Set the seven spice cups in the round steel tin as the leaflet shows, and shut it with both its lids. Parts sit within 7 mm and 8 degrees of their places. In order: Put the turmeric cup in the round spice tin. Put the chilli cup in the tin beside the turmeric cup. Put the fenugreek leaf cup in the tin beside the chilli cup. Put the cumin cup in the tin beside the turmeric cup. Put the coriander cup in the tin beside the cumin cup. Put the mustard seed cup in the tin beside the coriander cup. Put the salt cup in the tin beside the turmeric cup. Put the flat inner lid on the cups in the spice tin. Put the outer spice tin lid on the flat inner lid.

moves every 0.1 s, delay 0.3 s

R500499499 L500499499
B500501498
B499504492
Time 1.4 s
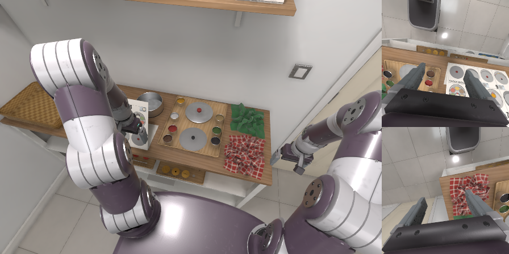C554 R603676319500600500403500526094e583559288 L439662346500600501403500525094e451547307

B497508484
B496513475
B495517467
B494520460
B493524453
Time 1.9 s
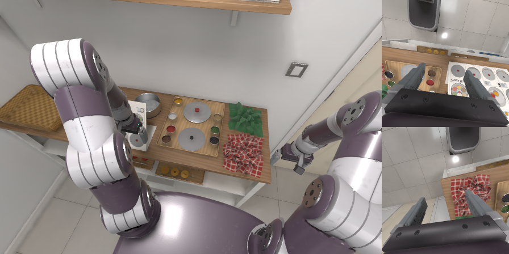C554 R602676319500600499403500526094e582559289 L438661345500600501403499525094e450547306

B492527446
B491530440
B491533435
B491536430
B490538426
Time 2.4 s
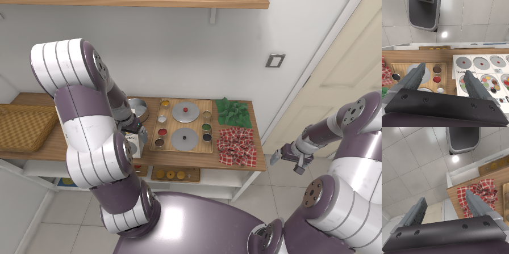C554 R602676319500600500403500526094e583559290 L439661346500600501403500525094e451547306

B490540422
B490541420
B489542419
B489542418
B489542418
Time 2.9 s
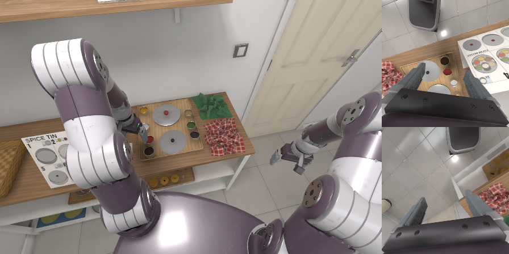C554 R602676319500600500403500526094e583559291 L439661346500600501403500525094e451547306

B489541418
B490540420
B490539424
B490538427
B491535431
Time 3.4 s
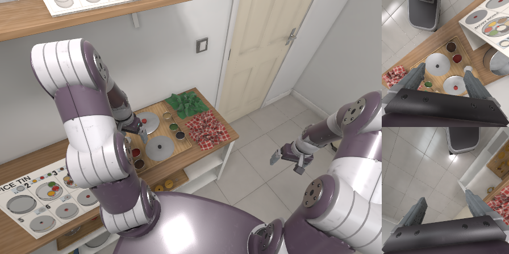C554 R603676319500600500403500526094e584559291 L439661346500600501403500525094e451547306

B491533436
B492530441
B493527447
B493523454
B494519461
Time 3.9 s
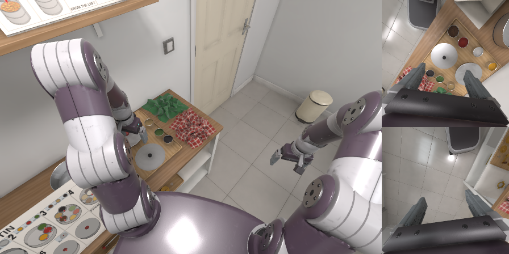C554 R603676319500600500403500526094e584559290 L439662346500600500403500525094e451547306

B495515469
B496512477
B498508485
B499503493
hold
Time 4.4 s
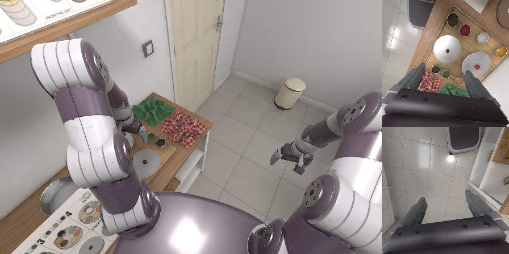C554 R603676319500600500403500526094e583559289 L439662346500600500403500525094e451547307

hold
hold
hold
hold
hold
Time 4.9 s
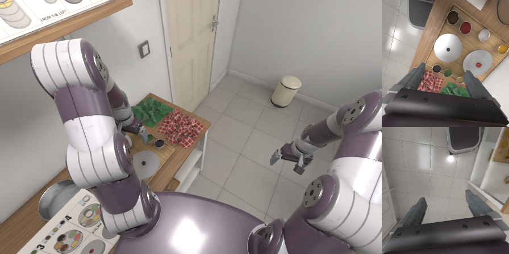C554 R602676319500600499403500526094e582559288 L439661346500600501403500525094e450547307

hold
hold
L490505499500494500460
L478511499500488500460
L471515499500484500460
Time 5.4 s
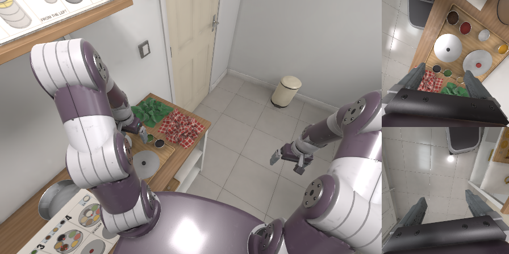C554 R603676319500600499403500526094e583559288 L439662346500600501403500525094e451547307

L469516498500483500463
L469516499501483501500
L469516499501482501500
L469516498500482501500
L469516498500482501500
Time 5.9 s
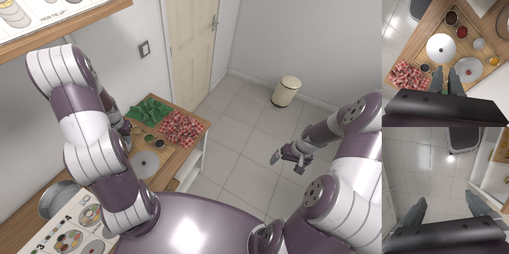C554 R603676319500600500403500526094e583559288 L426669345500600500400500500017e443552311

L469516499500482501500
L468517499501482501500
L468517499501483501500
L469516499500483501500
L469516499500482501500
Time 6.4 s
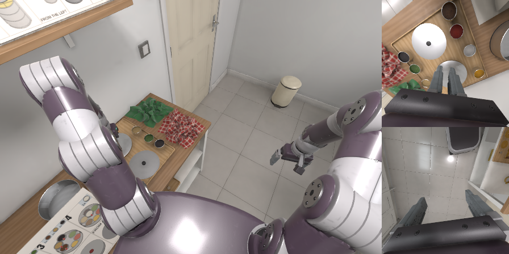C554 R603676319500600500403500526094e583559288 L409678345500600500406500467017e431560315

L469516499500482501500
L469516499500482501500
L469516499501482501500
L468516499501482501500
L468516499500483501500
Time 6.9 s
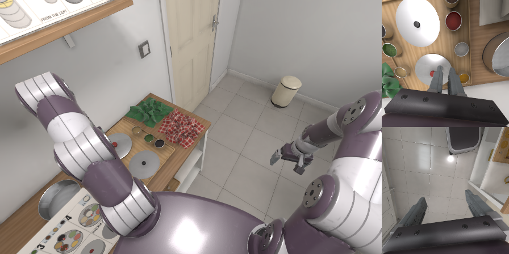C554 R603676319500600500403500526094e583559288 L392688345500600500421500438017e419571316

L469516499500483501500
L469516499501482501500
L469516499501482501500
L469516499500482501500
L469516499500482501500
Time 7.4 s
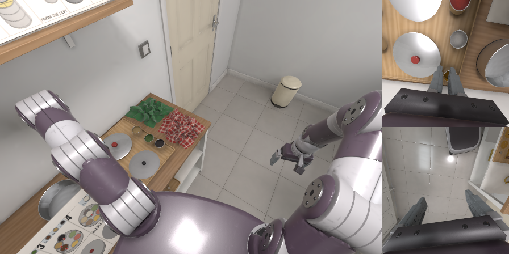C554 R603676319500600500403500526094e583559288 L374697345499600500446500416017e409584316

L471515499501484501500
L477512499501487501500
L484508499500490501500
L492504499
L497500499
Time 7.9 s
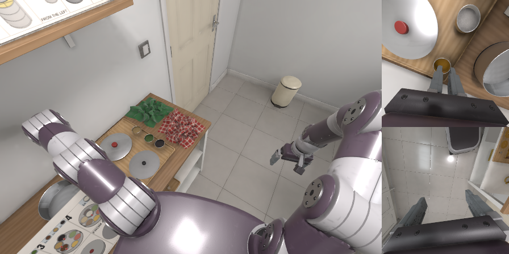C554 R603676319500600499403500526094e583559288 L358706345499600500475500403017e401600314

hold
hold
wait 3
L502498498
hold
hold
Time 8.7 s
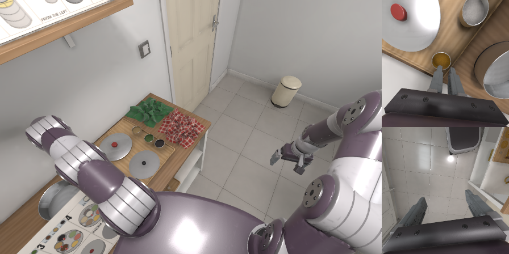C554 R603676319500600499403500526094e583559288 L355708345499600500481500402017e399606313

hold
L502499499500493500500
L503500499500487501500
L503500499500485501500
L503500499500483500500
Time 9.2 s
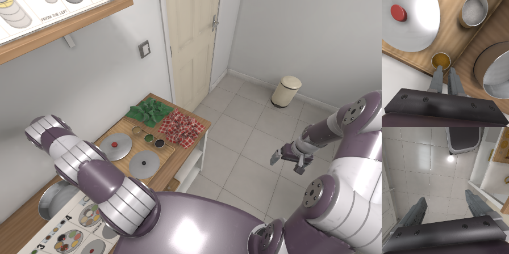C554 R603676319500600499403500526094e583559288 L355708345499600500481500402017e399605313

L504500499501482500500
L505501498501483500500
L506501498500483500500
L507501497500483500500
L508500496500483500500
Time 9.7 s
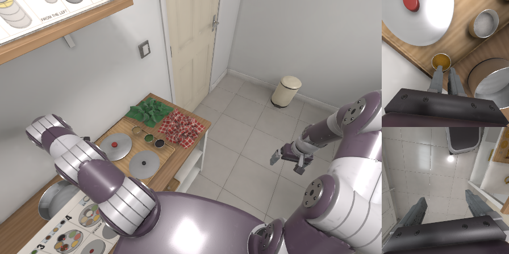C554 R603676319500600499403500526094e583559288 L357708345498600500510500401017e400605314

L508500496500483500500
L509500496500483500500
L509501496500482500500
L507501497500482500500
L505500499500483500500
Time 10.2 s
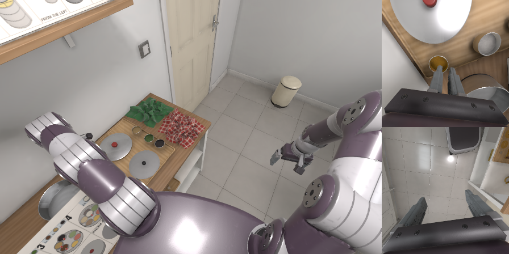C554 R603676319500600499403500526094e583559288 L360709344499600500542500409017e401603314

L502501500500483500500
L499501501500483500500
L496501503500483500500
L492500506500483500500
L491501507500483500500
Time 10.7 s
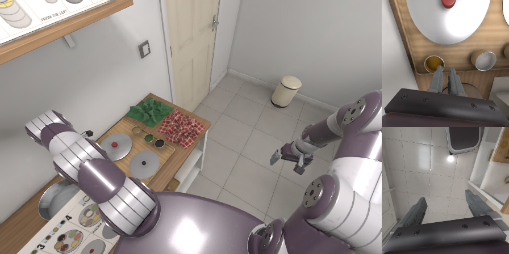C554 R603676319500600499403500526094e583559288 L363711343499600499570500428017e401602315

L490501506500484501500
L492500505500487501500
L495500503500491500500
hold
L500499500500499501500
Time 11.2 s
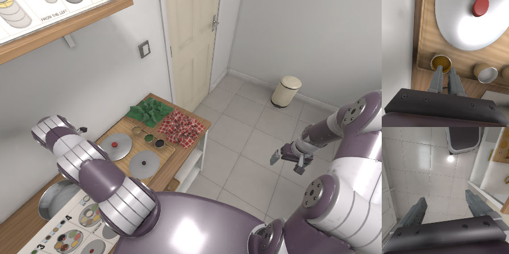C554 R603676319500600499403500526094e583559288 L358712347500600498589500454017e401609315

hold
hold
hold
L500509499
L499519500
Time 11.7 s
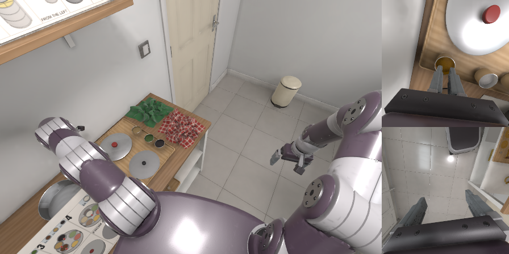C554 R603676319500600499403500526094e583559288 L357712348499600498593500462017e400611316

L499520500501500500500
L500515500
L501508499
L501502499500500500513
hold
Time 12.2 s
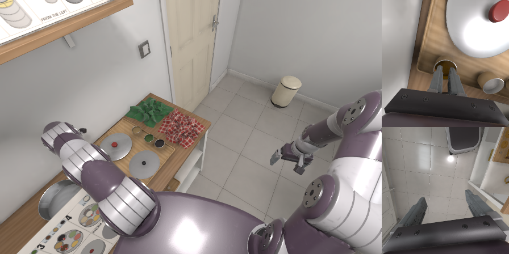C554 R603676319500600499403500526094e583559288 L357719348500600498592500462017e400618316

L500499499
hold
L501498499
L501491499
L501482499
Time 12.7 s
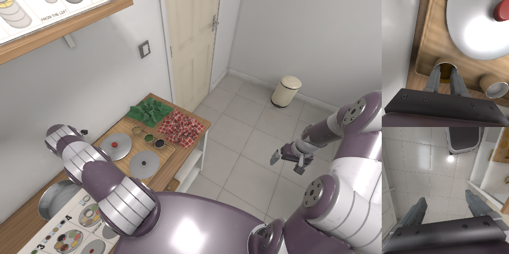C554 R603676319500600499403500526094e583559288 L357721348500600498592500462027e400621316

L501467498
L501456496500499500500
L501457488500495500500
L502467479500491500500
L502480473500487500500
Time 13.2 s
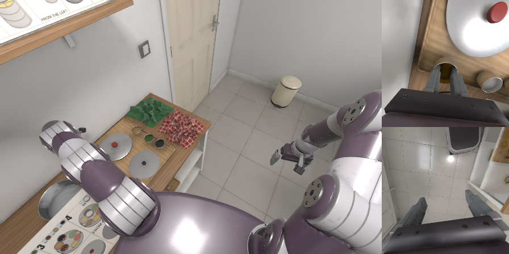C554 R603676319500600499403500526094e583559288 L357714348499600498592500462027e401613316

L502490469500483499500
L502497466499482499500
L502499464499482500500
L502499464500482500500
L503499463500481500500
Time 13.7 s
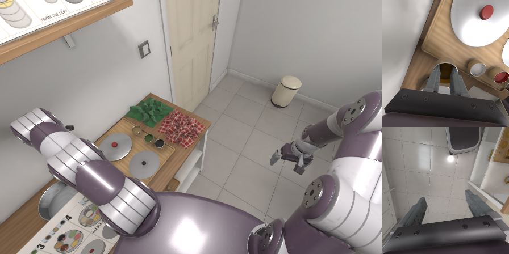C554 R603676319500600499403500526094e583559288 L357699338499600499598500481027e400594310

L502499464499481500500
L502500464499482500500
L503500464500482500500
L502500465500482500500
L502500465499482500500
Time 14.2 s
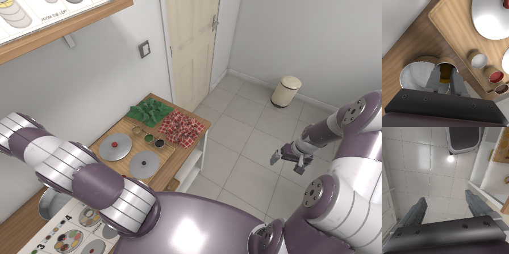C554 R603676319500600499403500526094e583559289 L358700319500600499599500516027e397588300

L503500464499482499500
L502499465500482500500
L503500466500483500500
L502499473499486500500
L501499481499490500500
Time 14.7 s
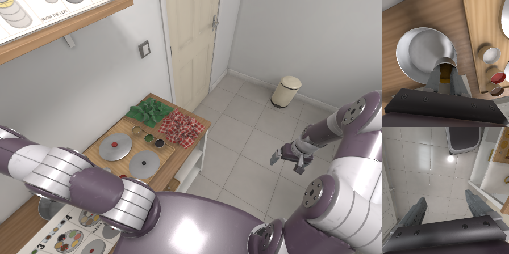C554 R603676319500600499403500526094e583559289 L358701299501600499587500549027e395585289

L501499490
L501499496500499500500
hold
hold
hold
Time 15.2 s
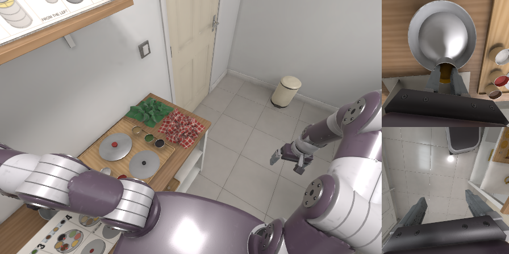C554 R603676319500600500403500526094e583559289 L359701287501600499574500567027e393584281

L500507500
L498516501
Re500500499 L498521501e490518503
L500523500
L501523499
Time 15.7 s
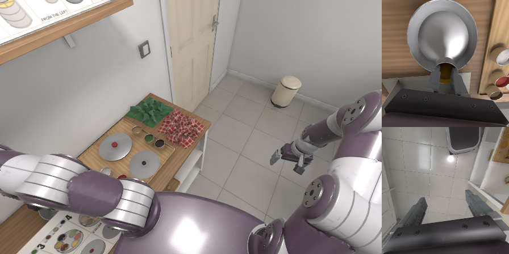C554 R603676319500600500403500526094e583559289 L358703287501600499574500567027e393585281

L502520499
L503516498
L504513498
L504511498
L503510498
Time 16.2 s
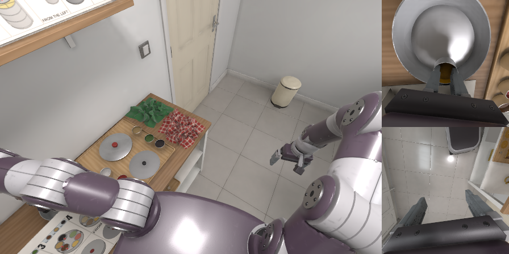C554 R603677319500600500403500526094e583560289 L359716287502600499574500567027e389596282

L502508498
L501505499
hold
L501501499500500500496
hold
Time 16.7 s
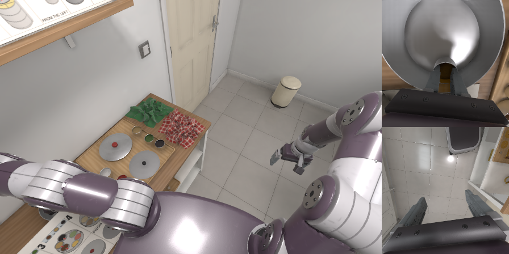C554 R603677319500600500403500526094e583560289 L360722286501600499574500567027e388602282

hold
L500499500
L501498500500500500494
hold
L501499499
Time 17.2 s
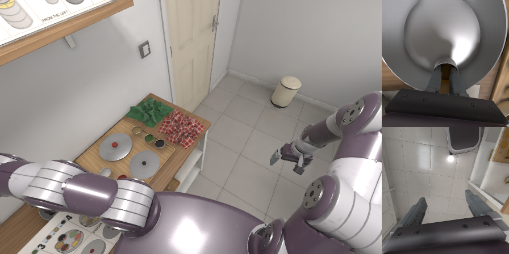C554 R603677319500600500403500526094e583560289 L360723286502600499574500567023e388602281

hold
hold
hold
L501481500
L502464501
L506459506500502500500
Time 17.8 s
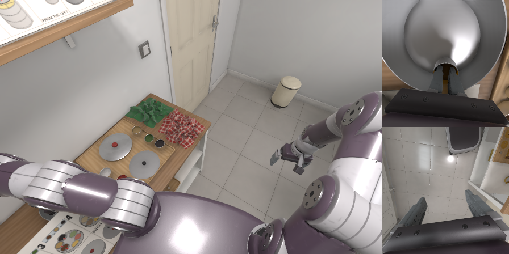C554 R603677319500600500403500526094e583560289 L359723286502600499574500567017e388602282

L512464513500505500500
L520479525500510500500
L527495535500515500500
L533503537500517499500
L537504535501517499500
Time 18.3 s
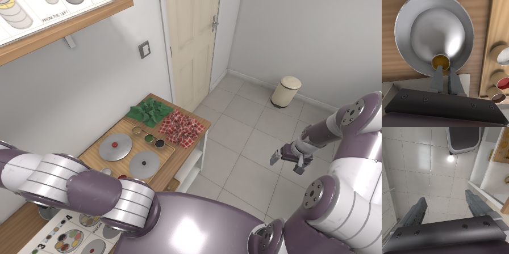C554 R603677319500600500403500526094e583560289 L362706291500600499578501563017e392588284

L541504531501517500500
L544505527501517500500
L546505522501517500500
L549505516501517499500
L550504510501517499500
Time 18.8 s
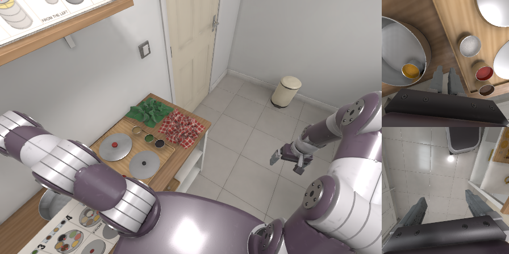C554 R603677319500600499403501526094e583560288 L382709310500600499593501536017e400585299

L549504506501516500500
Re500500499 L539503503501513500500e515501521
L528502501500509500500
L515501500
hold
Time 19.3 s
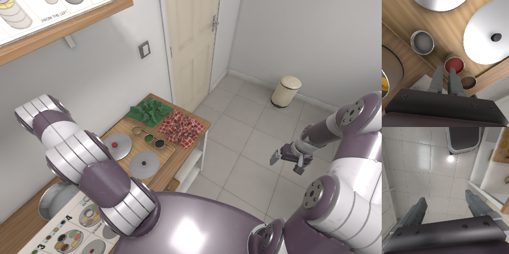C554 R603677319500600499403500526094e583560288 L407712318499600500600501506017e411584312

hold
hold
hold
hold
L499510500500505500500
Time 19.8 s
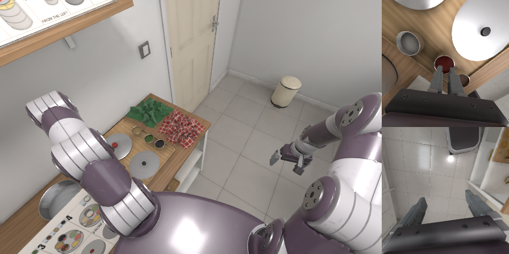C554 R603677319500600499403500526094e583561288 L412713318500600500600500500017e414585317

L498520501500509500500
L498522500500506500500
L499518500
L500510499
L500503499501501500513
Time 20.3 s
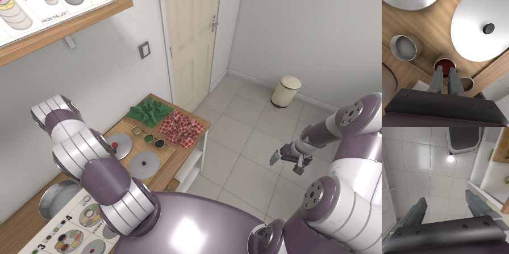C554 R603677319500600499403500526094e583561288 L411718319500600500600500492017e412590318

hold
hold
hold
L501498499
L501492499
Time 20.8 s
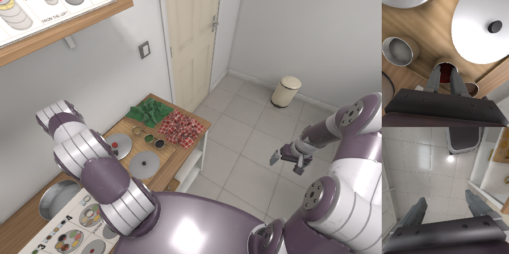C554 R603677319500600499403500526094e583561288 L411723319500600500600500491027e411595319

L500483499
L500469498
L498459498
L489458498500503500500
L478465498499507500500
L464480497499512500500
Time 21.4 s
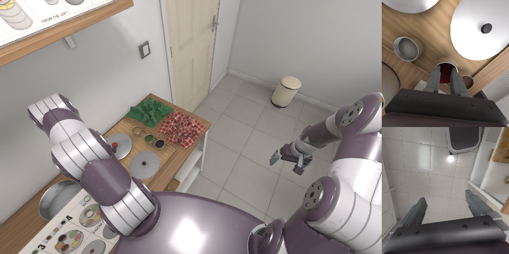C554 R603677319500600499403500526094e583561288 L411713318500600500600500491027e413588317

L453493496500516499500
L448500491500518499500
L448503486500518500500
L450504482500518501500
L452504479500518501500
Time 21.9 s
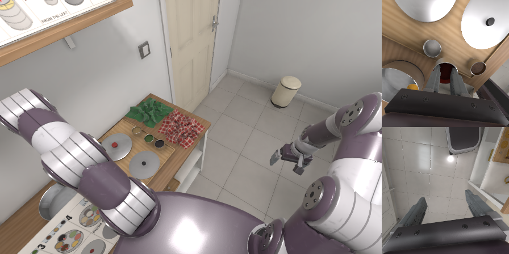C554 R603677319500600499403500526094e583561288 L393701317500600500596500471027e409576307

L453504477500518501500
L455503478500517501500
L463502481500513501500
L474501486500509501500
L487500493500505501500
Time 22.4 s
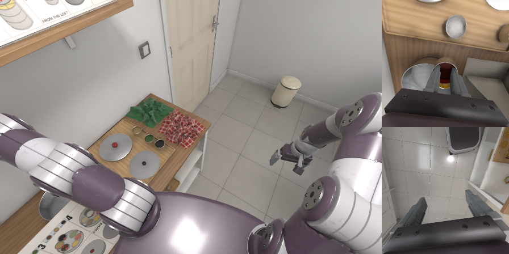C554 R603677319500600499403500526094e583561288 L367703307501600500580500441027e397583296

hold
L501499499
hold
hold
L500499499
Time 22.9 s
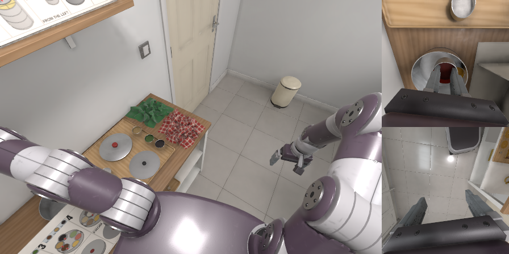C554 R603677319500600500403500526094e583561288 L357704303500600500573500431027e393588291

hold
hold
L502510499
L502522499
L502526499
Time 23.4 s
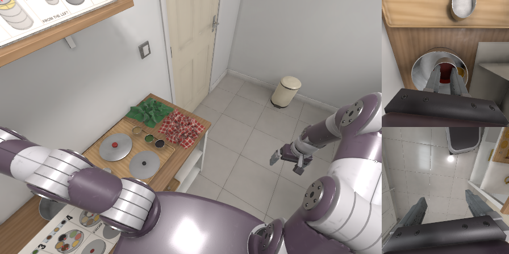C554 R603677319500600499403500526094e583561288 L357704303500600500573500432027e393588291

L502525499
L503520498
L505515498
L506512498
L505511498
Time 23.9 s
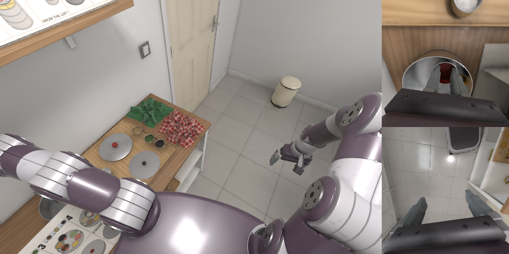C554 R603677319500600499403500526094e583561288 L358716302500600500573500432027e391597291

L503508498
L501505499
L501502499
L501501499500500500497
hold
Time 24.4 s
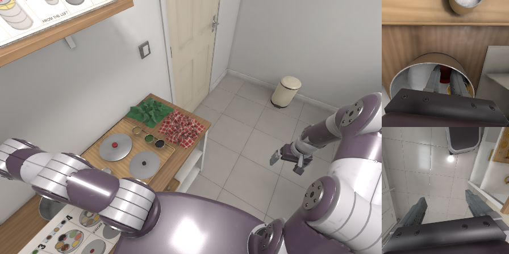C554 R603677319500600499403500526094e583561288 L360723302500600500573500432027e390603292

hold
hold
L502498499500500500493
hold
hold
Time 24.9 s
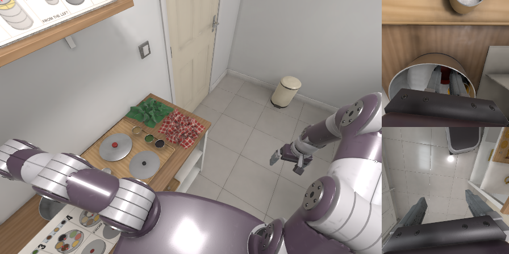C554 R603677319500600499403500526094e583561288 L360723302500600500573500432024e390604292

hold
L500482499
L502464501
L508458507
L517463515500498500500
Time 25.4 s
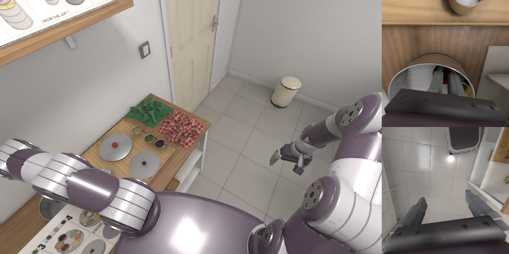C554 R603677319500600499403500526094e583561288 L360723302500600500573500432017e390603292

L526478525500496500500
L533494533500496499500
L536502536500495499500
L536503536500495500500
L536502536500495500500
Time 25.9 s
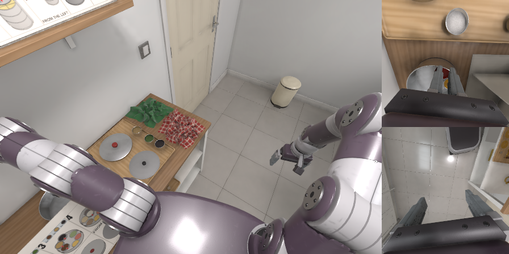C554 R603677319500600500403500526094e583561289 L368706311499600500575500434017e396587296

L537501536501495499500
L536501536501495500500
L536502535501495500500
L537503535501495499500
L536503536501495499500
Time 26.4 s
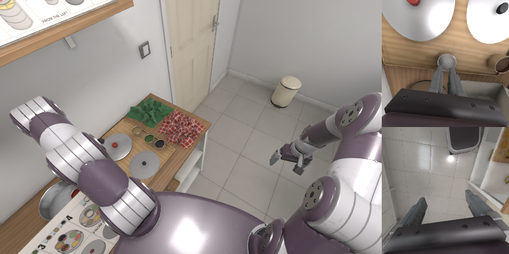C554 R603677319500600499403500526094e583561288 L387708331500600499581500442017e407586312

L536502537501495500500
L536502536501495500500
L536502536501495500500
L536502536501495500500
L536502537501496500500
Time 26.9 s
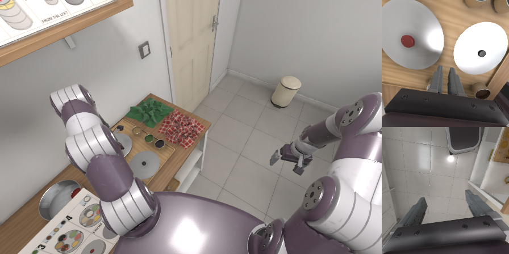C554 R603677319500600499403500526094e583561288 L407710350500600499586500449017e421588327

L536502536501496499500
L536502536501495499500
L534502535501495500500
L527502528501496500500
L519501519
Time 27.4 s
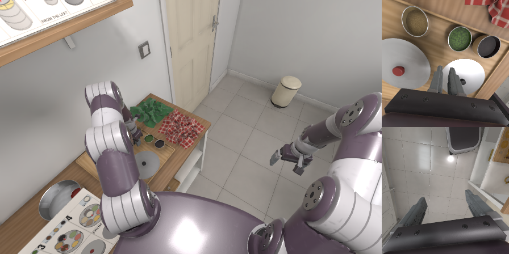C554 R603677319500600499403500526094e582560288 L426712370500600500590500457017e436593337

L511499510501499499500
hold
hold
L500499499500500500500
hold
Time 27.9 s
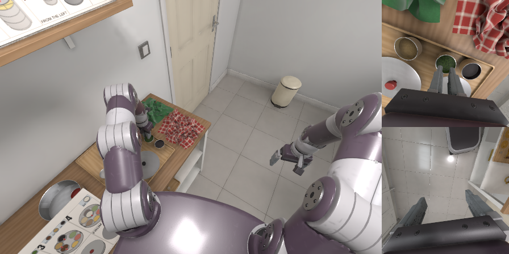C554 R602677319500600499403500526094e582560288 L437713381500600500592500462017e446598342

hold
hold
hold
hold
hold
hold
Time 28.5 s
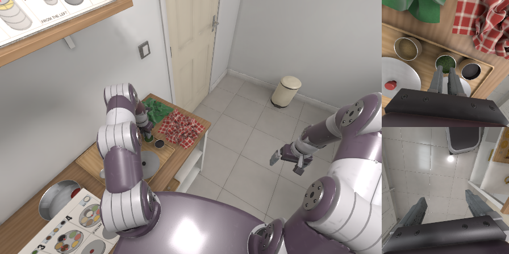C554 R602677319500600499403500526094e582560288 L437713382500600500592500462017e446598342

L499500499
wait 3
L501509501
L502519503
L502521502
L501516500
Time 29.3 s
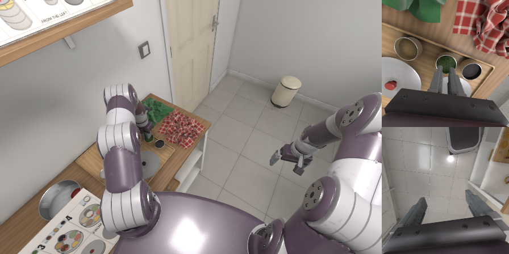C554 R602677319500600499403500526094e582560288 L437713382500600500592500462017e446599342

L500509499
L500503499501500500513
hold
hold
hold
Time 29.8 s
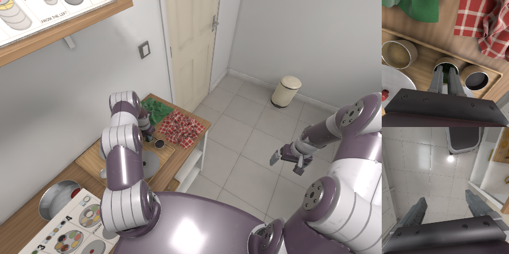C554 R602677319500600499403500526094e583560288 L437722383500600500592500462019e446607343

L500498499
L500491499
L500482499
L500469498
L498458496
L488457488500498500500
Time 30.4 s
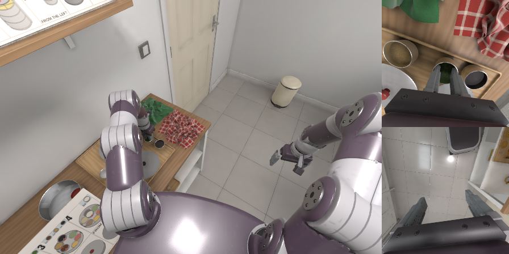C554 R603677319500600499403500526094e583560288 L437720383500600500592500462027e446606343

L477465479499497500500
L467480472499496500500
L460494467499496500500
L458500465499496500500
L458501465500495500500
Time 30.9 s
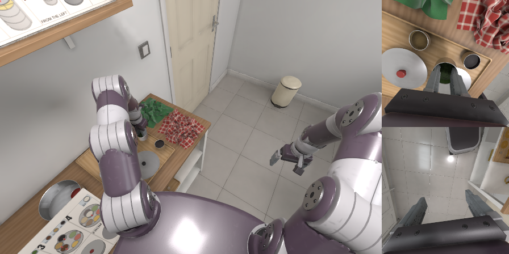C554 R602677319500600499403500526094e582560288 L430701377500600501593500464027e443588338

L459501465500495500500
L459501465499495500500
L458501465499495500500
L458501465500496501500
L458501465500496501500
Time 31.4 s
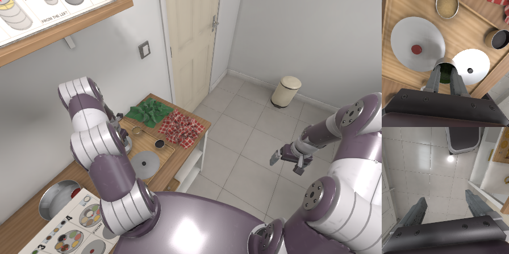C554 R603677319500600499403500526094e583560288 L408702359501600501596500473027e427584329

L458500465499495501500
L458500465499495500500
L458501465500495500500
L458501465500495501500
L458501464500496501500
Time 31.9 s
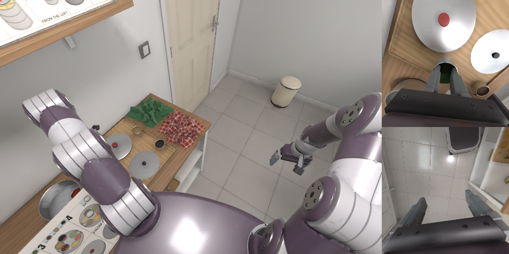C554 R603677319500600500403500526094e583561288 L385702341500600500598500481027e412584317

L459501465499496501500
L458501465499495501500
L458501465500495501500
L460501466500496501500
L468500472500497501500
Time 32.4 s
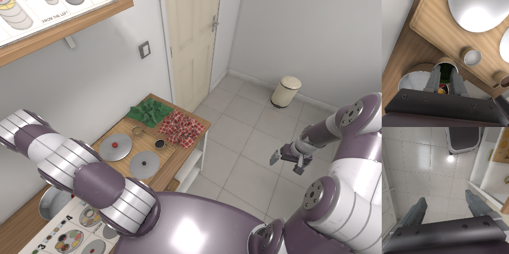C554 R603677319500600499403500526094e583561288 L362703322501600500599499489027e399589304

L478500480500497501500
L489500489
L496499496
L500499499499500500500
hold
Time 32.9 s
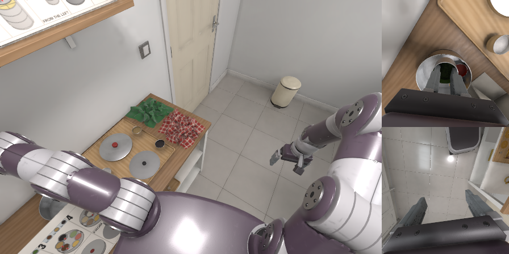C554 R603677319500600500403500526094e583561289 L345704308500600501600500496027e391596293

hold
hold
L502508499501500502500
L503518499501500504500
L502525499
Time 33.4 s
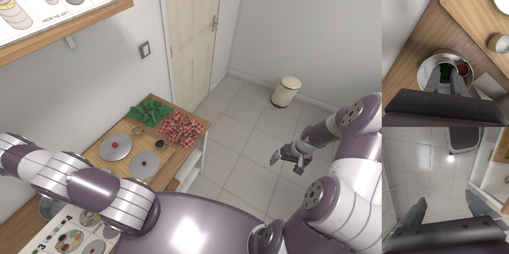C554 R603677319500600499403500526094e583561288 L345704308500600500600500496027e391597292

L502526499
L502522501500500501500
L503516502
L505513502
L505512503
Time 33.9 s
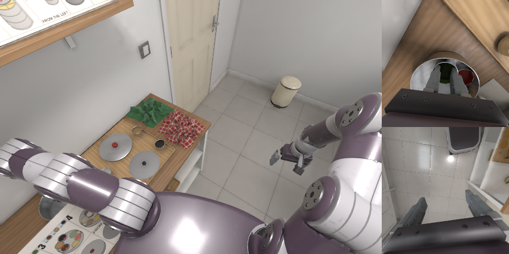C554 R603677319500600499403500526094e583561288 L345716308497600500600503496027e390604293

L503509502
L502506500
hold
L500501500501500500497
hold
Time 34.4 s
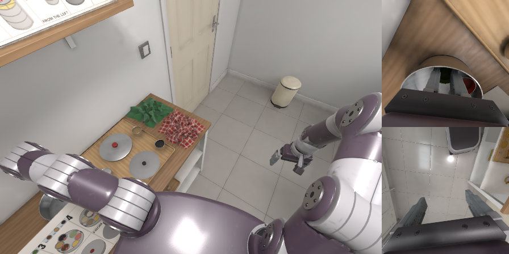C554 R603677319500600500403500526094e583561289 L347723310497600500600503496027e390611294

hold
hold
hold
hold
L501498499500500500492
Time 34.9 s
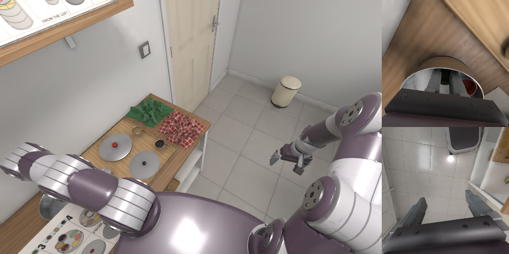C554 R603677319500600499403500526094e583561288 L347724310497600501600503496024e390612294

L501499499500500500493
hold
hold
hold
hold
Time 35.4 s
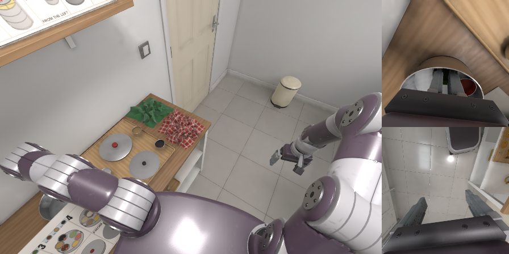C554 R603677319500600500403500526094e583561288 L347723310497600501600503496017e390612294

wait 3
L501498500
hold
L501499499
hold
L501496499
L501480499
L503464499
L514459501
L527464502500500499500
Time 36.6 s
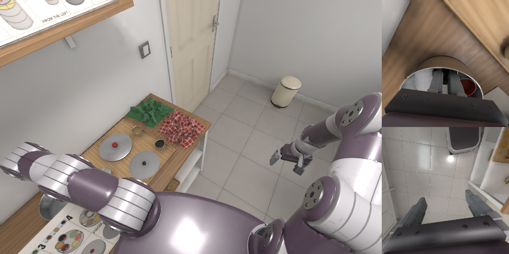C554 R603677319500600499403500526094e583561288 L347723310497600501600503496017e390611294

L541479504499500498500
L550495506499500497500
L554503505500500497500
L556504505
L556504504500500498500
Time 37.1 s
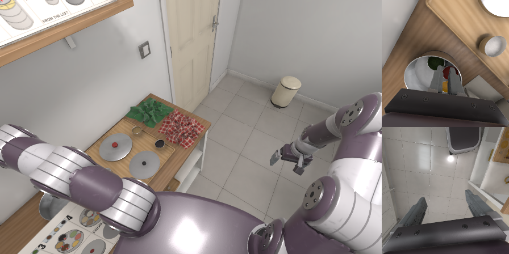C554 R603677319500600500403500526094e583561289 L357706311497600501600503496017e395591296

L556503503
L555503501
L555504498499500499500
L555504493
L553503489
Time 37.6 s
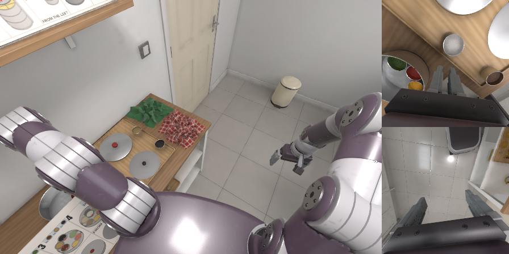C554 R603677319500600499403500526094e583561288 L386709314499600501600501496017e404585303

L551503485
L549503483
L539502485
L527501489
L514501493
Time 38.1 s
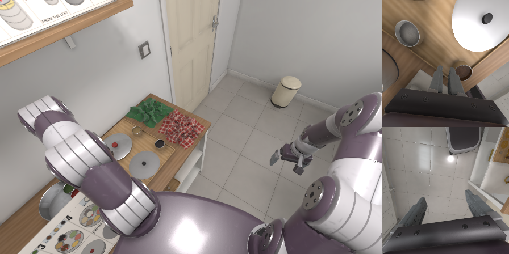C554 R603677319500600499403500526094e583561288 L415712311500600500600500496017e415584311

hold
hold
L500499499
hold
hold
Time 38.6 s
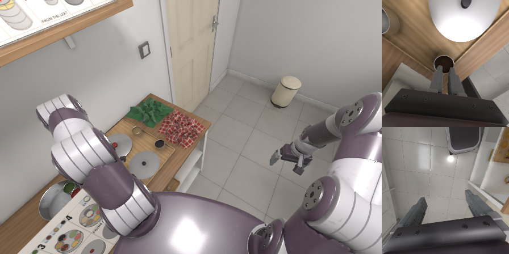C554 R603677319500600499403500526094e583561288 L428713306500600500600500496017e419587315

L498511500
L497522501
L498522501
L499517501
L499510500
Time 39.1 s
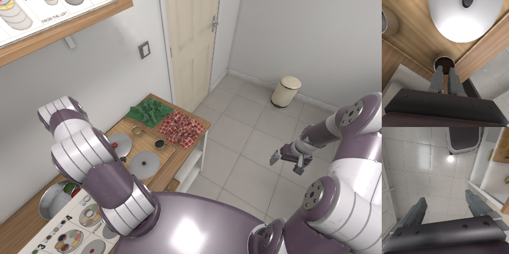C554 R602677319500600500403500526094e582561288 L427716307500600500600500496017e418589315

L500503499501500501513
hold
hold
hold
L500498499
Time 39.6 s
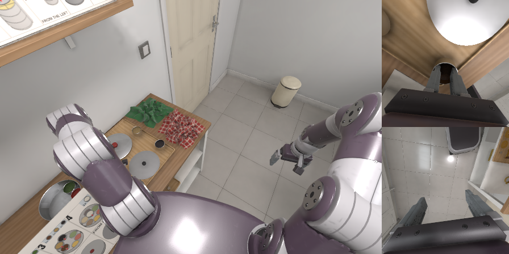C554 R603677319500600499403500526094e583561288 L427723307500600500600500496026e417597317

L500492498
L500483498
L500469499
L498459500
L487458503
L474463507
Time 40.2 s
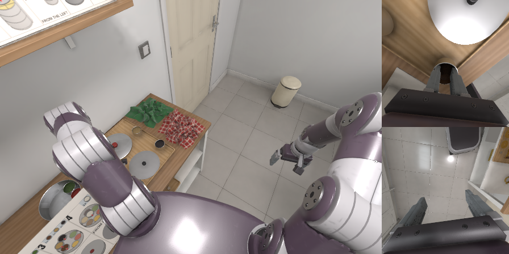C554 R603677319500600499403500526094e583561288 L427719307500600500600500496026e418593316

L461477510
L452491513
L447498512
Re500500501 L447499510500499500500e484507487
L447499503
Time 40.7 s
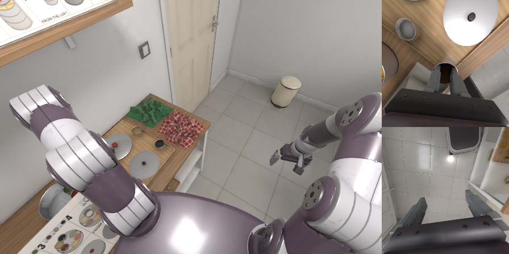C554 R602677319500600499403500526094e582561289 L416700310500600501600500496026e418573307

L448500495
L450501485
L452503476
L455505470
L457505467500499501500
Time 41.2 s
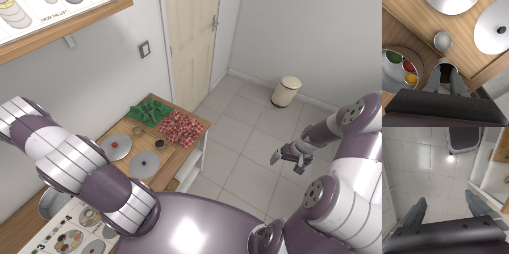C554 R603676319500600500403500526094e583560288 L388699313501600500600499497026e408576300

L459504465
L460503465
L461503464
L463503465
L470502472
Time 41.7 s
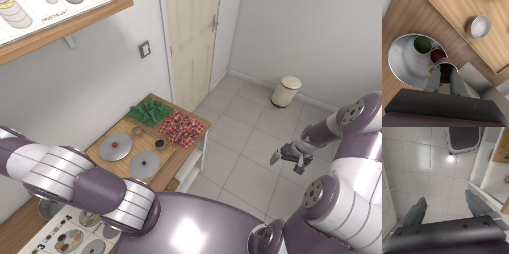C554 R603676319500600500403500526094e583560289 L364702297501600500600499498026e397584287

L479501480500499501500
L490500489
hold
L500498499
hold
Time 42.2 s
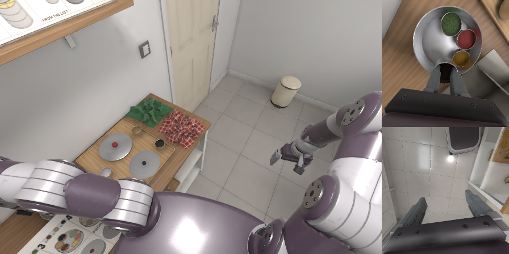C554 R603676319500600500403500526094e583560289 L346703282501600501600499499026e390592276

hold
hold
L500510500
L499522501
L500527500
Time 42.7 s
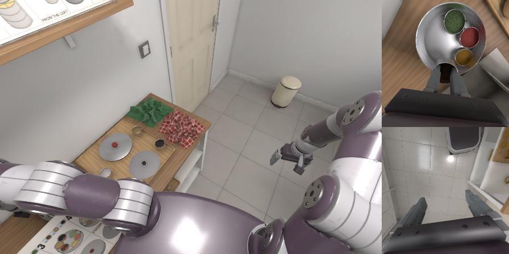C554 R603676319500600500403500526094e583560289 L345704281500600500600500499026e390593275

L502525499
L503520498
L504515496
L505513496
L504511496
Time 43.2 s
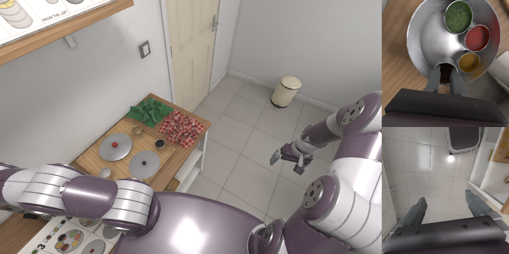C554 R603676319500600500403500526094e583560289 L345716281501600500600499499026e388602276

L502508497
L501505499
hold
hold
hold
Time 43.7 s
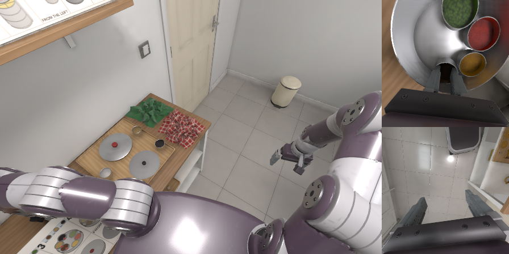C554 R603676319500600500403500526094e583560289 L346722279500600500600500499026e387608275

L501501500500500500497
hold
hold
hold
L502499499500500500494
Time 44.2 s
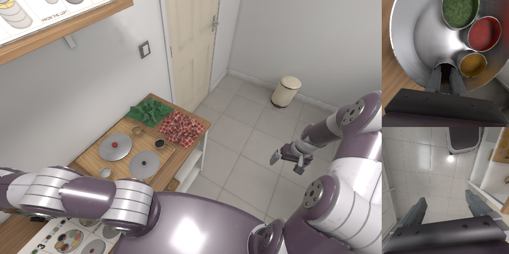C554 R603676319500600500403500526094e583560289 L346723279500600500600500499023e387608275

hold
hold
hold
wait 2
L501480500
L502463501
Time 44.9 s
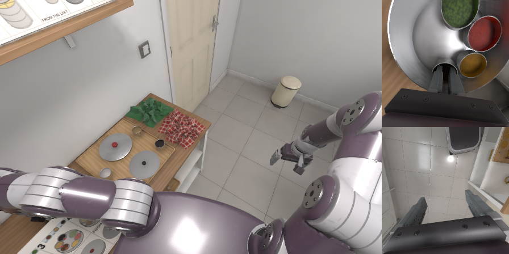C554 R603676319500600500403500526094e583560289 L346723279500600500600500499017e387609275

L506457508
L512462519500501499500
L519477531
L525493541
L527501545
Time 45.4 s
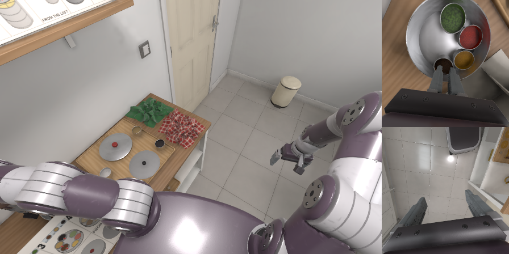C554 R603676319500600500403500526094e583560289 L348709282499600500600501499017e389597276

L527502545501501500500
L528502544
L527501544501501500500
L528502544
L528502545501501499500
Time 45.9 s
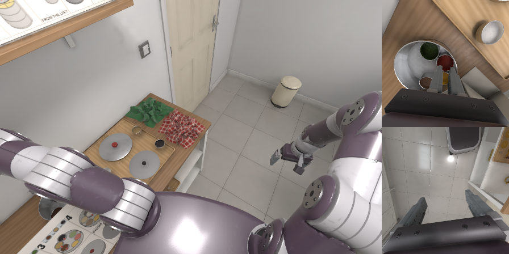C554 R603676319500600499403501526094e583560288 L361706304500600500600500497017e395590290

L527502545
L527502545501501500500
L527501545
L527501545502501500500
L527502544
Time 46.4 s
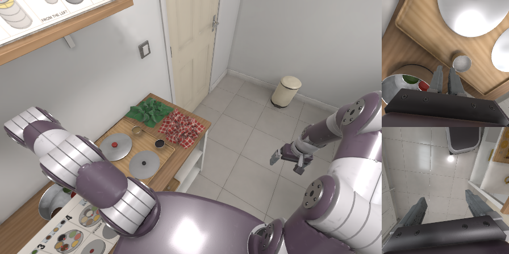C554 R603677319500600499403500526094e583560288 L375708329500600501600500496017e403590307

L527502544501501500500
L526501545501501500500
L526501545
L527502545501501500500
L527502544
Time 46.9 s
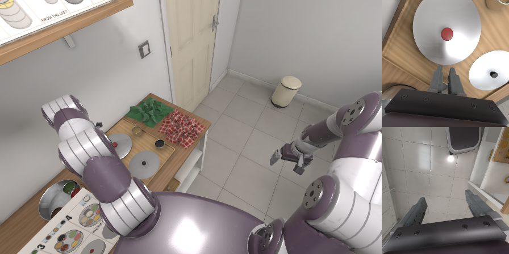C554 R603677319500600499403500526094e583560288 L390709354500600501600500494017e414593322

L527502545502501500500
L527502545
L526502545502501500500
L525502543
L521501534501501500500
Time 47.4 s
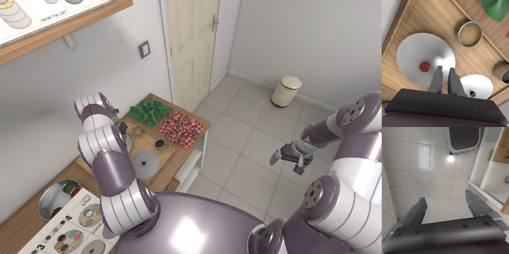C554 R603677319500600499403500526094e583560288 L404711379500600502600500493017e426602334

L515500524
L507499512
L502499503
hold
hold
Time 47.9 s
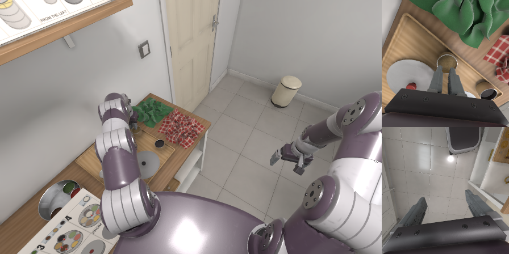C554 R602677319500600499403500526094e583560288 L415712397500600503600500492017e435615341

hold
L502510501
L503521501
L502522500
L500516500
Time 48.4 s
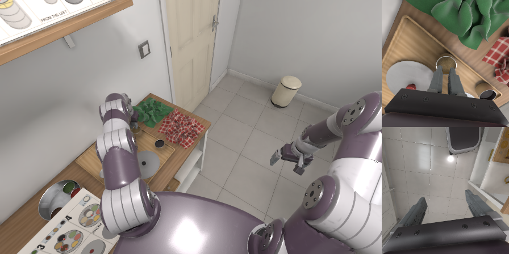C554 R603677319500600499403500526094e583560288 L415712398500600503600500492017e435616341

L500509499
L500503499501500500513
hold
hold
hold
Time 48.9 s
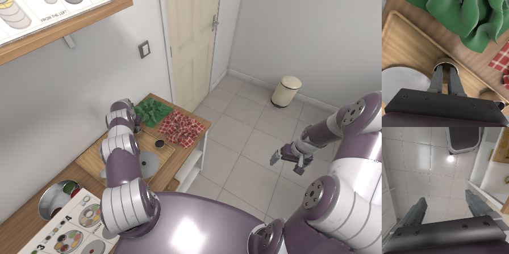C554 R603677319500600499403500526094e583560288 L415721398500600503600500492020e436628340

L501498498
L501492498
L501481499
L500466498
L498455495499501500500
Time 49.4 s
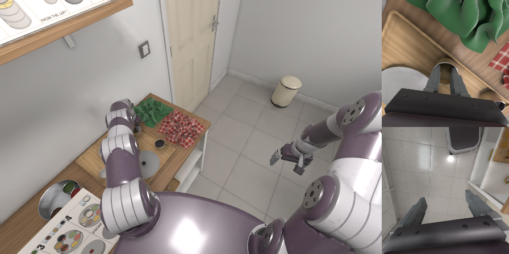C554 R603677319500600499403500526094e583560288 L415721398500600503600500492027e436627340

L489457483499504500500
L480466470500507500500
L472481460500509499500
L468493456499511499500
L467499455499511500500
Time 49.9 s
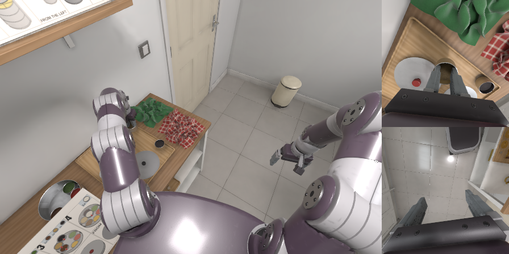C554 R602677319500600499403500526094e582560288 L412703393500600504599501488026e434607340

L467500454499511500500
L468500454499511500500
L467500454500511500500
L467500454500511500500
L467500453499511500500
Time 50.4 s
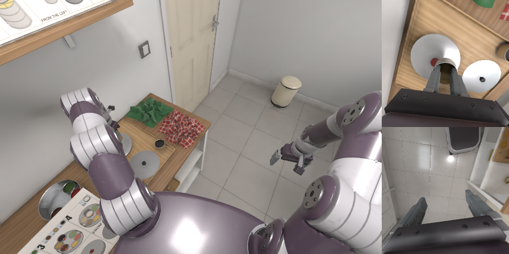C554 R603677319500600499403500526094e583560288 L395701371501600504595500468026e423593330

L467500454499511500500
L468501455500511500500
L468500455500510500500
L467500454499510500500
L467500454499511500500
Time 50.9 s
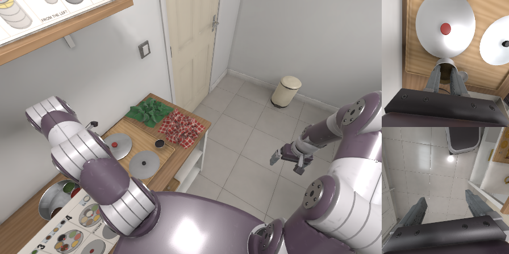C554 R603676319500600499403500526094e583560288 L377701346502600503586500449026e410590316

L467500455500511501500
L466500455500511501500
L467501454500511500500
L467501454500511500500
L467500455499511501500
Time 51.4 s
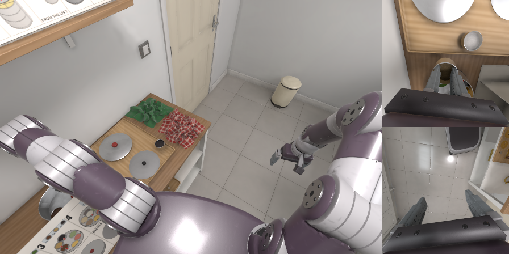C554 R603677319500600499403500526094e583560288 L358702322502600503574500433026e399591302

L467500455499511501500
L468500457500510501500
L474500464500508501500
L482500474500506501500
L491500486
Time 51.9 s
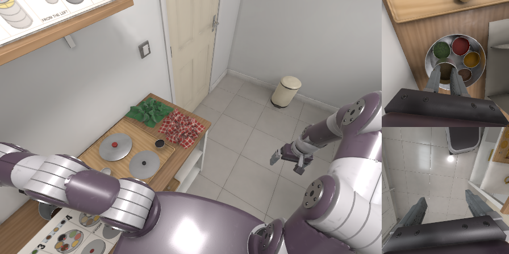C554 R603676319500600500403500526094e583560289 L340703298503600502559500419026e390598286

L497499496499501500500
hold
L501499500
hold
hold
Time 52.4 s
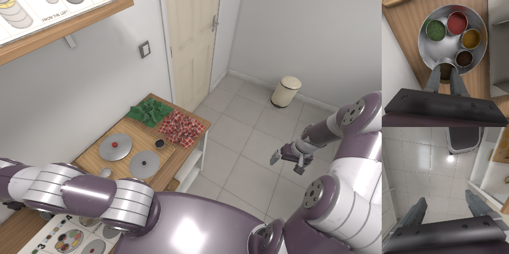C554 R603676319500600500403500526094e583560289 L334703289503600502552500415027e387604279

L501500499
L502510499501500501500
L503520499502500502500
L503525499
L501525498
L500521497
L500516495
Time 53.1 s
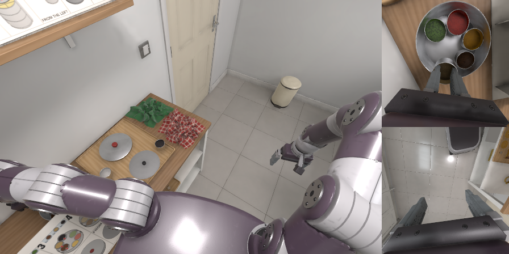C554 R603676319500600500403500526094e583560289 L334708289502600503552501415027e386607279

L500513494
L500511495
L500508497
L500505498
hold
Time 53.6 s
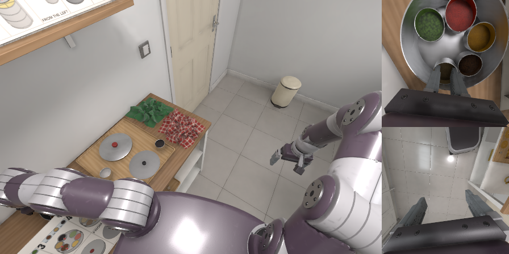C554 R603676319500600500403500526094e583560289 L334720287502600503552502415026e386618278

L500501499
hold
L500501499500500500497
hold
hold
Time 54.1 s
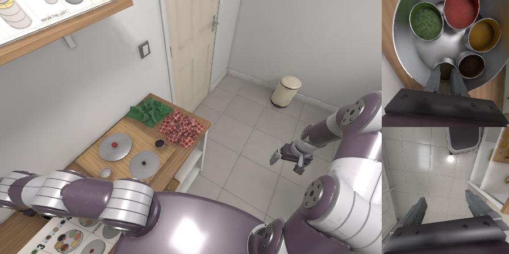C554 R603677319500600500403500526094e583560289 L333722287502600503552502415026e385621278

hold
L502498500500500500493
hold
hold
L500499499
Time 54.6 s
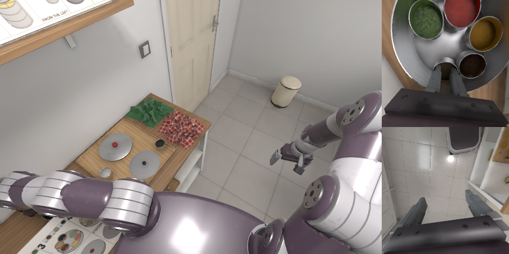C554 R603676319500600500403500526094e583560289 L334723287502600503552502415023e386621278

hold
hold
hold
L501481500
L503463501
L511457506500501500500
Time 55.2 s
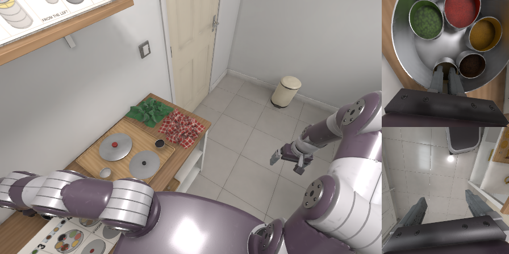C554 R603676319500600500403500526094e583560289 L334723287502600503552502415016e386621278

L521462513500503500500
L532477521500504500500
L540493527500505500500
L544501530499506499500
L544501530499506499500
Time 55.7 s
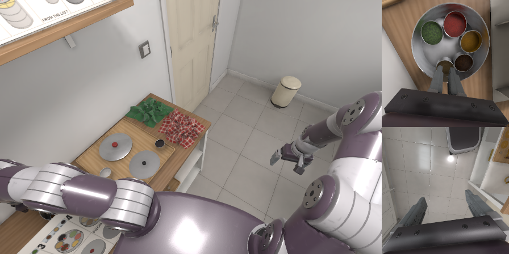C554 R603676319500600500403500526094e583560289 L338707290501600503551502414016e388602280

L544501529500506500500
L544501529501506500500
Re500500500 L545501529500506499500e514489526
L544502529500506499500
L543502529500505500500
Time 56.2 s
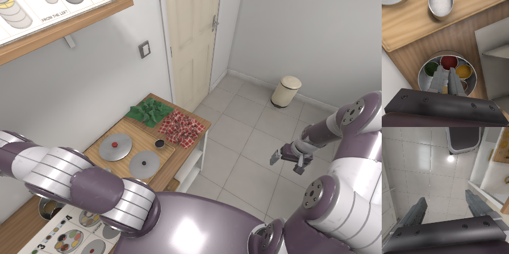C554 R603676319500600499403500526094e583560288 L360706305500600502541502409016e396591291

L544502529500505500500
L544501530500506500500
L544501530500506500500
L544501529500506500500
L543501529500506500500
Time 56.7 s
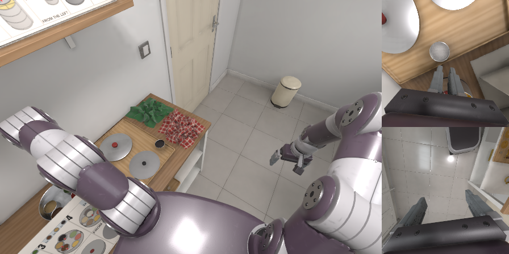C554 R603677319500600499403500526094e583560288 L383709322500600501532501405016e406587306

L543502529501505499500
L543502529501506499500
L543502529500506499500
L543501530500506500500
L543501530501505500500
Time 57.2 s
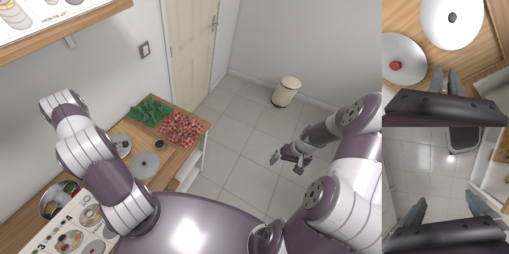C554 R603677319500600499403500526094e583560288 L407710338500600500521500402016e420586321

L543502530501505499500
L543502530501506499500
L543502530501506500500
L543502529500506500500
L541501528500505499500
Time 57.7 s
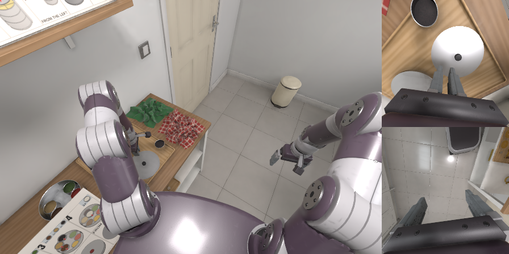C554 R603677319500600499403500526094e583560288 L430711355500600500511500401016e438588332

L533501523501504499500
L523501516501503499500
L512500508
L504499502
L500499500
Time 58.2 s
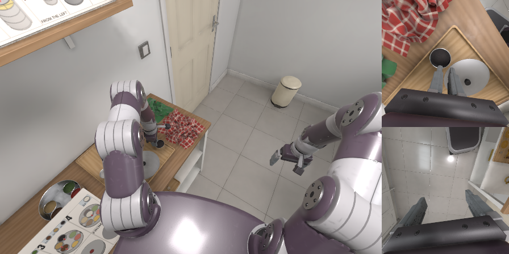C554 R602677319500600499403500526094e582560288 L451713370499600499501499400016e455593339

L499499500500501500500
L500499499
L500499499500500500500
hold
L500499499
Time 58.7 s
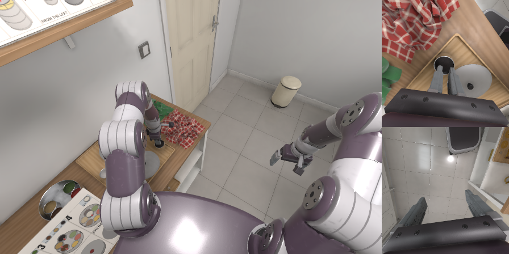C554 R602677319500600500403500526094e583560288 L454713372500600500499500400016e457594340

hold
hold
hold
L499499499
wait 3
L500510500
L500521502
L500522502
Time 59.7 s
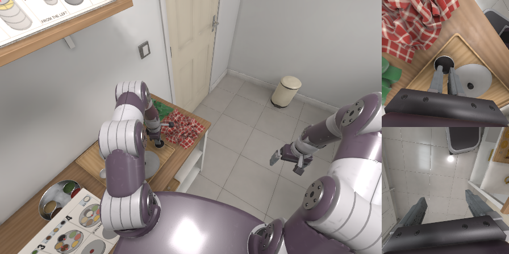C554 R602677319500600499403500526094e582560288 L454713372500600500499500400016e457594340

L500516500
L500508499
L500503499501500500513
L500500499
hold
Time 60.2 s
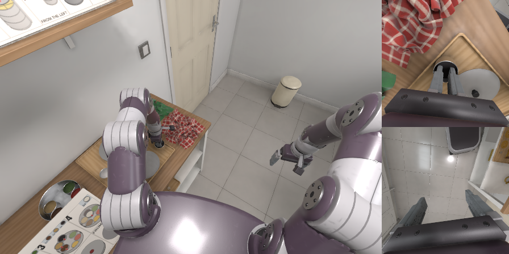C554 R602677319500600499403500526094e582560288 L454722373500600499499499400016e457602341

hold
L500498499
L500492499
L500483499
L500469499
L497458497
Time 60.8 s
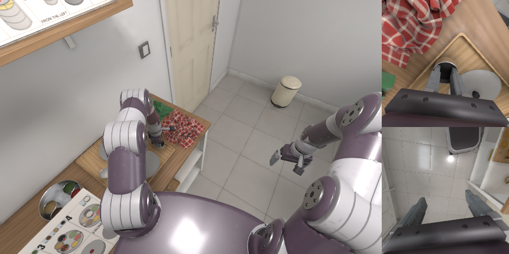C554 R602677319500600499403500526094e582560288 L454722373500600500499500400027e457602341

L487458491500501500500
L475465484499503500500
L465480477499505500500
L458493473499505500500
L455499472499505500500
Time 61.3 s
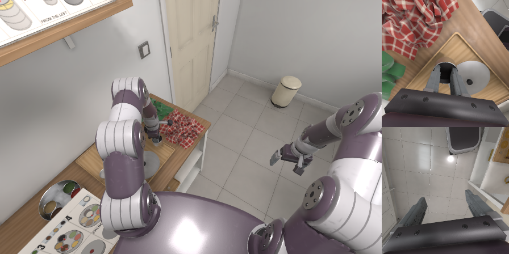C554 R602677319500600499403500526094e582560288 L452706372500600501498501400027e455587337

L455501472499506500500
L455501472500506500500
L455500471500505500500
L454500471500505501500
L455501471500506501500
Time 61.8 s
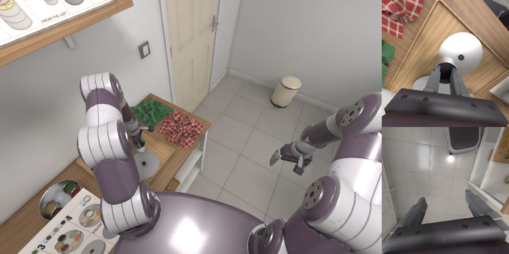C554 R603677319500600499403500526094e583560288 L430701358500600500488500401027e440581330

L455501471499506501500
L455501472499505501500
L454501472500505501500
L454501471500506500500
L455501471499506500500
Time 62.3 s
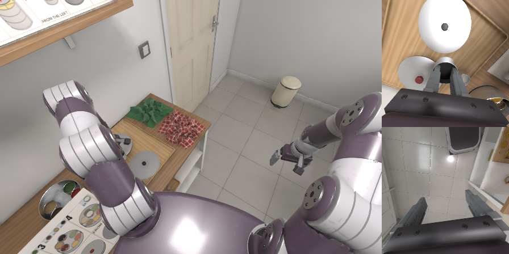C554 R603677319500600500403500526094e583560288 L405702343500600500478500402027e423581320

L455500472500505501500
L455500472500505501500
L454500472500506501500
L455501471500506501500
L455501471499506501500
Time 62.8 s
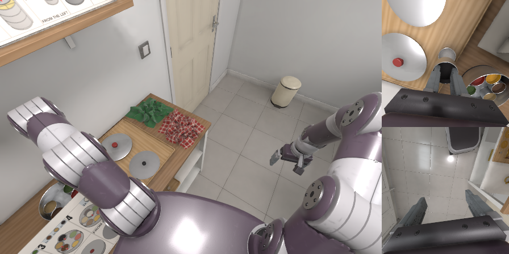C554 R603677319500600499403500526094e583560288 L381703329501600500468501405027e408584308

L454501472499505501500
L454501472500505501500
L455500471500506501500
L457500472500505501500
L466500478500504501500
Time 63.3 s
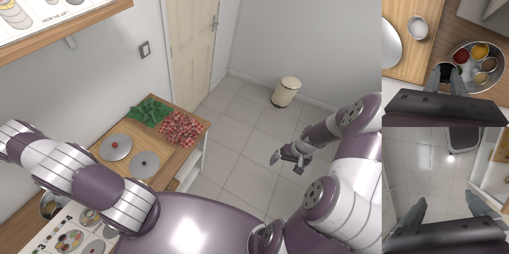C554 R603677319500600499403500526094e583560288 L356703314501600500458500409027e396592296

L476500485500503501500
L487500492
hold
L500499499
hold
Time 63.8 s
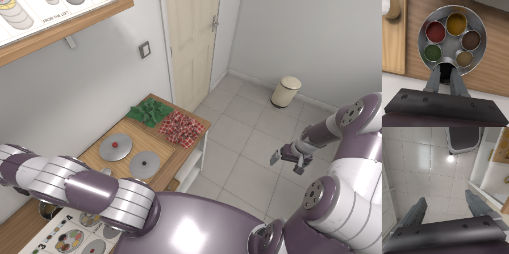C554 R603677319500600500403500526094e584560289 L336704302501600500451501413027e389604288

hold
hold
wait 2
L502498500
hold
hold
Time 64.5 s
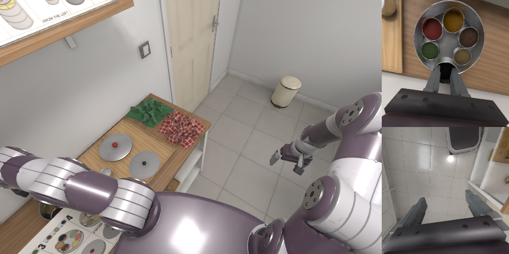C554 R603677319500600500403500526094e583560289 L335704301500600500451500413027e388605287

hold
L500507499
L500514500
L499515501
L498513502
L499510501
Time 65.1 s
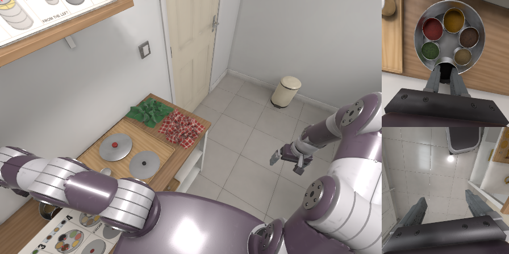C554 R603677319500600500403500526094e583560289 L335705301500600500451500413027e388606287

L500508500
L500507499
L501507499
L501511499
L500513499
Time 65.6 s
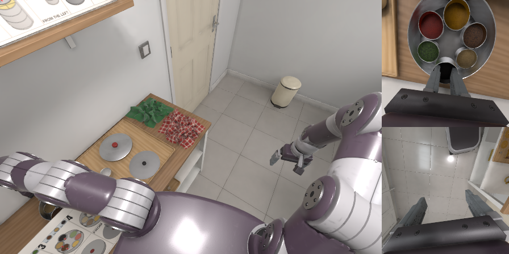C554 R603677319500600500403500526094e583560288 L334713302500600500451500413027e387613288

L500511499
L501510499
L501509500
L501509500
L501507499
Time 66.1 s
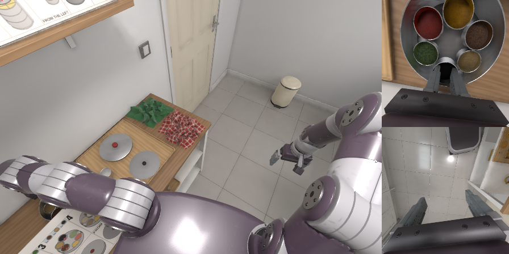C554 R603677319500600499403500526094e584560288 L334718302501600500451500413027e388619287

L500505499
hold
L501501499500500500497
hold
hold
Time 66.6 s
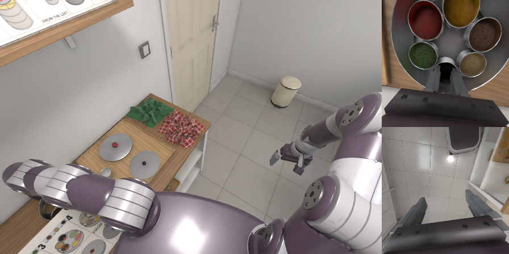C554 R603677319500600500403500526094e583560289 L334723302500600500451500413027e388624288

hold
L501498499500500501493
hold
hold
hold
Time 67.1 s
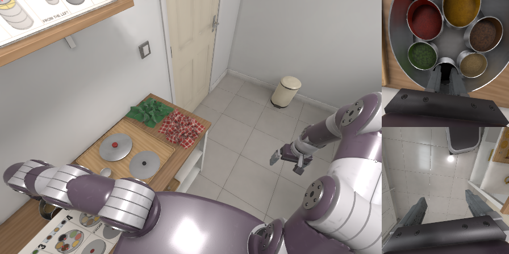C554 R603677319500600499403500526094e583560288 L334723302500600500451500413024e388625287

hold
L501480499
L503462500
L513458505500502500500
L526465511500504499500
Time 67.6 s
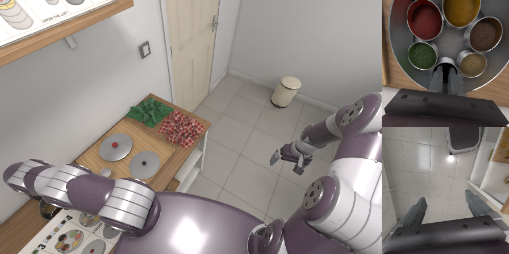C554 R603677319500600499403500526094e583560288 L334723302500600500451500413017e388624288

L538481517500505499500
L546497521500506499500
L549504523500506499500
L550505523500506499500
L551505522500507499500
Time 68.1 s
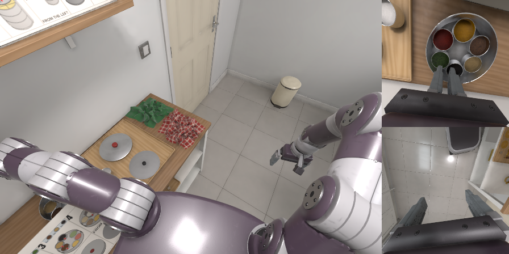C554 R603677319500600500403500526094e583561289 L346707308499600500446500416017e391601291

L550505522500507500500
L550505522500506500500
L548505521501506499500
L538504517501505499500
L527503512500503499500
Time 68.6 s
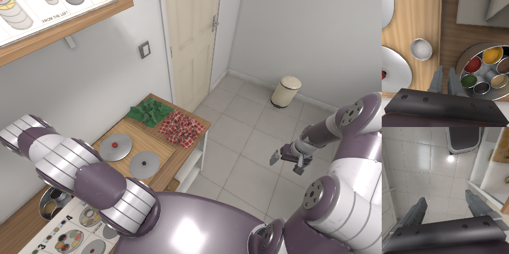C554 R603677319500600499403500526094e583560288 L372711321499600499436499423017e401592303

L515501506500502499500
hold
L501499499
hold
hold
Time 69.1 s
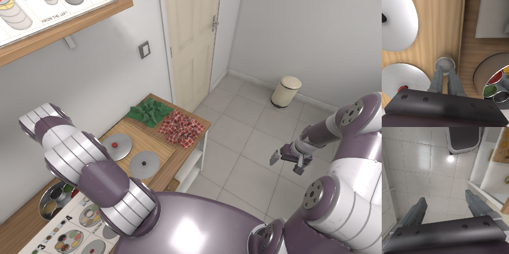C554 R603677319500600499403500526094e583560288 L387713328500600499431499428017e408591311

hold
L500509500
L499519500
L500521500
L500516499
L500508499
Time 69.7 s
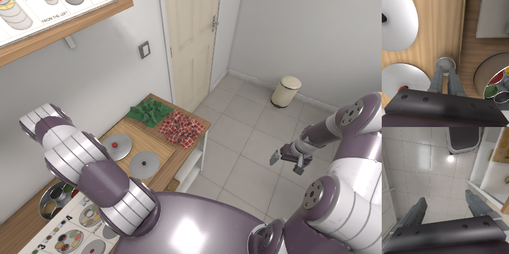C554 R603677319500600499403500526094e583560288 L387715328500600500431500428017e408593312

L501502498501500500513
hold
hold
hold
hold
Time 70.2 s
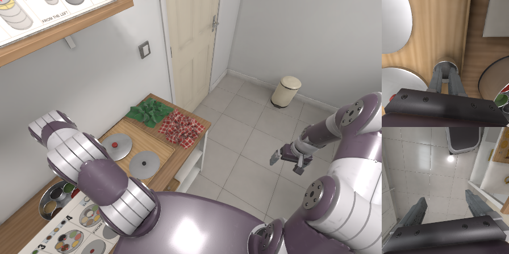C554 R603677319500600499403500526094e583560288 L387722328500600500431500428027e407599312

L500493499
L500485499
L501472499
L500461498
L492458494500501500500
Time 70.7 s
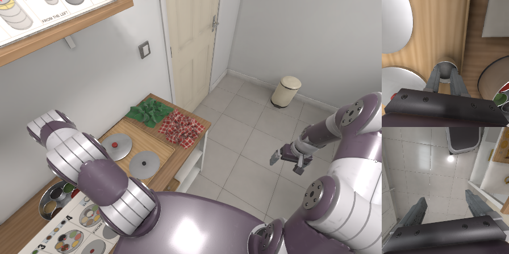C554 R603677319500600499403500526094e583560288 L387720328500600500431500428027e407599312

L481462489500502500500
L469476484499504500500
L461491478499505500500
L459501472500505500500
L461503468500506500500
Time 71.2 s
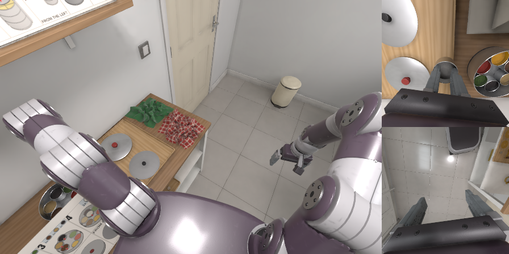C554 R602677319500600499403500526094e583560288 L381701325500600501429500429027e408583307

L464504465500506500500
L466504463500506501500
L468503463500505501500
L470502465500505501500
L476502471500504501500
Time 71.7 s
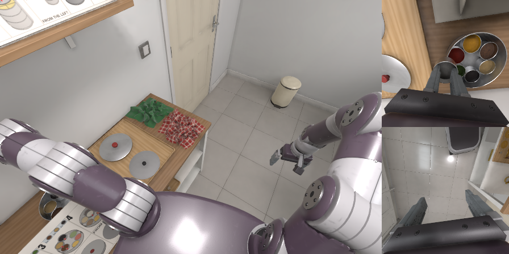C554 R603677319500600499403500526094e583560288 L360703309501600500422501437027e398587295

L483501479499503501500
L491500489
hold
L501499499500500500500
hold
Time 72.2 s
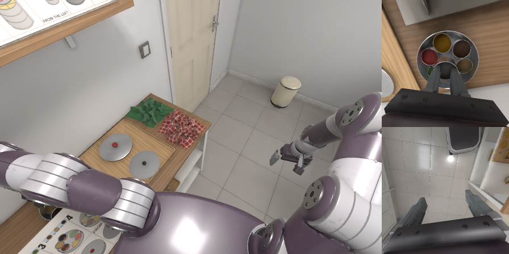C554 R603677319500600500403500526094e583560289 L347704295500600500418500443027e392593285

hold
L500507499500500499500
L499514499499500498500
L499516499
L500514499
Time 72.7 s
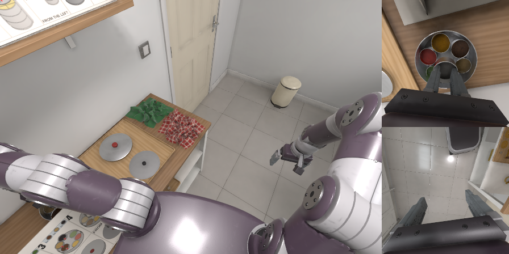C554 R603677319500600500403500526094e583560289 L347704294500600500418500443027e391594284

L501510499
L501507499
L501507499
L501507499
L500508500
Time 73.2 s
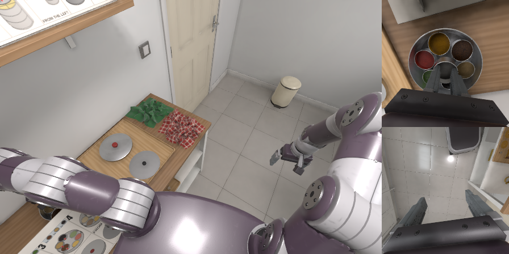C554 R603677319500600500403500526094e583560288 L347712294502600499418501443027e390602285

L501509500
L501510499
L501510499
L501510499
L501510499
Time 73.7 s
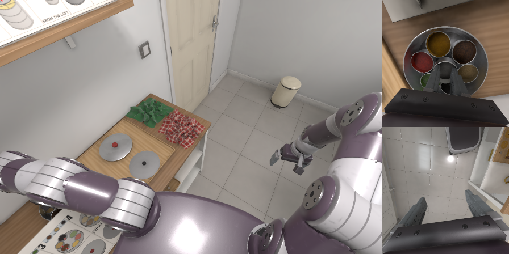C554 R603677319500600500403500526094e583560289 L347718294502600499418501443027e389606285

L501507499
L501504499
hold
hold
L501503500500500499497
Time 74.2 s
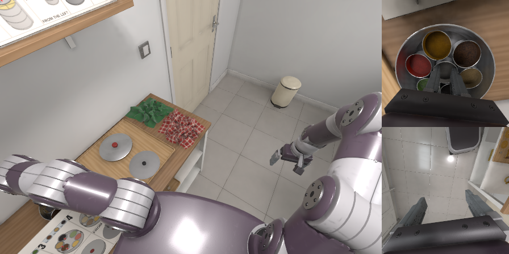C554 R603677319500600500403500526094e583561289 L346722294502600499418501443027e388611285

hold
hold
hold
hold
L501498499500500501493
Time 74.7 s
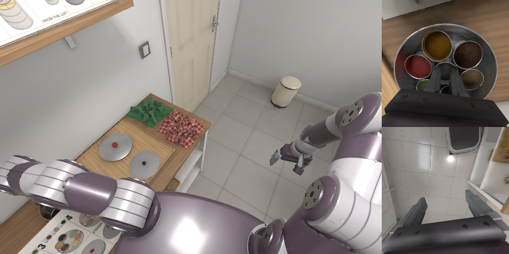C554 R603677319500600500403500526094e583560289 L347724294502600499418501443024e388612285

L501499499
L501499499500500500500
hold
hold
hold
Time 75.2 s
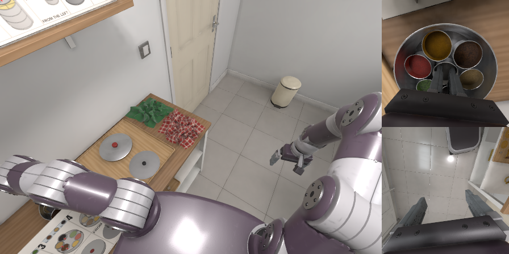C554 R603677319500600500403500526094e583560289 L347723294502600499418501443017e388612285

L501480499
L502462501
L509458508
L517463518500500500527
L525479529
L532495537
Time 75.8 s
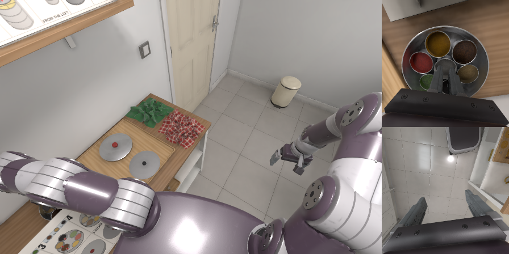C554 R603677319500600500403500526094e583560289 L347716294502600499418501443017e389604285

L536503539
L537504538500500500500
L540504535
L544504531
L546504527501500500500
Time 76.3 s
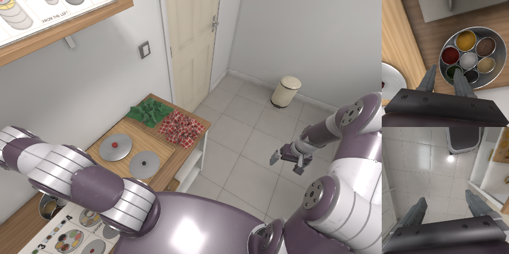C554 R603677319500600499403500526094e583560288 L360707311501600499418500443044e396592296

L549506523
L551506519
L551506516
L552506514501500500500
Re500500499 L552506514e526499524
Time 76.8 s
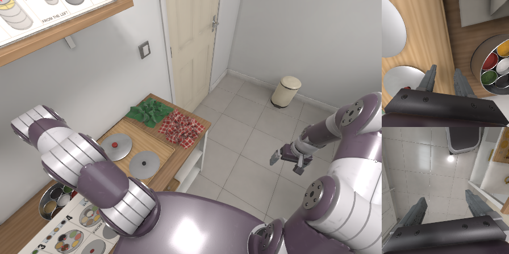C554 R603677319500600499403500526094e583560288 L383710327500600499418499443044e407590310

L551506514
L551506515
L551506515
L549506515
L539505511
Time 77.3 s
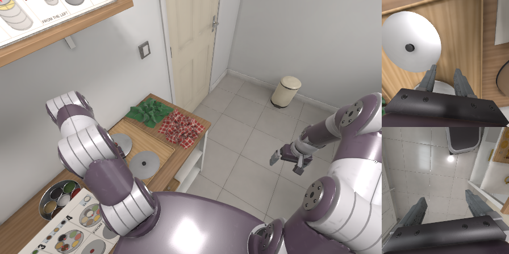C554 R603677319500600499403500526094e583561288 L411714337499600499418499443044e422589322

L528503507
L515501503
hold
hold
L500499500
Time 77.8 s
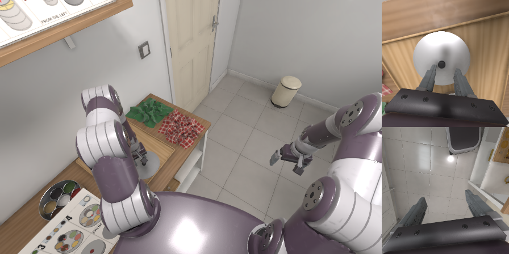C554 R602677319500600499403500526094e582561288 L433717344500600500418500443044e438591331

hold
hold
hold
hold
hold
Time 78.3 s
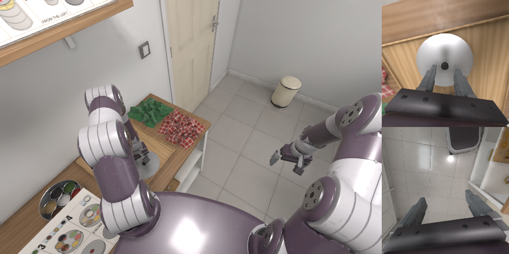C554 R603677319500600499403500526094e583561288 L435718344500600500418500443044e439592332

hold
L500500499
L499500498
hold
L500499499
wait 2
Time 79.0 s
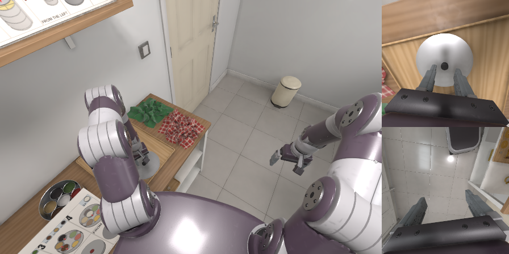C554 R603677319500600499403500526094e582561288 L434718344500600500418500443044e439592332

L500512500
L501523502
L501524501
L500518500
L500510499
L500503499
hold
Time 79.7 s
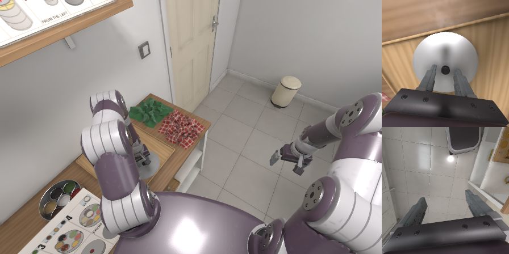C554 R603677319500600500403500526094e583561288 L435726345500600499418500443044e438599334

hold
L500499499501500500469
hold
L500499499500500500500
hold
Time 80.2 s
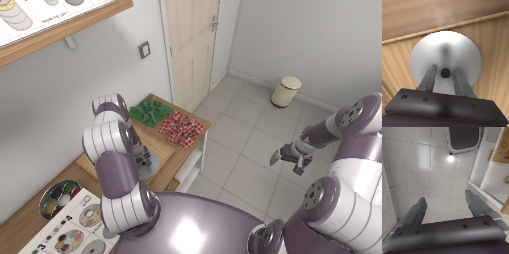C554 R603677319500600500403500526094e582561288 L434729345500600500418500443044e438602334

L500498499
L501492499
L501483499
L500469499
L498458498
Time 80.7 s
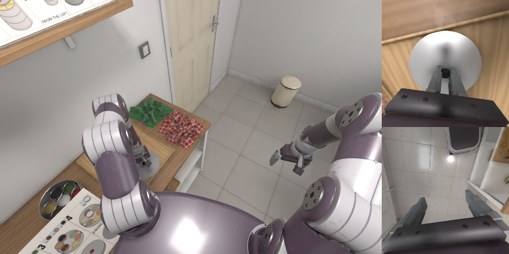C554 R603677319500600499403500526094e583561288 L434728345500600500418500443021e438602334

L488457494
L476462490
L463477487
L454492484500501500500
L449499483
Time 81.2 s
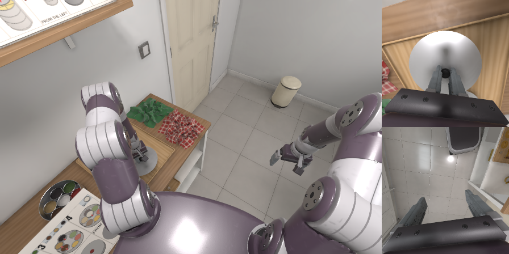C554 R602677319500600499403500526094e582561288 L432712344500600500417500443021e438586329

L449501483
L450500483
L450499482499501501500
L449499482
L449499482
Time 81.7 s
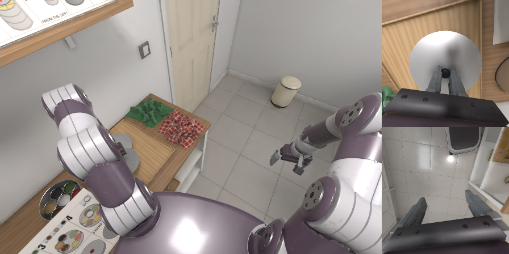C554 R603677319500600499403500526094e583561288 L409706336501600501417501444021e422582319

L451499480500501501500
L453500476
L456501470
L461503464
L467504458
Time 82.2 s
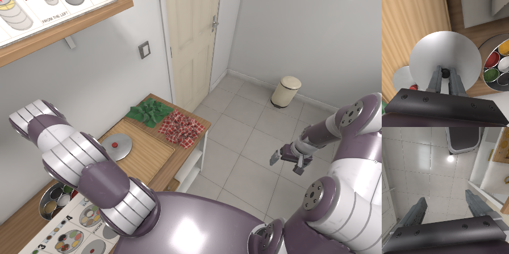C554 R603677319500600499403500526094e583561288 L381706327501600500416501446021e407587308

L473505457500501501500
L480503464
L487502474
L494501486
L498500495
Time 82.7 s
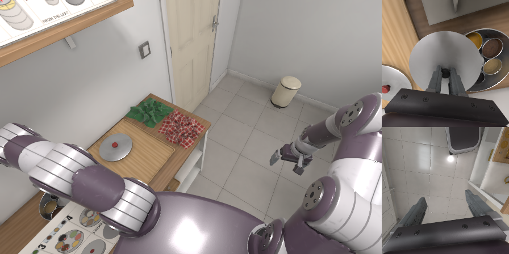C554 R603677319500600499403500526094e583561288 L361708308500600500415501447021e396592294

hold
hold
hold
L490499492
L480499486
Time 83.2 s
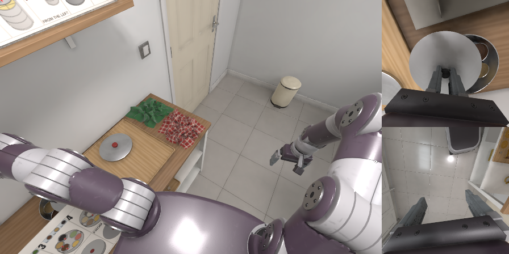C554 R603677319500600499403500526094e583561288 L357709301500600500415500447021e394593289

L477500483
L479500485
L486503490
L495507496
L499508499
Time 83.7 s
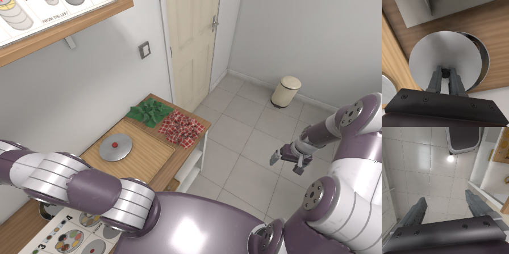C554 R603677319500600499403500526094e583561288 L350710297500600500415500447021e391597286

L501507499
L501506499
L501507499
L500507500
L501506500
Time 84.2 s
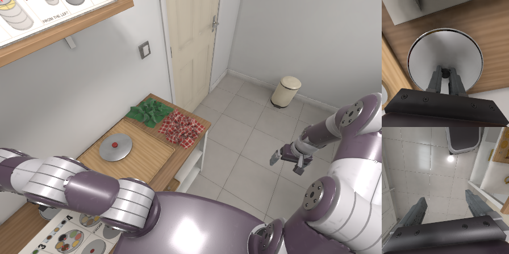C554 R603677319500600500403500526094e583561288 L346713294500600500415500447021e389602284

L502506499
L501506499
L500504499
hold
L501501499
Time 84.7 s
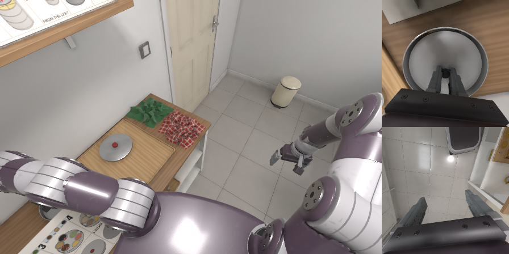C554 R603677319500600500403500526094e583561288 L347718294500600500415500447021e389606284

hold
hold
L500499499
hold
hold
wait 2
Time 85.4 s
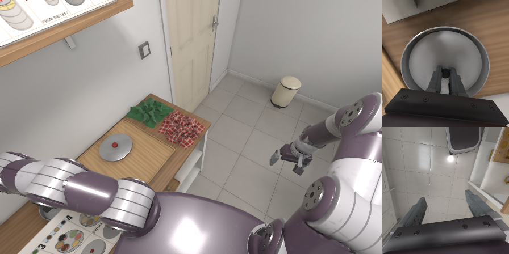C554 R603677319500600500403500526094e583561288 L346719294500600500415500447021e389607284

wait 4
L501499499500500500529
hold
hold
hold
L501489500
L502473501
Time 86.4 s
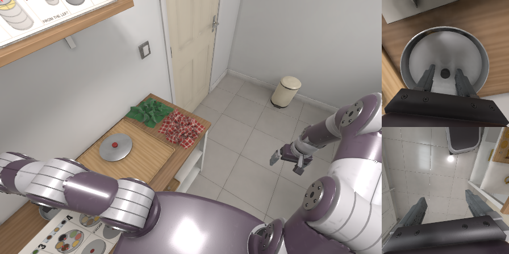C554 R603677319500600500403500526094e583561288 L346719294500600500415500447050e389607284

L507467511500499500500
L516474527500498500500
L522486539500496500500
L525497545500496499500
L525503548500496499500
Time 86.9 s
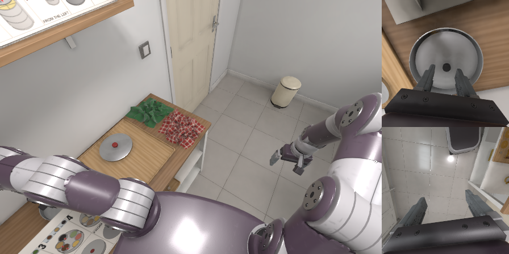C554 R603677319500600500403500526094e583561289 L348710296499600500416500446050e391598286

L526505548500496499500
L526505547501496500500
L526504547501496500500
L526504547501496500500
L526504547501495500500
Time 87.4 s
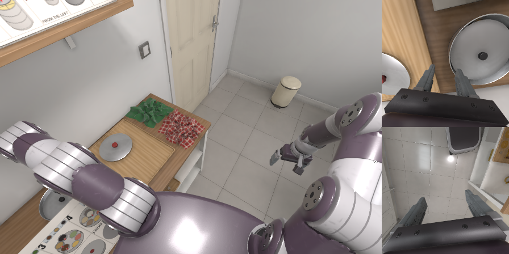C554 R603677319500600499403500526094e583561288 L360708320500600499420499440050e398595301

L526504547501495500500
L525504548501496500500
L525504548500496500500
L525504547501496500500
L523504541501497500500
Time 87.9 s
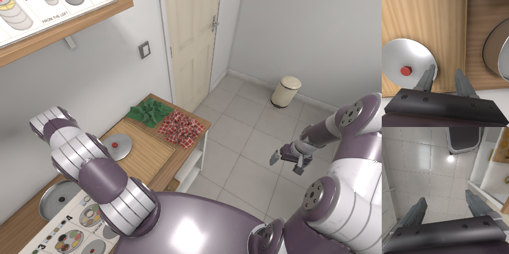C554 R603677319500600499403500526094e583561288 L374711346500600500425499433050e407600317

L517503531501497500500
L510501519
L505500508
hold
hold
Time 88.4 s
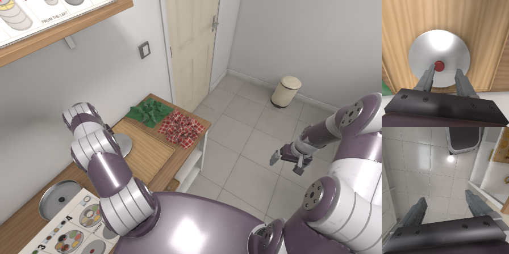C554 R603677319500600499403500526094e583561288 L386714369500600499430499428050e416608329

hold
hold
L500511500
L500522501
L501523501
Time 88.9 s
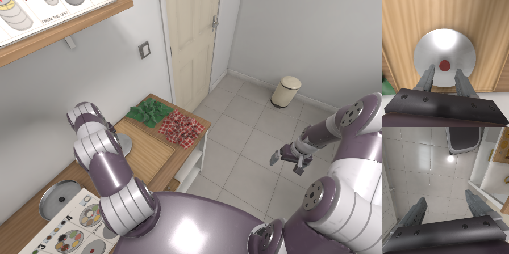C554 R603677319500600499403500526094e583561288 L387714372500600500430500428050e417610330

L501517500
L500510499
L500503499
hold
hold
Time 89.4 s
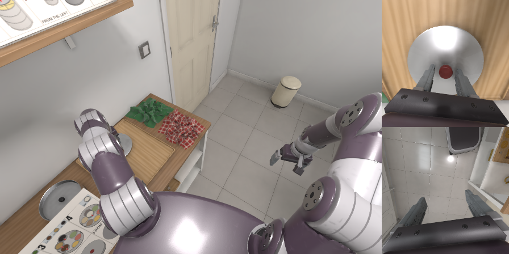C554 R603677319500600499403500526094e583561288 L387724372500600500430500428050e418619330

L501499498500500500472
hold
hold
hold
L501494499
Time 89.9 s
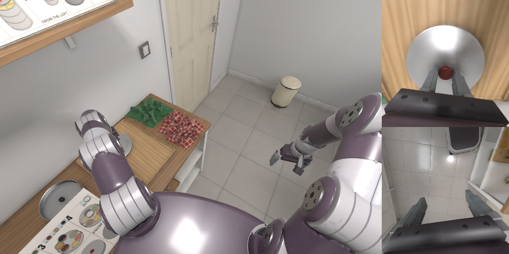C554 R603677319500600499403500526094e583561288 L387725372500600500430500428031e417621330

L501487499
L500473499
L500458498
L496453490500499500500
L490459476500497499500
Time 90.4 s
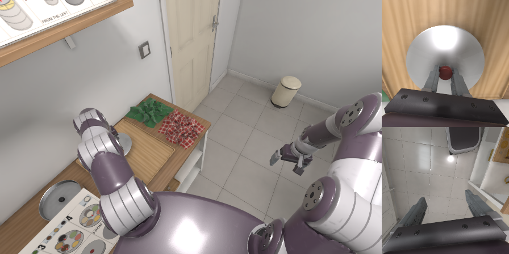C554 R603677319500600499403500526094e583561288 L387721372500600500430500428031e418618330

L483472463500496499500
L478487454499496500500
L476498450499495500500
L476501449499495500500
L476501449499495500500
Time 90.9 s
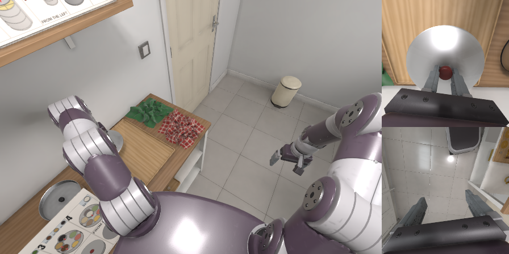C554 R603677319500600499403500526094e583561288 L381702361500600501433501425031e414597325

L476501449500494500500
L475501449500494500500
L476502448499495500500
L475502449499495501500
L475501450500495501500
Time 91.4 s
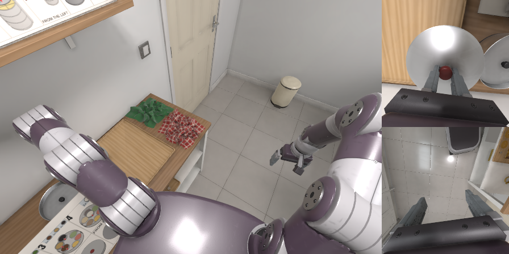C554 R603677319500600499403500526094e583561288 L368704334500600501441501419031e404592310

L479501455500495500500
L484500465
L490499478499498501500
L496499490
hold
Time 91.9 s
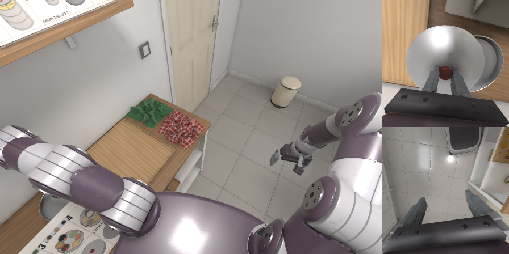C554 R603677319500600500403500526094e583561288 L355705309501600501449501414031e396593295

L500499499500500500500
hold
hold
L501498499
hold
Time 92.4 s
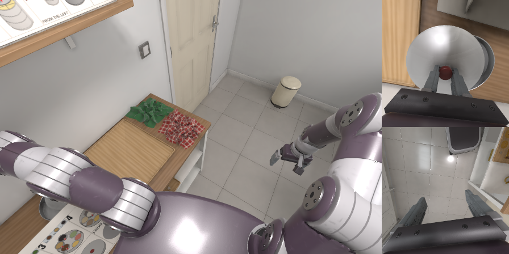C554 R603677319500600499403500526094e583561288 L353706305500600500450500414031e394593291

hold
hold
hold
L501498499
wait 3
L495499489
L489499479
L486499475
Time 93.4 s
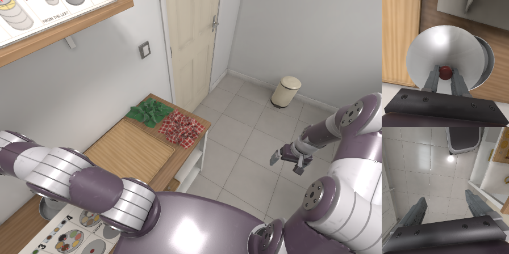C554 R603677319500600499403500526094e583561288 L353705305500600500450500414031e394593291

L487500476
L492503484
L497506493
L500508498
L500507500
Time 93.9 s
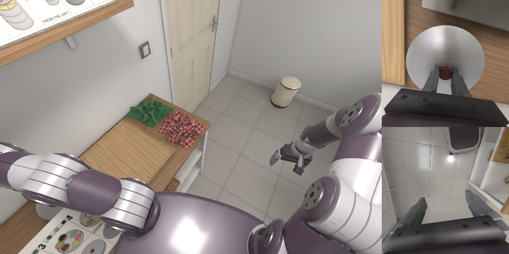C554 R603677319500600500403500526094e583561289 L347706295500600500450500414031e392595285

L501506500
L501506499
L501503499
L501501499
hold
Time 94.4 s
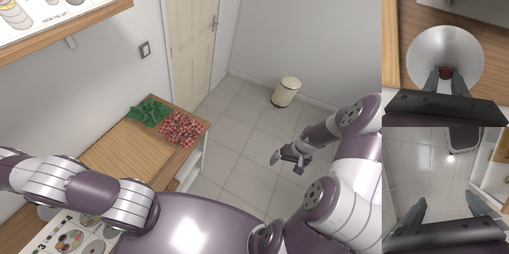C554 R603677319500600499403500526094e583561288 L347711294500600500450500414031e390599284

hold
L500499499
hold
hold
hold
L501498499
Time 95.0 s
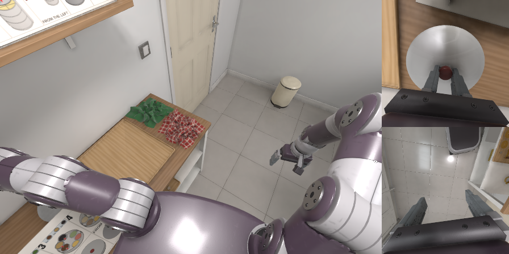C554 R603677319500600500403500526094e583561288 L346711294500600500450500414031e390600284

hold
hold
hold
L501498499500500500525
L501499499
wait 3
L501488500
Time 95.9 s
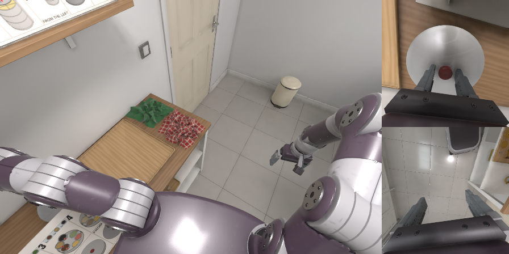C554 R603677319500600500403500526094e583561288 L346711294500600500450500414056e390600284

L501471500
L502456499
L502448499
L501445499
L501445499
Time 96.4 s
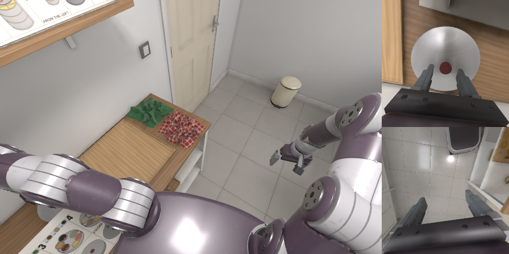C554 R603677319500600499403500526094e583561288 L347703294500600500450500414056e391595284

L501453499
L501464500
L501478500
L501491499
hold
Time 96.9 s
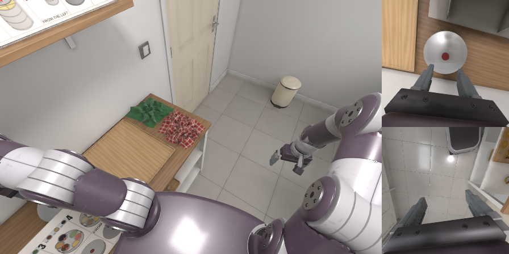C554 R603677319500600500403500526094e583561289 L346676294499600500450500414056e398575282

hold
hold
L501498499
hold
hold
hold
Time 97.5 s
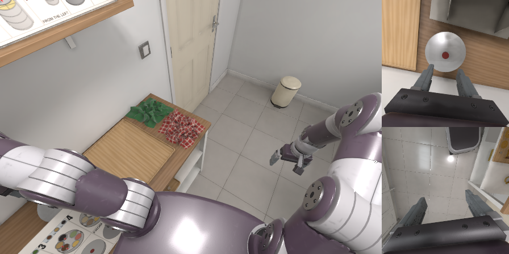C554 R603677319500600500403500526094e583561288 L347673294500600500450500414056e400572282

hold
hold
hold
hold
hold
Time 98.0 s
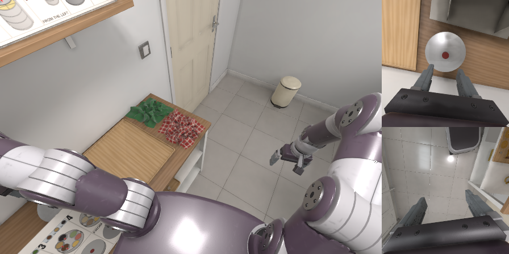C554 R603677319500600500403500526094e583561288 L347672294500600500450500414056e400572282

hold
hold
hold
hold
hold
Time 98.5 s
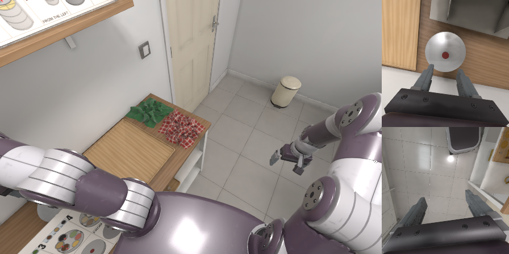C554 R603677319500600500403500526094e583561288 L347672294500600500450500414056e400572282

done
